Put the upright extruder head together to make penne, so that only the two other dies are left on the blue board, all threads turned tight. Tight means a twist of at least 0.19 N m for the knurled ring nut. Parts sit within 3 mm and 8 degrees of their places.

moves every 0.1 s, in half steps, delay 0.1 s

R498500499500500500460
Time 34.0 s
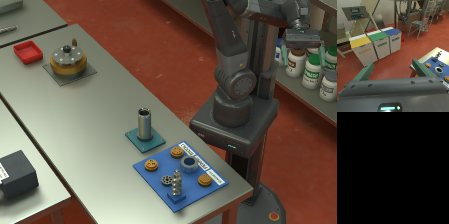C540 R613762616501542409400496497110e534699643

R485504490503506497460
R462510474505514494460
R439518460509524492460
R423522451511530491479
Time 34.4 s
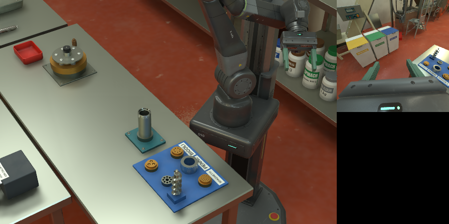C540 R607764612496544410400499504070e531700643

R419524447512532489500
R416524447513532488500
R417524449513532488500
R420524448512532489500
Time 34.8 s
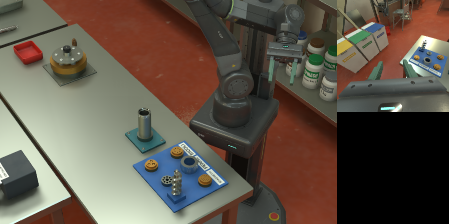C540 R590769601479554418404505528056e519704651

R423524451511532491500
R428522455511530491500
R429522454511528491500
R430522452509528489500
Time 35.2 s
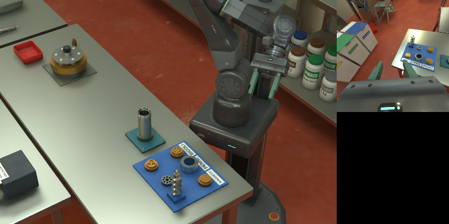C540 R573774591466562430414509549056e519705673

R429522451511530488500
R425524450512532489500
R423524448512532489500
R422524447512532489500
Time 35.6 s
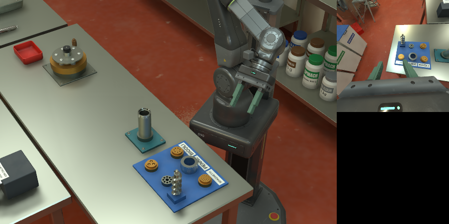C540 R557779580457571444428511569056e539701686

R420524448512532489500
R422526447512532489500
R422524447512534489500
R422524447512534489500
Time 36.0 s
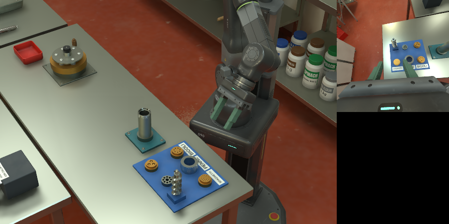C540 R540784570453580462448509585056e558696674

R423524448512532489500
R423524448514532491500
R423526448514532491500
R423534448511528491500
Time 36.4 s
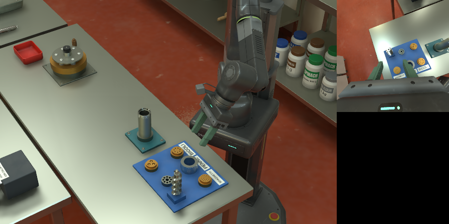C540 R523789559453586482471504595056e563695651

R427542449508520494500
R442542460504510498500
R461536471500504500500
R482520487
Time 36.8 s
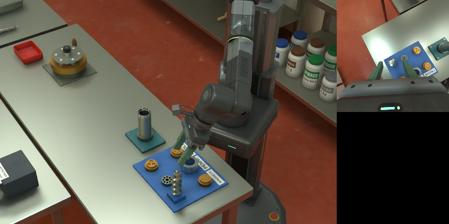C540 R509798549455589493483499599056e560698629

hold
R500498503
hold
hold
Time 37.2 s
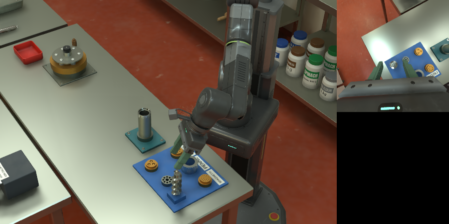C540 R508800548455589492483500599056e559699626

hold
hold
R502498501
hold
R500498503
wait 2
R502520501500500500476
R500540500
R500546500
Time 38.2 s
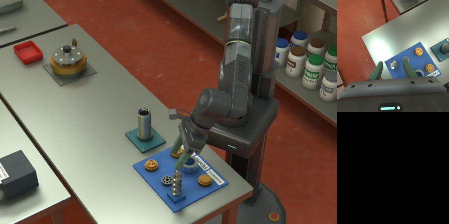C540 R508801548455589492483500599056e559699625

R500540500
R500532503
R500524503
hold
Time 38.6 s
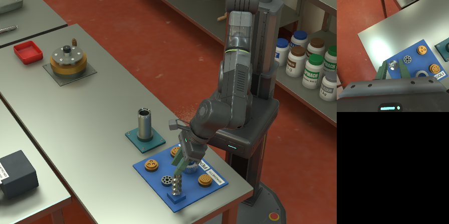C540 R508810548455589492483500599032e558701620

R500502503
hold
R500498503500500500468
hold
hold
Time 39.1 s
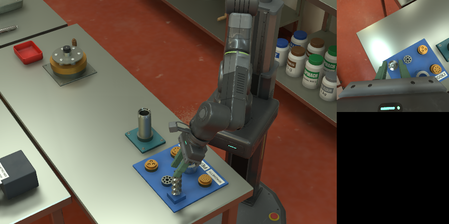C540 R508812548455589492483500599032e558701619

hold
hold
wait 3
R500474500
R499446502
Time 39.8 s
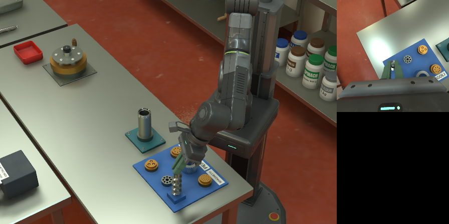C540 R508812548455589492483500599009e558701619

R499420510
R496408523
R486414552
R477430578
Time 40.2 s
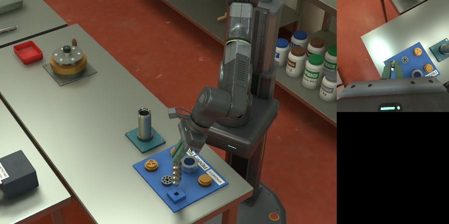C540 R508797550455589492483500599009e559698629

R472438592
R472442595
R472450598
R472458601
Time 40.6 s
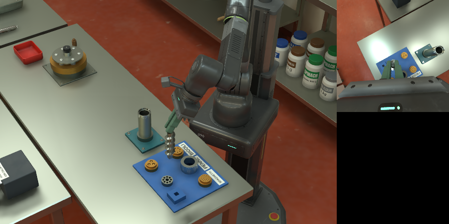C540 R502783568455589492483500599009e562695650

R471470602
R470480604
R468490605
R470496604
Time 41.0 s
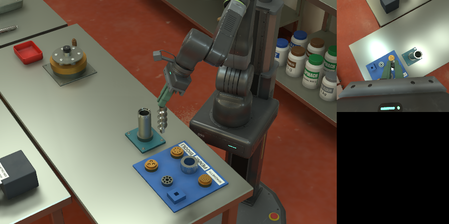C540 R496777590455589492483500599009e568695668

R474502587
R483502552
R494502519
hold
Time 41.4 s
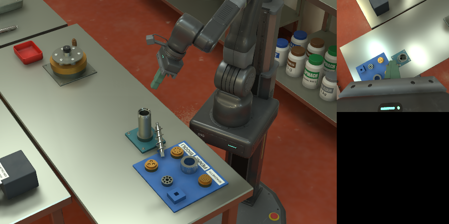C540 R491776608455589492483501599000e577697677

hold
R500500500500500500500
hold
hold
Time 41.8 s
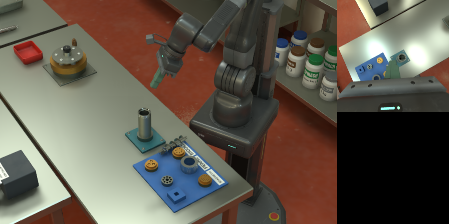C540 R491776608455589492483500599000e577697677

R506510502495516493539
R514520505489532485500
R520528507483544480500
R525530511480550477500
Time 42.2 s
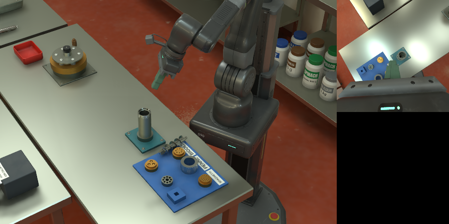C540 R492778609459591493494505600000e576697676

R525532514480552474500
R525532511480554474500
R525532508480554474500
R525532508481552476500
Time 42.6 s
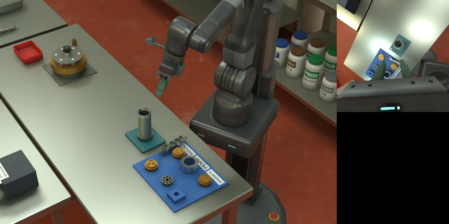C540 R497785612473596492535517592039e577697674

R525532508483552474500
R525530508480554474500
R523530507480554474500
R523530507480552474500
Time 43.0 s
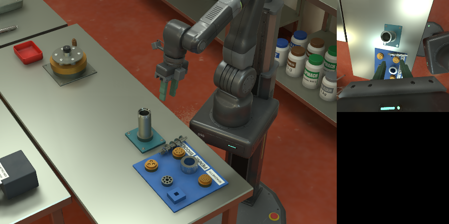C540 R503792613487598486571519568039e578697672

R523530507480552474500
R523530507481554476500
R523530507481554476500
R522528506480552474500
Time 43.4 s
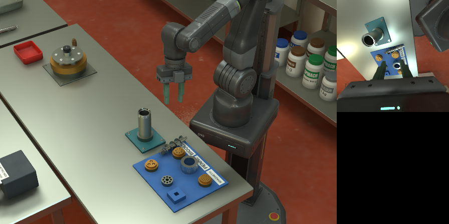C540 R508799615498596474594511531039e579697670

R522528506480552474500
R520528504481552476500
R520528504481554476500
R519528506480554474500
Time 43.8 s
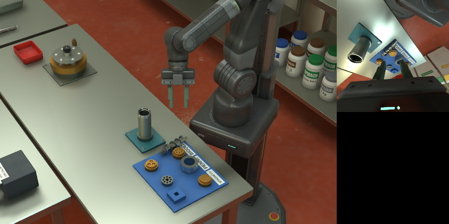C540 R512805616502591459599494492039e581697668

R519528506480552474500
R519530506481552476500
R517528507481552476500
R517530507481552476500
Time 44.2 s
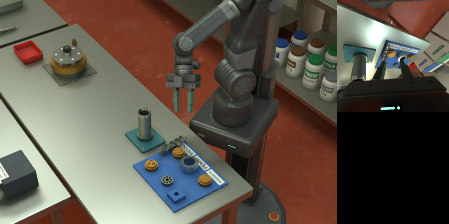C540 R517812618499584446585472456039e582696664

R516540506481550476500
R513552503483542480500
R506556500491524489500
R500552497498508496500
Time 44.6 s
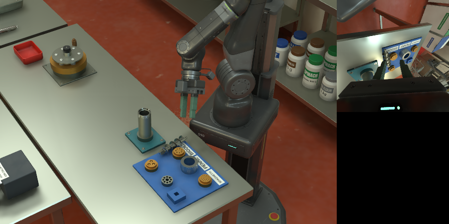C540 R520820619491576436558452435039e573695658

R500532497
R501512498
hold
hold
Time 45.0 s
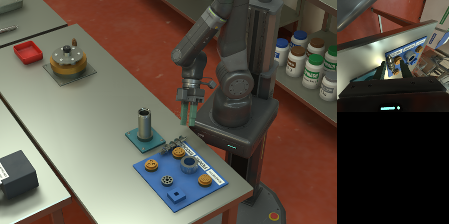C540 R520828619490576435555450433039e558695655

hold
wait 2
R500500497
hold
hold
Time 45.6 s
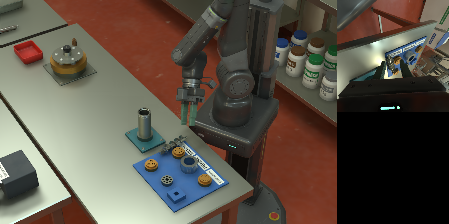C540 R520828618490576436555450433039e558695655

hold
R495518493499498502484
R493536486
R493542483499498502500
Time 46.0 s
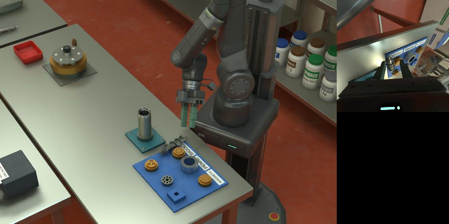C540 R520830617491575435556450434039e554695655

R498538485
R499532489
R499524492
R501512496
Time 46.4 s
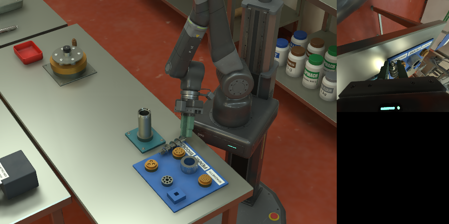C540 R519838615491575435557450435023e532699651

R501504498
hold
R501500498500500500477
hold
hold
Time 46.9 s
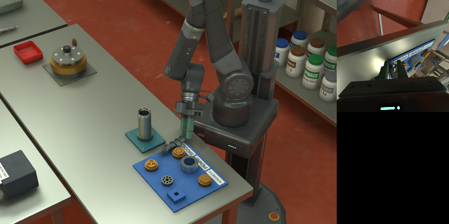C540 R519839614490575435557450435023e527701651

hold
hold
hold
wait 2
R501488498508500491500
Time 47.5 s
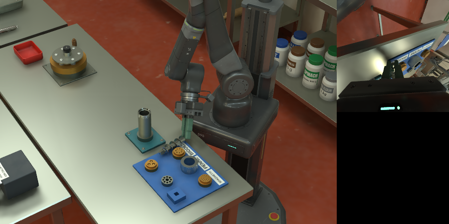C540 R519839614491575435557450435009e527701651

R501476498515500483500
R500466497519500479500
R495462496521500476500
R492458493522500474500
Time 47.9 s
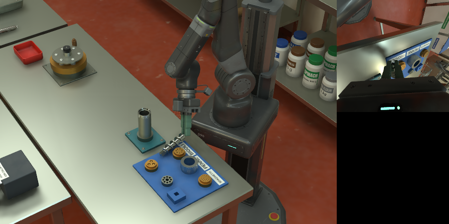C540 R518834614501582443550450429009e544696649

R491458492524500473500
R489460491525500471500
R488460489525500471500
R486462488524500473500
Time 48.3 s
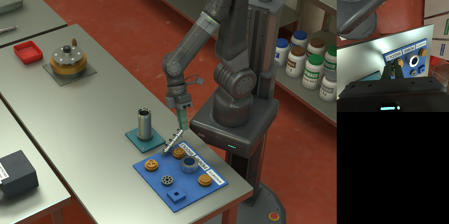C540 R516825612519590460540455420009e555695651

R485464484522500472500
R483464483524502470500
R482466481525502471500
R480468480522502472500
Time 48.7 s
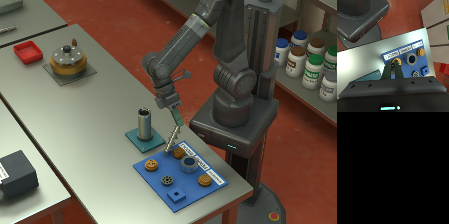C540 R513818609539589477531464412009e550696647

R480470477522504472500
R480472477522508472500
R481474476522510472500
R479478476519514472500
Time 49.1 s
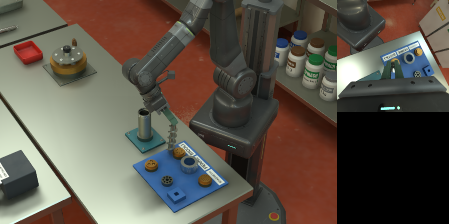C540 R508811604556582490520474405009e539699638

R479480476517518472500
R480482477515520474500
R479484479515520474500
R477486480515522474500
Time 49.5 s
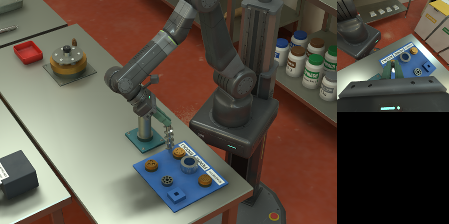C540 R503808599571570492503485401009e528704631

R478488483512524474500
R479490484510526474500
R479488487508528475500
R484476491506530481500
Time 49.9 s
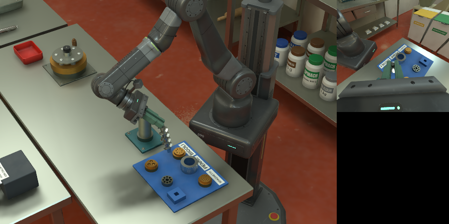C540 R498805595581556483483496402009e517709628

R491460495504534490500
R498448499501538496500
R503440500500538497500
R503438500500538497500
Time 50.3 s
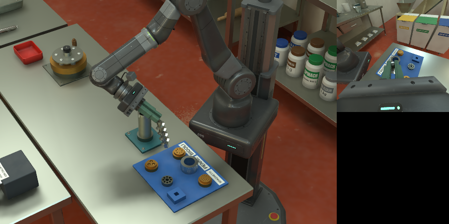C540 R496797594578550463458500409009e518707634

R501438498500538500500
R503438500500538500500
R502436501500536500500
R496442507498536499500
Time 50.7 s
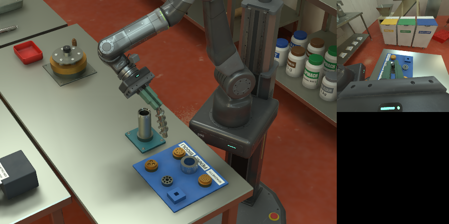C540 R496784594565550443434500425009e531700644

R491450516500538500500
R483468538500538500500
R470486559500538500500
R458498575498538499500
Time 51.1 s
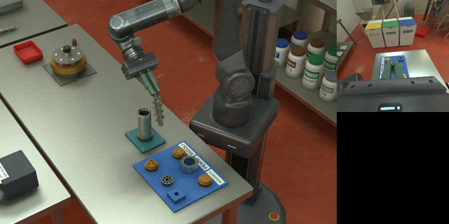C540 R493775599546550427415500447009e544696651

R456502581500536500500
R465504570500530500500
R472504553500522500500
R485502529500514500500
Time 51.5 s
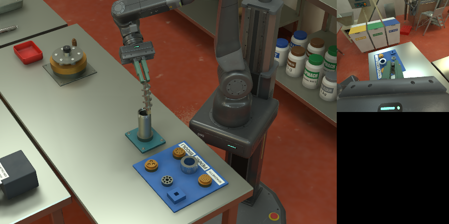C540 R484776615526550417405500469009e547696656

hold
hold
hold
hold
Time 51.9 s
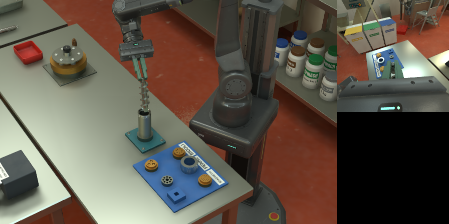C540 R482776618523550417404500473009e548696656

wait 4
R503500500506494502500
R504502498514488505500
R504502498520484507500
R504506498523482510500
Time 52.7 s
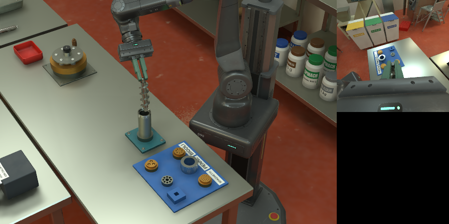C540 R483777618527557422405500468009e548696656

R503518500520484507500
R501530498516488506500
R503540500
R503544500502498501500
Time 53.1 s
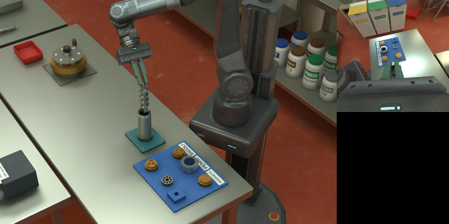C540 R483782617531569434409500458009e547696654

R502548501
R503552500
R503562500
R503572500
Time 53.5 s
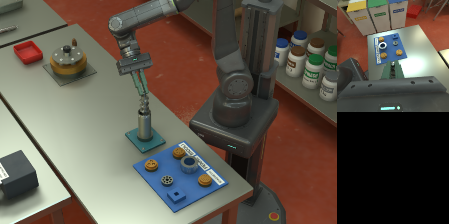C540 R483793618531569434409500458009e541697654

R503562500
R502546501
R503532500
R503524500
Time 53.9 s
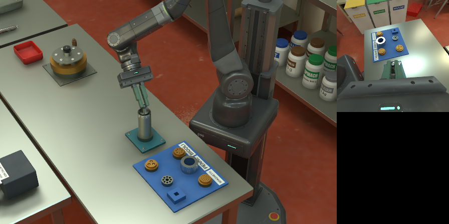C540 R483806618531568434409500458009e532699652

R503520500
R502520501
R503512500501500498500
hold
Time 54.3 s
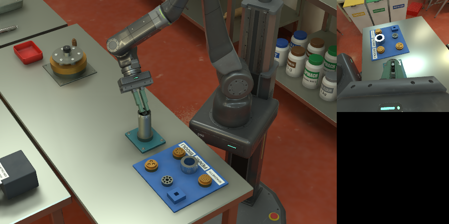C540 R483811618531569434409500458009e528701652

R503498500
hold
R503500500500500500510
R503500500500500500507
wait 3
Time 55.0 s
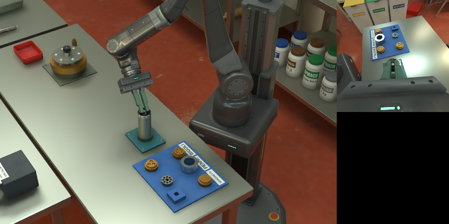C540 R483811618531569434409501458009e527701652

hold
R503494500
R501470498
R503448497500496503538
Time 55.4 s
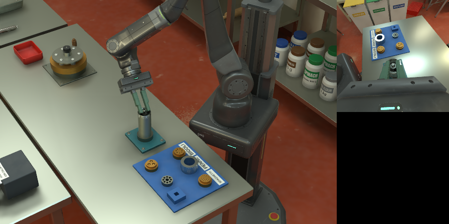C540 R483811618531569434409501458016e527701652

R508448491504480514500
R512460484506464524500
R514476478506454529500
R513486477506450532500
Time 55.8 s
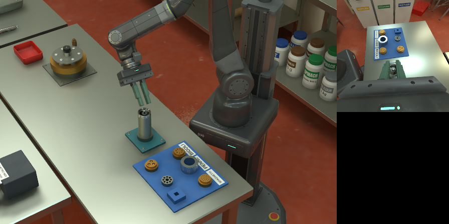C540 R484801616534573441416494445016e536698651

R511492478506448532500
R513494479505446531500
R513496479503444530500
R510496480503444530500
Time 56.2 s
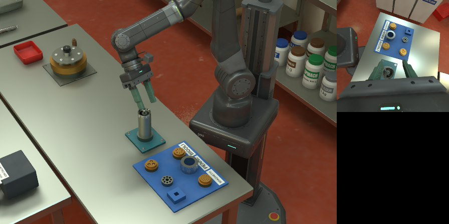C540 R486799611535584458447480418054e542697649

R510496480503444527500
R510496480503444524500
R510498480503444524500
R510498480503444524500
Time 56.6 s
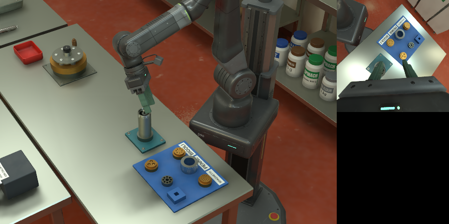C540 R488798607531591474490476403054e546696647

R510498480503442521500
R509500481501442520500
R507502480501442520500
R509502481503442518500
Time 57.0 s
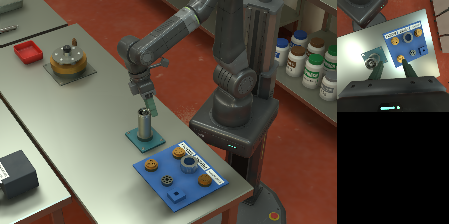C540 R490798602524596488536480409054e549696645

R510502480503442518500
R507502480503442518500
R507504480502440515500
R506504478504440514500
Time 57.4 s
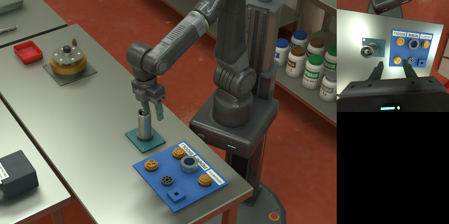C540 R492799598513599499574489433054e551696644

R506506478504440514500
R507506480504440514500
R507506480505440512500
R506506478505440512500
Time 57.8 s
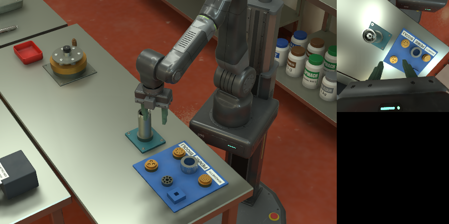C540 R493800593502600505596500473054e553696642

R506508478505440512500
R506508478505440512500
R506508478507440514500
R506510478508442512500
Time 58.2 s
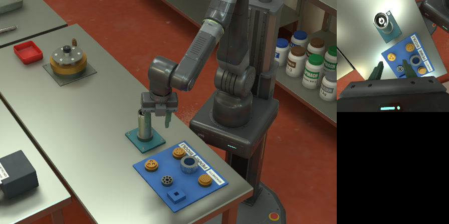C540 R494802588489599507598509519054e554696641

R506510478506442511500
R506512478506440511500
R507512477508440512500
R507512477509440511500
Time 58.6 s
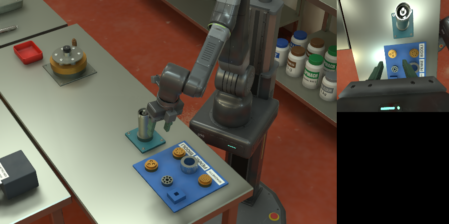C540 R495804583477597505579515560054e555696640

R506512476509440511500
R506514478509440511500
R507514477511440512500
R507516477511440512500
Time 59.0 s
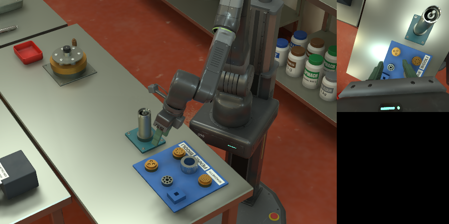C540 R496807578468595500543515589054e556696638

R508516475509442514500
R508516475509442514500
R508518475511440512500
R507524474511442512500
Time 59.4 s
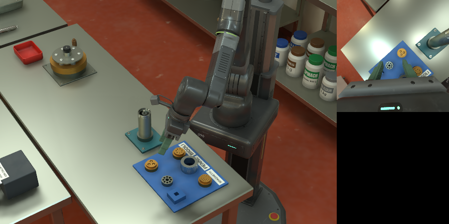C540 R498811572460591492499508600054e556697636

R509548471508454509500
R512568468505468507500
R511570472502482504500
R509556481
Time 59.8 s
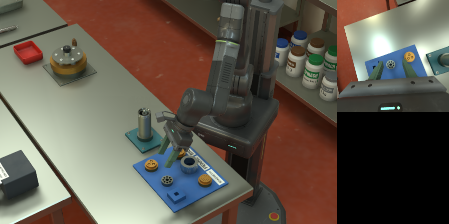C540 R500821566458589483464500593054e553699627

R505530491
hold
hold
hold
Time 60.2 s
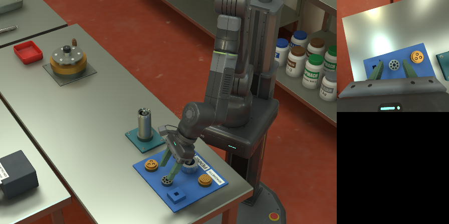C540 R501828563458589482461500592054e551702619

hold
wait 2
R499498504
hold
hold
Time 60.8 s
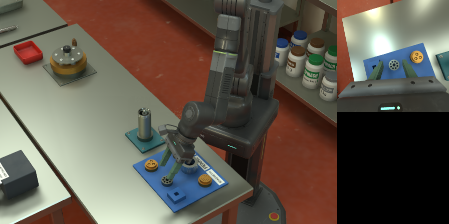C540 R501828563458589482461500592054e551702619

hold
R500518500
R502536501
R500542503
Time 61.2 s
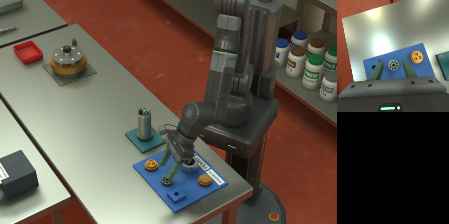C540 R501829563458589482461500592054e550702618

R500538503
R502530501500500500500
R502522501
R500510503
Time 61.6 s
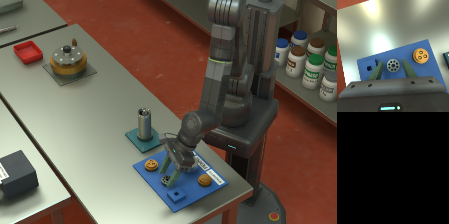C540 R501838563458589483462500592054e545706611

R500502503
hold
R502498501500500500472
hold
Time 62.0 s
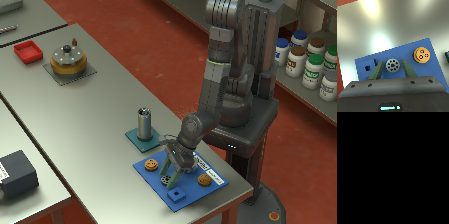C540 R501839563458589483462500592054e544707610

hold
hold
hold
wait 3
R499470502
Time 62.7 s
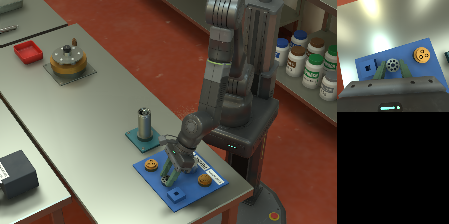C540 R501839563458589483462500592037e545707610

R498442506
R494422522500504500500
R488414538500506500500
R481422558500508500500
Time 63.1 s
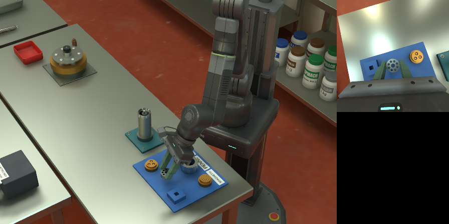C540 R500829565458589483463500593037e550702619

R474436575502512501500
R470444583502514501500
R470448586500514500500
R469450587500514500500
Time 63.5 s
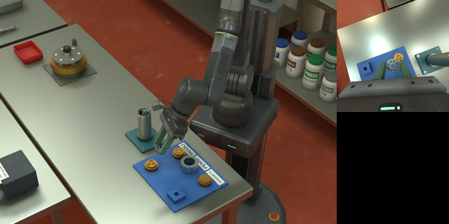C540 R495814579457589486470500595037e556696639

R469450587502516501500
R467458589502516501500
R466468590502516501500
R465482594502516501500
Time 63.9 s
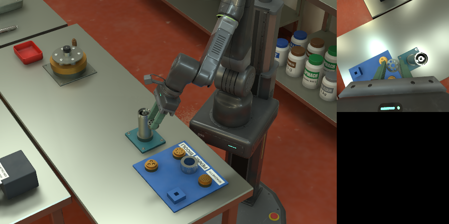C540 R488804598456589490480501598037e563694655

R466494590502514501500
R475510568502512501500
R484518542502508501500
R493514517
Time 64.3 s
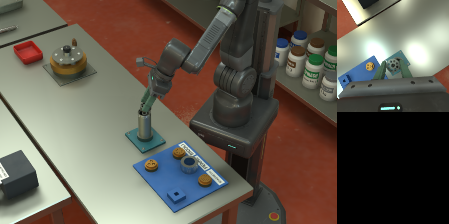C540 R482803616455589495490501599037e567695660

R498506506
hold
hold
hold
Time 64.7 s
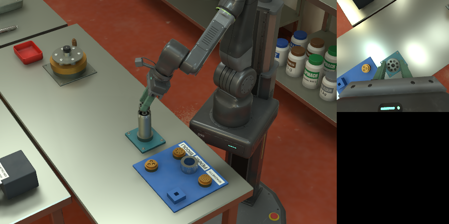C540 R481805619455589496491500600037e567695659

hold
hold
R500500497
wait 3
R500506500
R500514500
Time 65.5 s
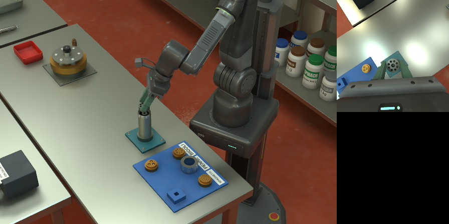C540 R481805618455589496491500600037e566694659

R500516500
R500516500
R502516501
R503516500
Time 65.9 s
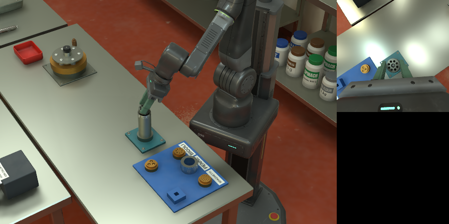C540 R481808618455589496491500600037e564694657

R501508498
hold
hold
R500502500500500500510
hold
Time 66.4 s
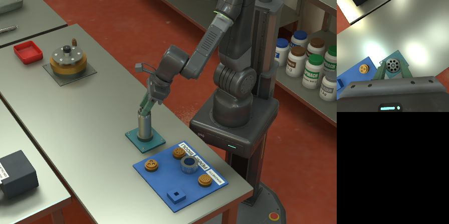C540 R481810619455589496491500600037e563694656

hold
hold
R501486496500500500515
R502464491
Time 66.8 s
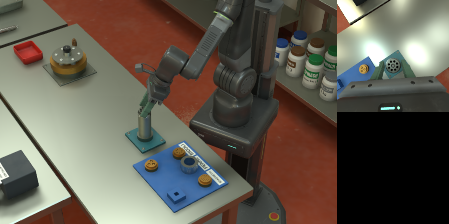C540 R481811619455589496491500600047e562694655

R505460470
R512476438
R515506417500496497500
R513534416501492496500
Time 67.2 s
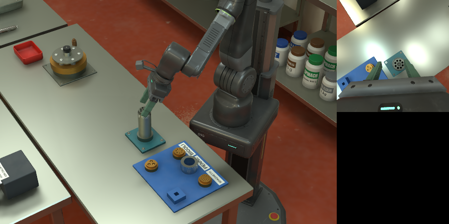C540 R482804612455589496491500600062e564694657

R512554420500490494500
R513560421500490494500
R514562427500490494500
R513566434500492497500
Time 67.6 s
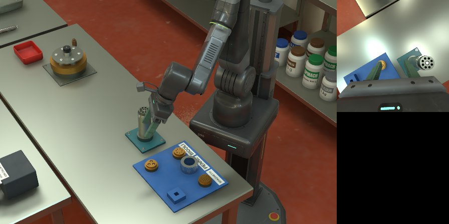C540 R485814594458591494485500599062e554696643

R511562445500494497500
R509550463
R506532478
hold
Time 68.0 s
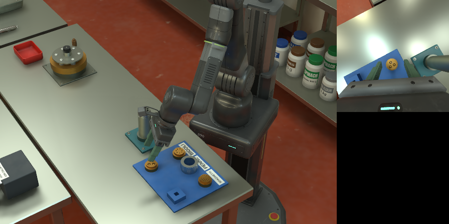C540 R487827582460591493481499598062e546700626

hold
R500498503
hold
hold
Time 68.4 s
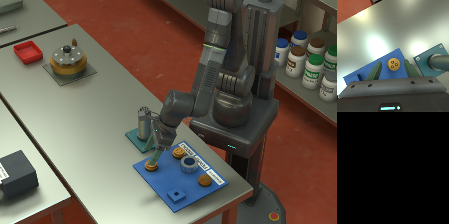C540 R487828581460591492481500598062e546701624

hold
hold
R500498503
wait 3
R502518501
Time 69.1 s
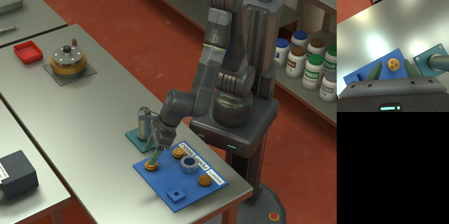C540 R487828581460591492480500598062e546701625

R502538501
R502546501
R502540501
R502532501
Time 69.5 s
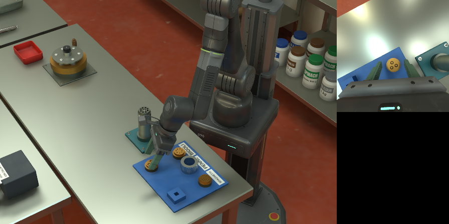C540 R487835581460591493480500598062e542703619

R502524501
R502512501
hold
hold
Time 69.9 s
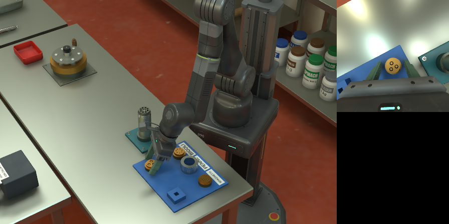C540 R487840581460591492480500598062e537706615

R502498501500500500472
hold
hold
hold
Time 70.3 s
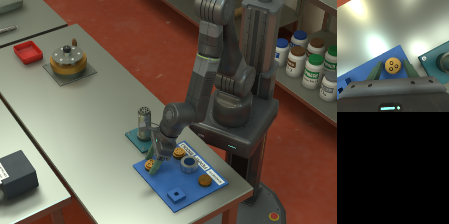C540 R487840581460591492480500598049e537706616

hold
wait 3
R500466503
R498432506
R498406520499502502500
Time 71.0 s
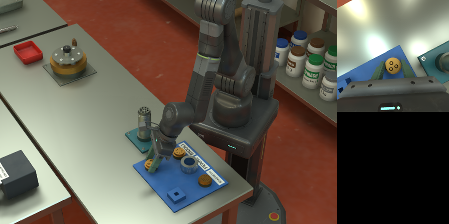C540 R487838581460591493480500598045e539705617

R497398534
R495400551500504500500
R490408566500506500500
R485418577502508501500
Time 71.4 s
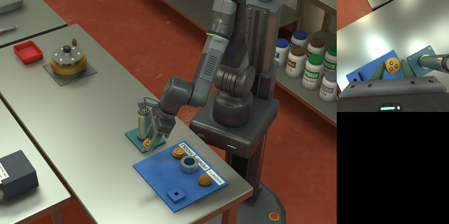C540 R486818588460591492482500598045e552697637

R484430587502508501500
R484454597502508501500
R482478602502510501500
R484502582
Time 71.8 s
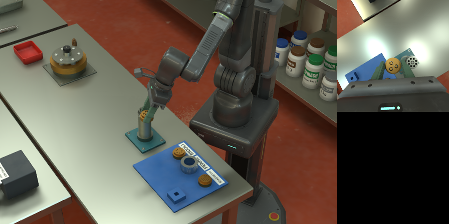C540 R483803606460591494487501599045e563694656

R489516555503504500500
R496516526
R499506507500502500500
hold
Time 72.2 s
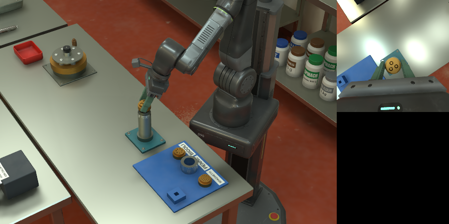C540 R481805619460592496490500600045e565694658

hold
R499506502
R499512502
R500516500
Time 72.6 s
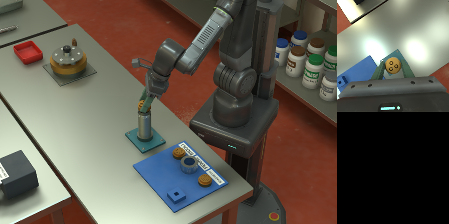C540 R481806619460591496491500600045e565694658

R501516498
hold
R500502500
hold
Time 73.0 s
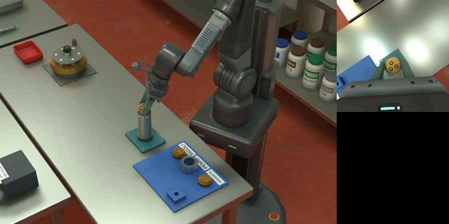C540 R481809619460591496491500600045e563694656

hold
R500500500500500500510
hold
hold
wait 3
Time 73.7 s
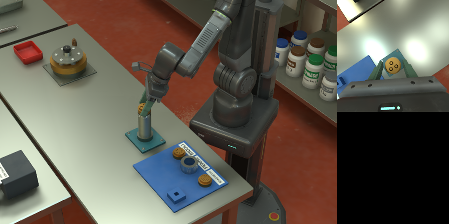C540 R481809619460591496491500600055e563694656

R503488497500500500520
R507466492
R524460476
R549474453501500496500
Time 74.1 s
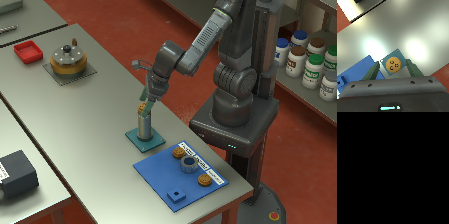C540 R481806618460591496491500600075e565694658

R564498436502500489500
R569522430503500479500
R571538432503500473500
R572544433502500470500
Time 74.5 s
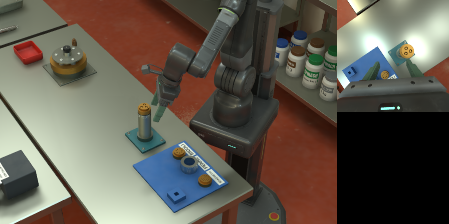C540 R494804606467594498491499600075e565694659

R574544434501498469500
R572542433501498469500
R570548436503500473500
R563556441501500477500
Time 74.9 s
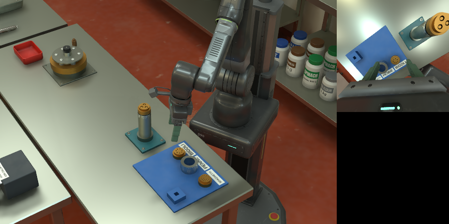C540 R509813592488599499490500600075e559695647

R552556453500500484500
R536548468499500492500
R520534483
hold
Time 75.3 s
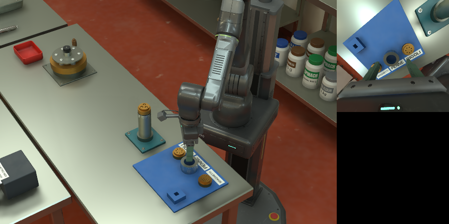C540 R520825581499600500490499600075e555697632

hold
R500500500
R500500500
R500510500
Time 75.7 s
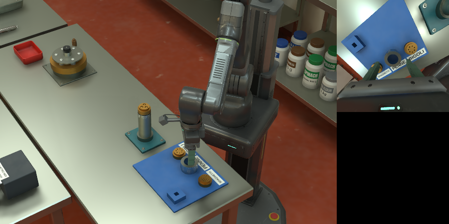C540 R521827580500600500490500600075e555698630

R502530501
R503544503
R502546501
R500540503
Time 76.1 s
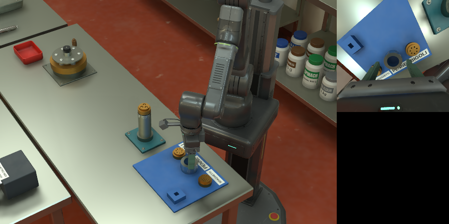C540 R521832580500600500490500600075e553699625

R500532503
R500520503
hold
hold
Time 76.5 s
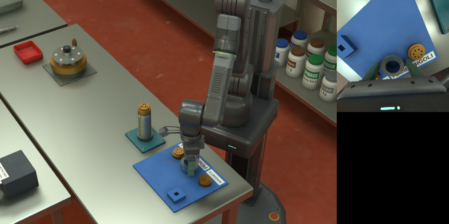C540 R521839580500600500490500600075e551702619

R500498500500500500471
hold
hold
hold
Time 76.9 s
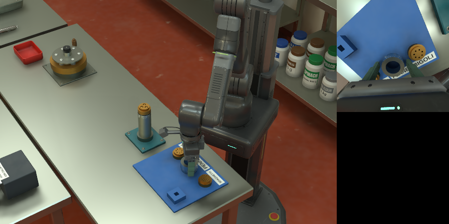C540 R521840580500600500490500600075e551702618

hold
hold
hold
hold
R500472503500500500490
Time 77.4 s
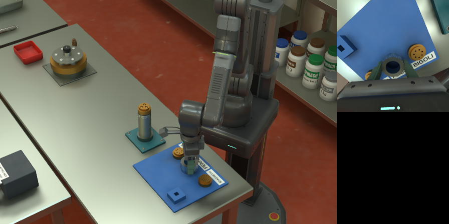C540 R521840580500600500490500600057e551702618

R499442504
R488420514498498499500
R476410524
R461416538500498500500
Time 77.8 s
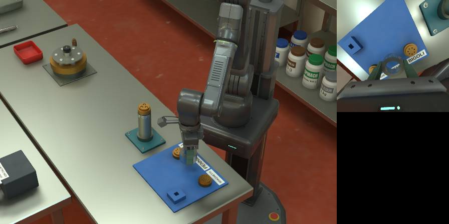C540 R519827582500600500489500599057e553698628

R452426551502496501500
R447434554502496501500
R443438556500496500500
R441440558500494500500
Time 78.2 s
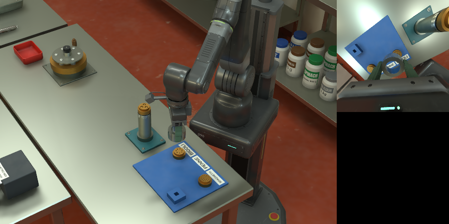C540 R509811593500600500487500599057e557695645

R443442559502494501500
R439450561502492501500
R433462564502488501500
R431478567500484500500
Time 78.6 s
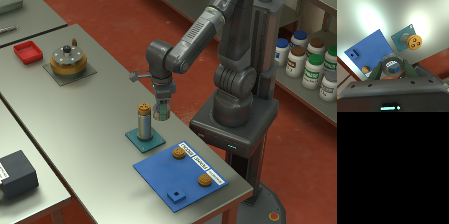C540 R496800606500600500481500598057e560695653

R435494565500482500500
R451510550502486501500
R468518530502490501500
R487514512
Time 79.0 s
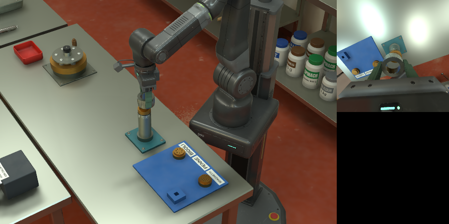C540 R484799618500600500471501596057e557695652

R497506503
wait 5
R501498498
hold
hold
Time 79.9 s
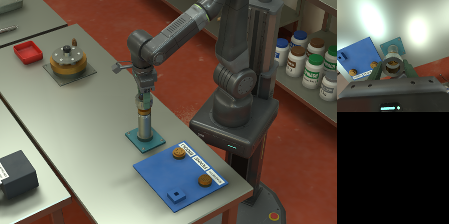C540 R482801619500600500469500595057e555695650

hold
R500512500
R500526500
R500530500
R502528501
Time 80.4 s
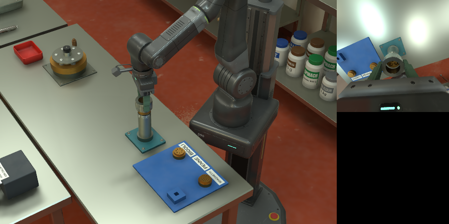C540 R482805618500600500469500595057e554695649

R503526500
R501522498500508500500
R500512500500546500500
R501506498500586500500
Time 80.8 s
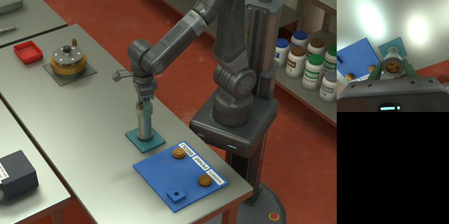C540 R482809619500600500476500597057e551696647

R501506498500606500500
R501506498500612500500
R501506498500612500500
R501506498500612500500
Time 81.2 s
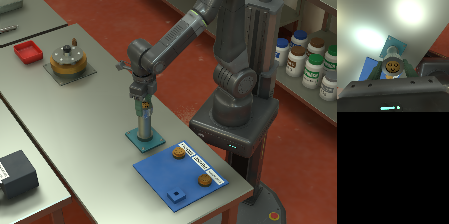C540 R482810619500600500559500581057e550696647

R501506498500612500500
R501506498500612500500
R500506497500612500500
R500506497500612500500
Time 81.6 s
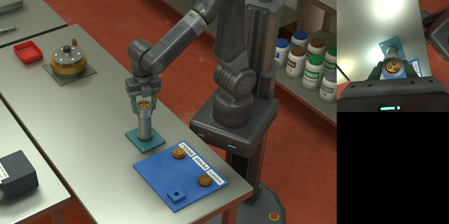C540 R482810619500600500598500521057e550696647

R500506497500612500500
R500506497500612500500
R500506497500612500500
R500506497500612500500
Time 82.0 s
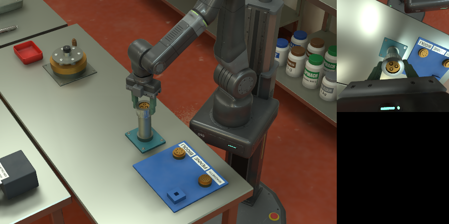C540 R482810619500600500575500434057e550696647

R500506497500612500500
R500506497500612500500
R500506497500612500500
R500506497500612500500
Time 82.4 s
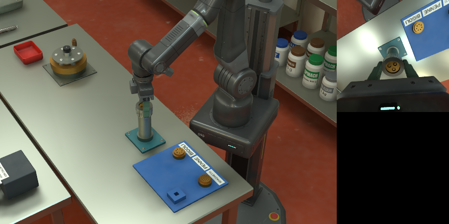C540 R482810619500600500513500401057e551696647

R498506499500612500500
R498506499500612500500
R498506499500612500500
R498506499500612500500
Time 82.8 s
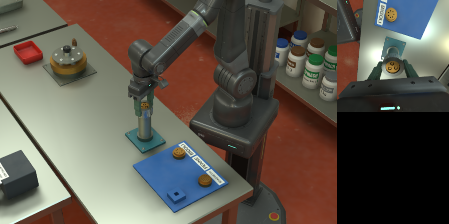C540 R482810619500600500436500424057e550696647

R500506500500612500500
R500506500500612500500
R500506500500612500500
R500506500500612500500
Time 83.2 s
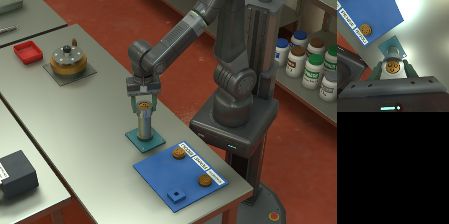C540 R482810619500600500400500506057e550696647

R500506500500612500500
R501506498500604500500
R501506498500566500500
R501506498500526500500
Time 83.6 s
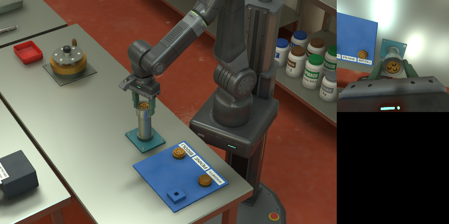C540 R482810619500600500425500566057e550696647

hold
hold
R501508498500500500510
R501508498500500500508
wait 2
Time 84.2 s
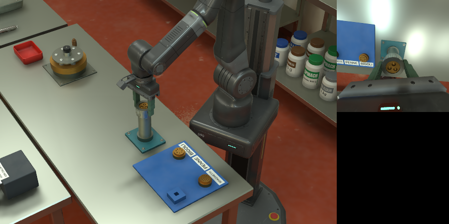C540 R482810619500600500428500570057e550696647

hold
hold
R502498501500492500500
R502498501500454500500
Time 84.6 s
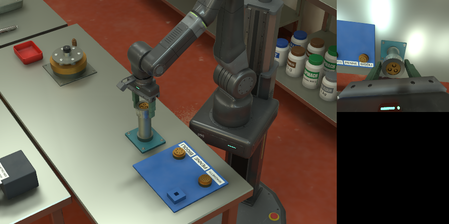C540 R482811618500600500428500569065e550696646

R500498500500412500500
R501500498500392500500
R501500498500388500500
R502500501500388500500
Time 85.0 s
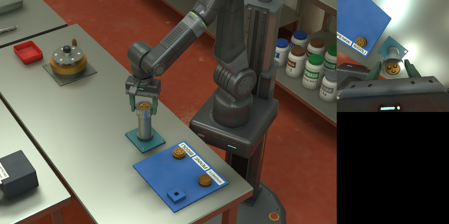C540 R482811618500600500401500512065e550696646

R502498501500390500500
R502500501500390500500
R500500500500388500500
R500500500500388500500
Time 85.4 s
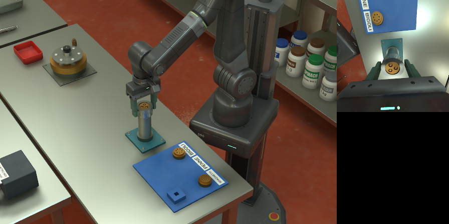C540 R482811619500600500424500435065e550696647

R501498498500388500500
R503500500500388500500
R502500501501388498500
R502500501501388498500
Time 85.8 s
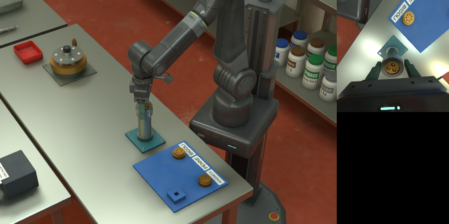C540 R482811618500600500498500400065e550696647

R500500500500388500500
R501500498500390500500
R503498500500390500500
R502498501500388500500
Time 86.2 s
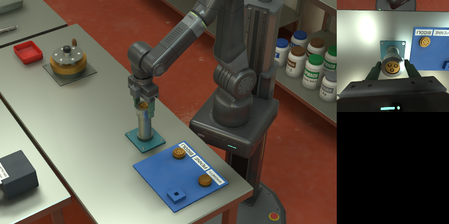C540 R482811618500600500572500431065e550696646

R502500501500388500500
R500500500500388500500
R501500498500388500500
R501500498500388500500
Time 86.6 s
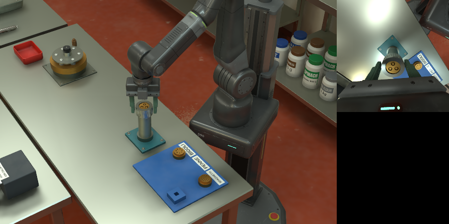C540 R482811618500600500600500508065e550696646

R502500501500388500500
R502498501500388500500
R502498501500388500500
R501500498500390500500
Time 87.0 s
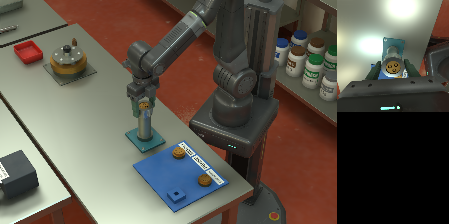C540 R482811619500600500561500579065e550696646

R500500500500390500500
R500500500500388500500
R502498501500396500500
R503498500500434500500
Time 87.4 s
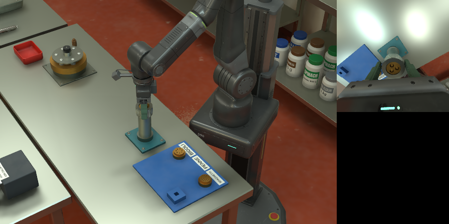C540 R482811618500600500483500599065e549696646

hold
hold
R500500500500500500481
hold
hold
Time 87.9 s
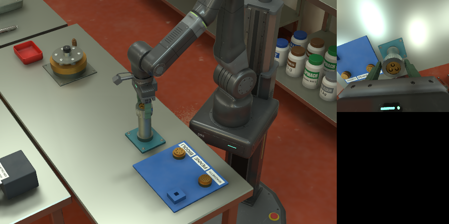C540 R482811618500600500464500593065e550696646

hold
hold
hold
R501500498499508502500
R501500498499546502500
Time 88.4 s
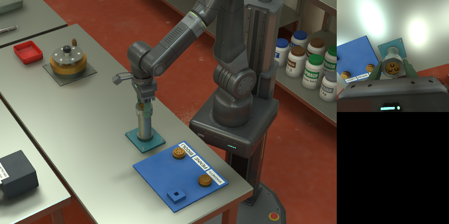C540 R482811619500600501464500593057e549696646

R501500498500588500500
R503500497500608500500
R503500497500612500500
R503500497500614500500
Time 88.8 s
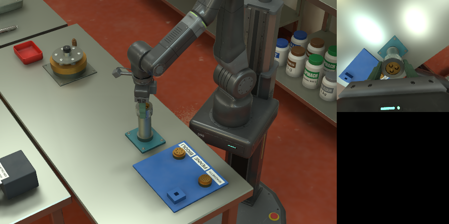C540 R482811619500600500517500599057e549696646

R503500497500614500500
R503500497500614500500
R501500496500612500500
R501500496500612500500
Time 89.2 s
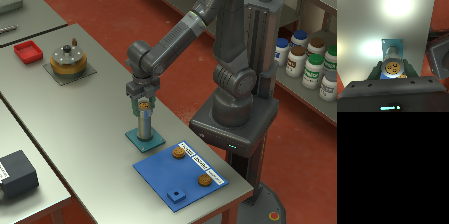C540 R482811619500600500585500553057e549696646

R501500496500614500500
R501500496500614500500
R501500496500612500500
R500500494500612500500
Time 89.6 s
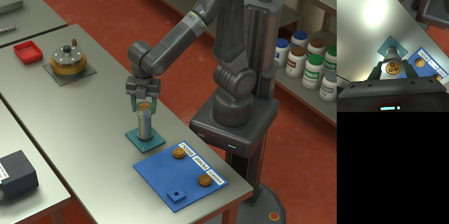C540 R482811619500600500593500463057e550696646

R498500496500614500500
R498500496500614500500
R498500496502612501500
R498500496502612501500
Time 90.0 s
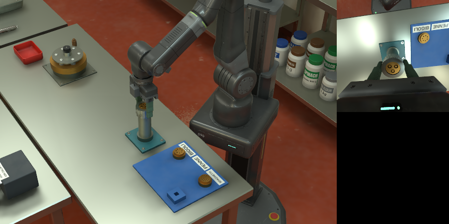C540 R483811619501600500544500410057e549696646

R498500496502614501500
R498500499502614501500
R498500499502612501500
R498500499502612501500
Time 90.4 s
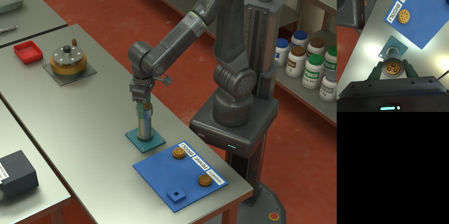C540 R483812619500600500463500407057e549696646

R498500499500614500500
R498500499500614500500
R500500500500612500500
R500500500500612500500
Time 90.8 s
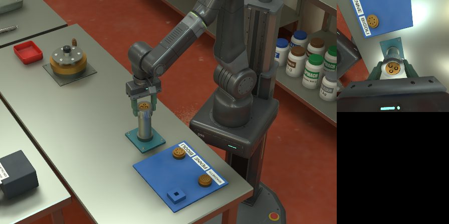C540 R482812618500600500406500465057e549696646

R500500500500612500500
R500500500500612500500
R500500500500604500500
R501500498500566500500
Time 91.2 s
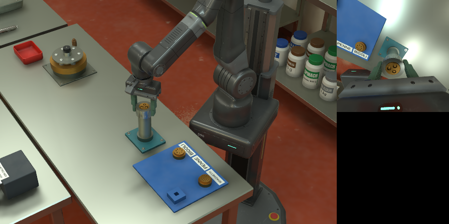C540 R482812619500600500416500555057e549696646

hold
hold
hold
R501500498500500500510
R501500498500500500508
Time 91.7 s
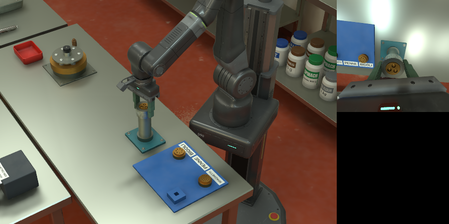C540 R482812619500600500428500570057e549696646

hold
hold
R502498501500474500500
R502498501500430500500
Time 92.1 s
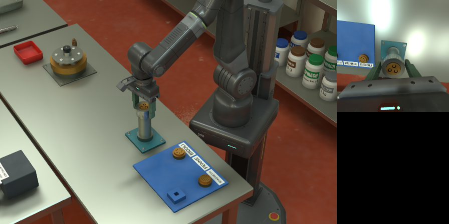C540 R482812618500600500427500568065e549696646

R502500501500400500500
R503500500500390500500
R501500498500388500500
R500498500500388500500
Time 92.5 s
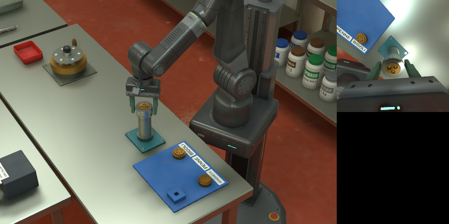C540 R482812618500600500400500502065e549696646

R500500500500388500500
R502500501500388500500
R502500501500388500500
R502498501500390500500
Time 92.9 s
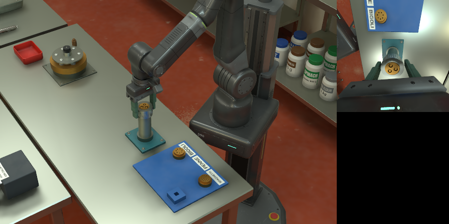C540 R482812618500600500440500420065e549696646

R501498498500390500500
R501500498500388500500
R502500501500388500500
R502500501500388500500
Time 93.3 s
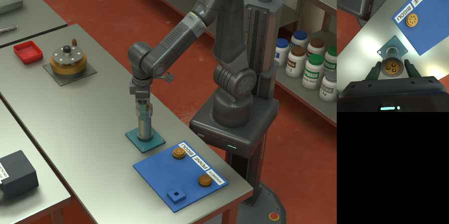C540 R482812618500600500508500400065e549696646

R500498500500388500500
R501500498500388500500
R503500500500388500500
R502500501500388500500
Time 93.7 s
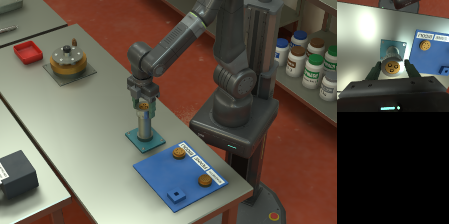C540 R482812618500600500579500439065e549696646

R500498500500390500500
R500498500500390500500
R503500500500388500500
R503500500500388500500
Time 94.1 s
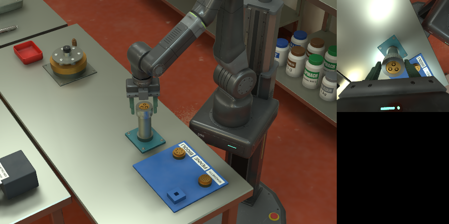C540 R482812618500600500598500518065e549696646

R502500501500388500500
R500498500499388502500
R500498500499388502500
R502500501500388500500
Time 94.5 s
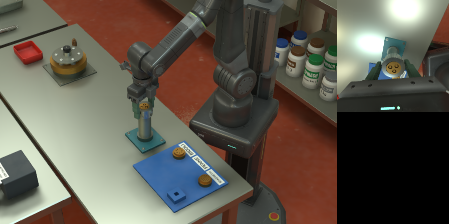C540 R482812618500600500553500585065e549696646

R502500501500388500500
R501500498500390500500
R501498498500414500500
R502500501500458500500
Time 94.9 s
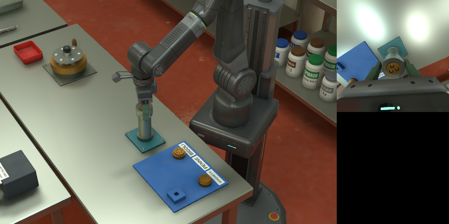C540 R482812618500600500475500597065e549696646

R502500501
hold
R501498498500500500481
hold
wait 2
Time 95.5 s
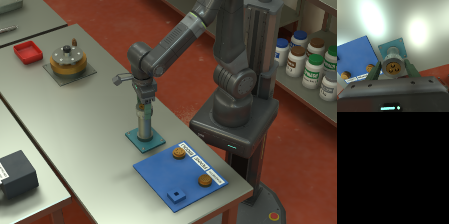C540 R482812618500600500464500593065e549696646

hold
hold
R501500498499524502500
R501500498499570502500
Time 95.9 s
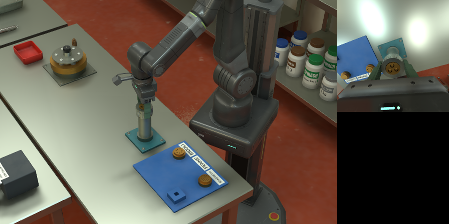C540 R482812619500600500464500593057e549696646

R501500498500602500500
R501500498500610500500
R503500497500612500500
R503500497500614500500
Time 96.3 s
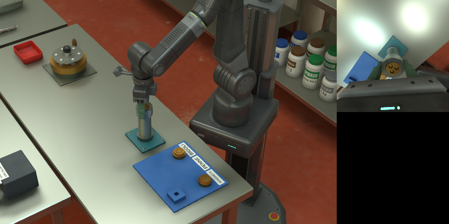C540 R482812619500600500527500596057e549696646

R503500497500614500500
R503500497500612500500
R501500496500612500500
R501500496500612500500
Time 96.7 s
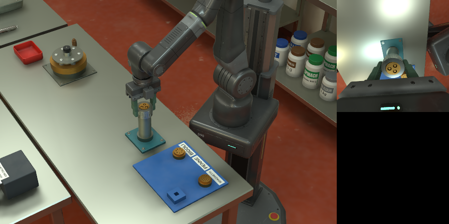C540 R482812619500600500590500544057e549696646

R501500496500612500500
R501500496500614500500
R501500496500614500500
R500500497500612500500
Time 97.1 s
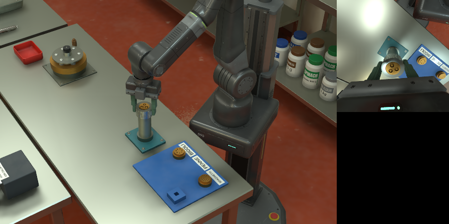C540 R482812619500600500593500463057e549696646

R500500497500612500500
R500500497500614500500
R500500497500614500500
R500500497500612500500
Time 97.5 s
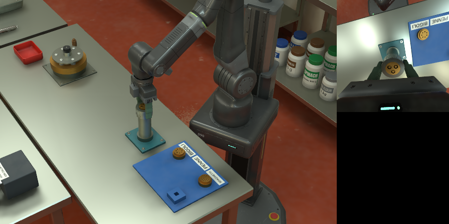C540 R483812619500600500535500406057e549696646

R500500497500612500500
R500500497500612500500
R498500499500612500500
R498500499500614500500
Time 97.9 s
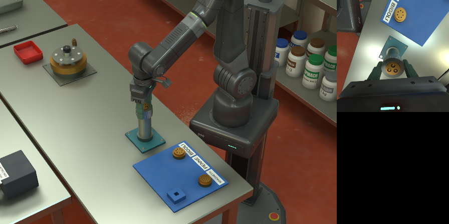C540 R483812619500600500454500411057e549696646

R498500499500614500500
R498500499500612500500
R500500500500612500500
R500500500500612500500
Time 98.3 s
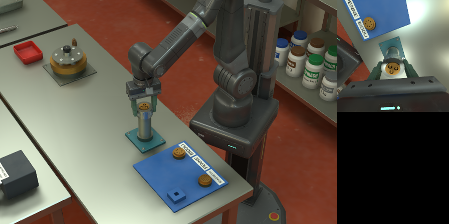C540 R482812619500600500403500475057e549696646

R500500500500612500500
R501500498500612500500
R501500498500586500500
R501500498500542500500
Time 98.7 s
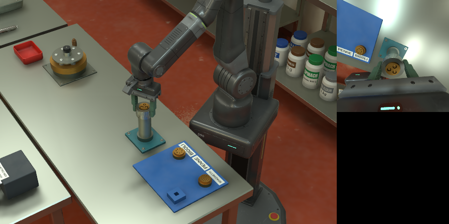C540 R482813619500600500417500555057e549696646

hold
hold
R501500498500500500510
R501500498500500500508
hold
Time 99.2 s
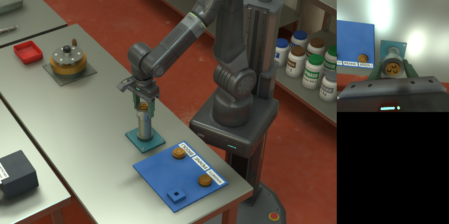C540 R482813619500600500429500570057e549696646

hold
hold
hold
R502498501500492500500
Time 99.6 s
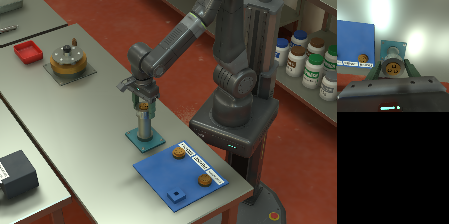C540 R482813618500600500429500570065e549696646

R502498501500454500500
R502500501500416500500
R500500500500398500500
R501500498500394500500
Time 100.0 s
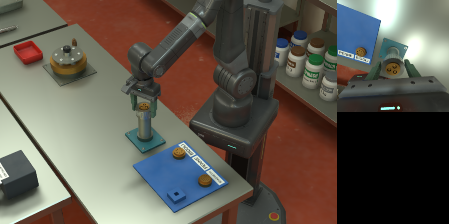C540 R482813618500600500410500543065e549696646

R503500500500394500500
R502500501500394500500
R500498500500394500500
R500498500500394500500
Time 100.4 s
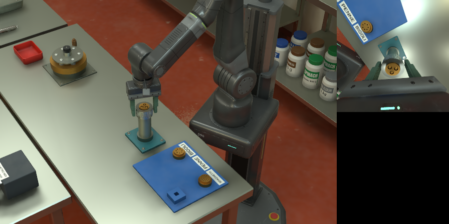C540 R482813618500600500406500466065e549696646

R503500500500394500500
R502500501500400500500
R500498500500438500500
R500498500500478500500
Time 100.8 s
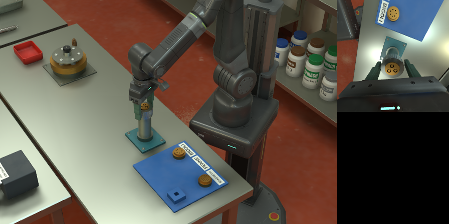C540 R482813618500600500462500408065e549696646

R503500500
R503500500500500500481
hold
hold
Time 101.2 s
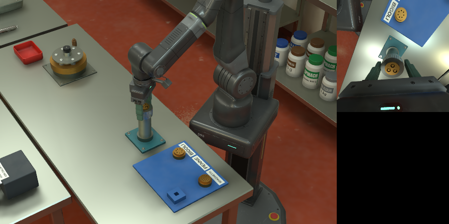C540 R482813618500600500466500406065e549696646

hold
hold
hold
R500500497500508500500
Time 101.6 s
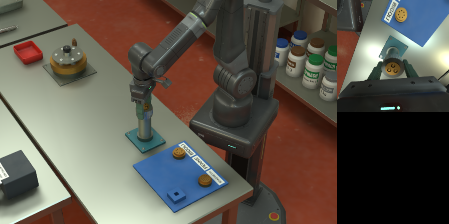C540 R482813619500600500466500406057e549696646

R498500499500546500500
R498500499500586500500
R498500499500606500500
R500500497500610500500
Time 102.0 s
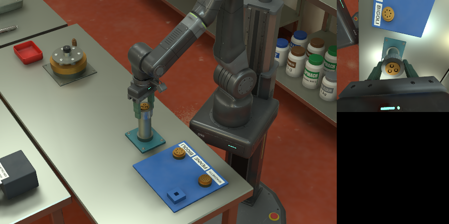C540 R482813619500600500430500429057e549696646

R500500497500610500500
R501500498500606500500
R500500500500592500500
R501500498500574500500
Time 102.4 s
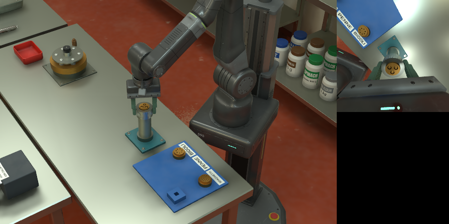C540 R482813619500600500400500499057e549696646

R501500498500556500500
R501500498500540500500
R501500498500522500500
R501500498500508500500
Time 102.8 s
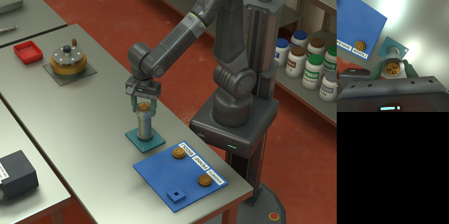C540 R482813619500600500407500536057e549696646

hold
hold
R501500498500516500500
R501500498500532500500
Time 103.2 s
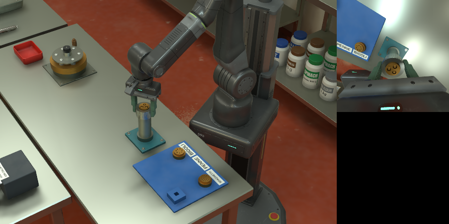C540 R482813619500600500408500539057e549696646

R501500498500524500500
hold
hold
R501500498500518500500
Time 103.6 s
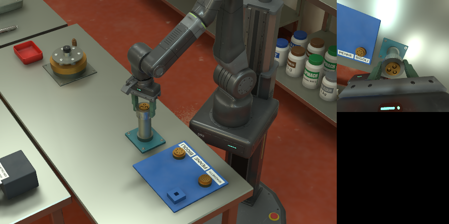C540 R482813619500600500414500552057e549696646

R501500498500532500500
R501500498500524500500
hold
hold
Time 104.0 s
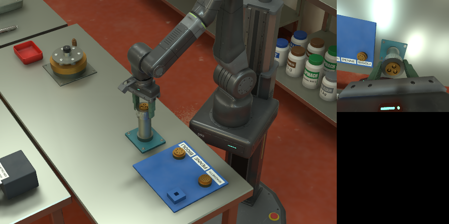C540 R482813619500600500424500565057e549696646

R501500498500500500510
R501500498500500500508
hold
hold
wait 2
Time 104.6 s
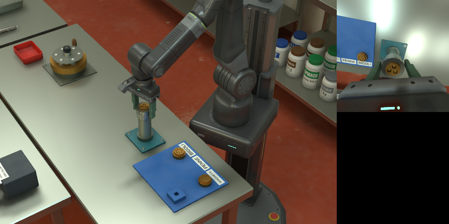C540 R482813618500600500424500565065e549696646

R502498501500492500500
R502498501500454500500
R500500500500414500500
R500500500500394500500
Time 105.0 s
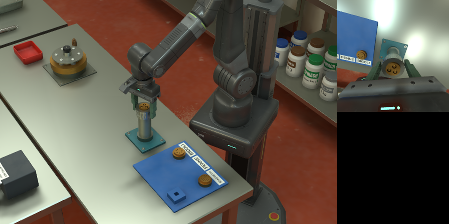C540 R482813618500600500415500553065e549696646

R501500498500392500500
R503498500500392500500
R502498501500398500500
R502500501500436500500
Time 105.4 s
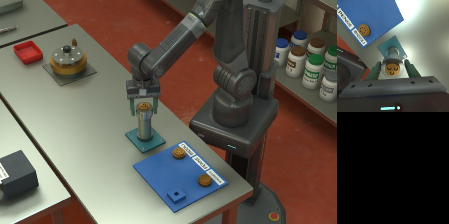C540 R482813618500600500403500477065e549696646

R500500500500476500500
hold
R502500501500502500481
R503500500
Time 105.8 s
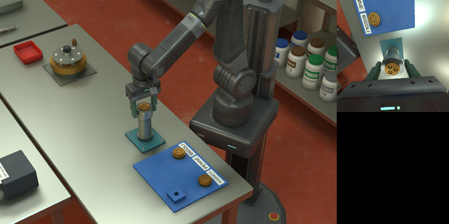C540 R482813618500600500414500450065e549696646

hold
hold
R498498499499506502500
R498498499499538502500
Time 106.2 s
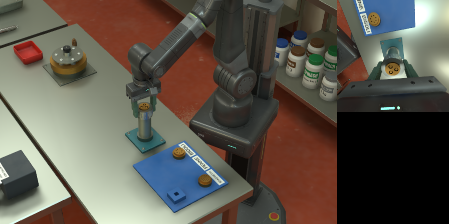C540 R482813619500600500413500450057e549696646

R500498500500572500500
R500498500500580500500
R500498500500570500500
R501498498500554500500
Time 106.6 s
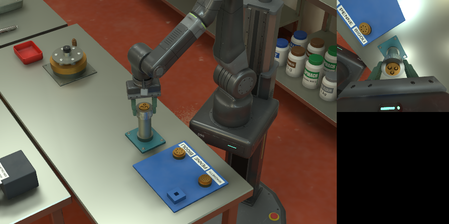C540 R482813619500600500401500490057e549696646

R501498498500540500500
R500500500500526500500
hold
hold
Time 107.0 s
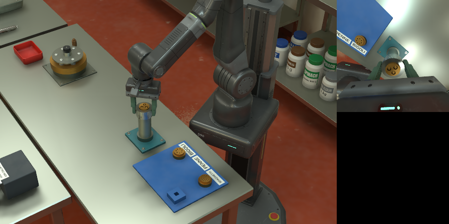C540 R482813618500600500402500520058e549696646

hold
hold
R500500500500512500500
R500500500500520500500
R500500500500516500500
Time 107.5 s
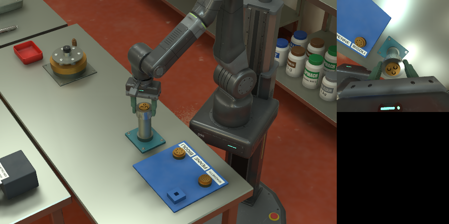C540 R482813618500600500403500525057e549696646

hold
hold
R500500500500500500515
hold
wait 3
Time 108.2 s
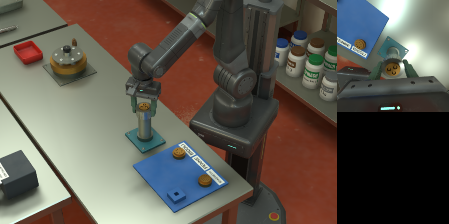C540 R482813618500600500404500529057e549696646

hold
R503494500
R503472500
R504446501500500500538
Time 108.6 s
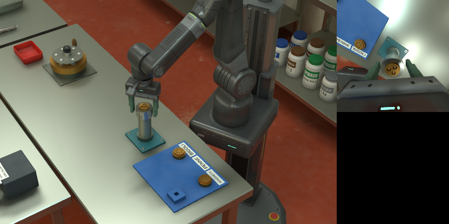C540 R482813618500600500404500529072e549696646

R515428508
R528422514
R551434524
R567452530
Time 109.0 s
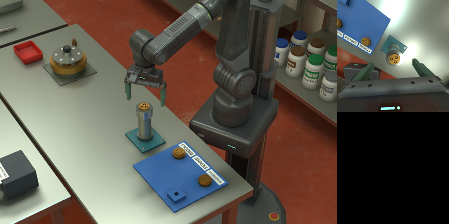C540 R485799620500600500404500529110e559695653

R563468529
R545478521
R523490510
hold
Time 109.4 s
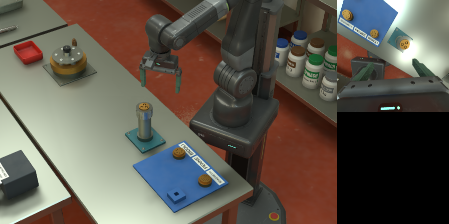C540 R497791626500600500404500529110e573695664

hold
hold
hold
hold
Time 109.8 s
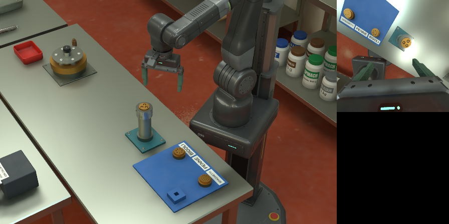C540 R498790626500600500404500529110e574695664

hold
hold
hold
hold
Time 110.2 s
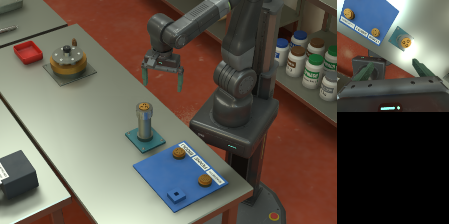C540 R498790626500600500404500529110e574695664

hold
hold
hold
hold
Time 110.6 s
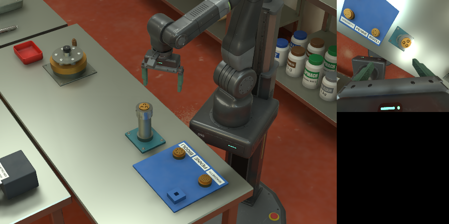C540 R498790626500600500404500529110e574695664

done
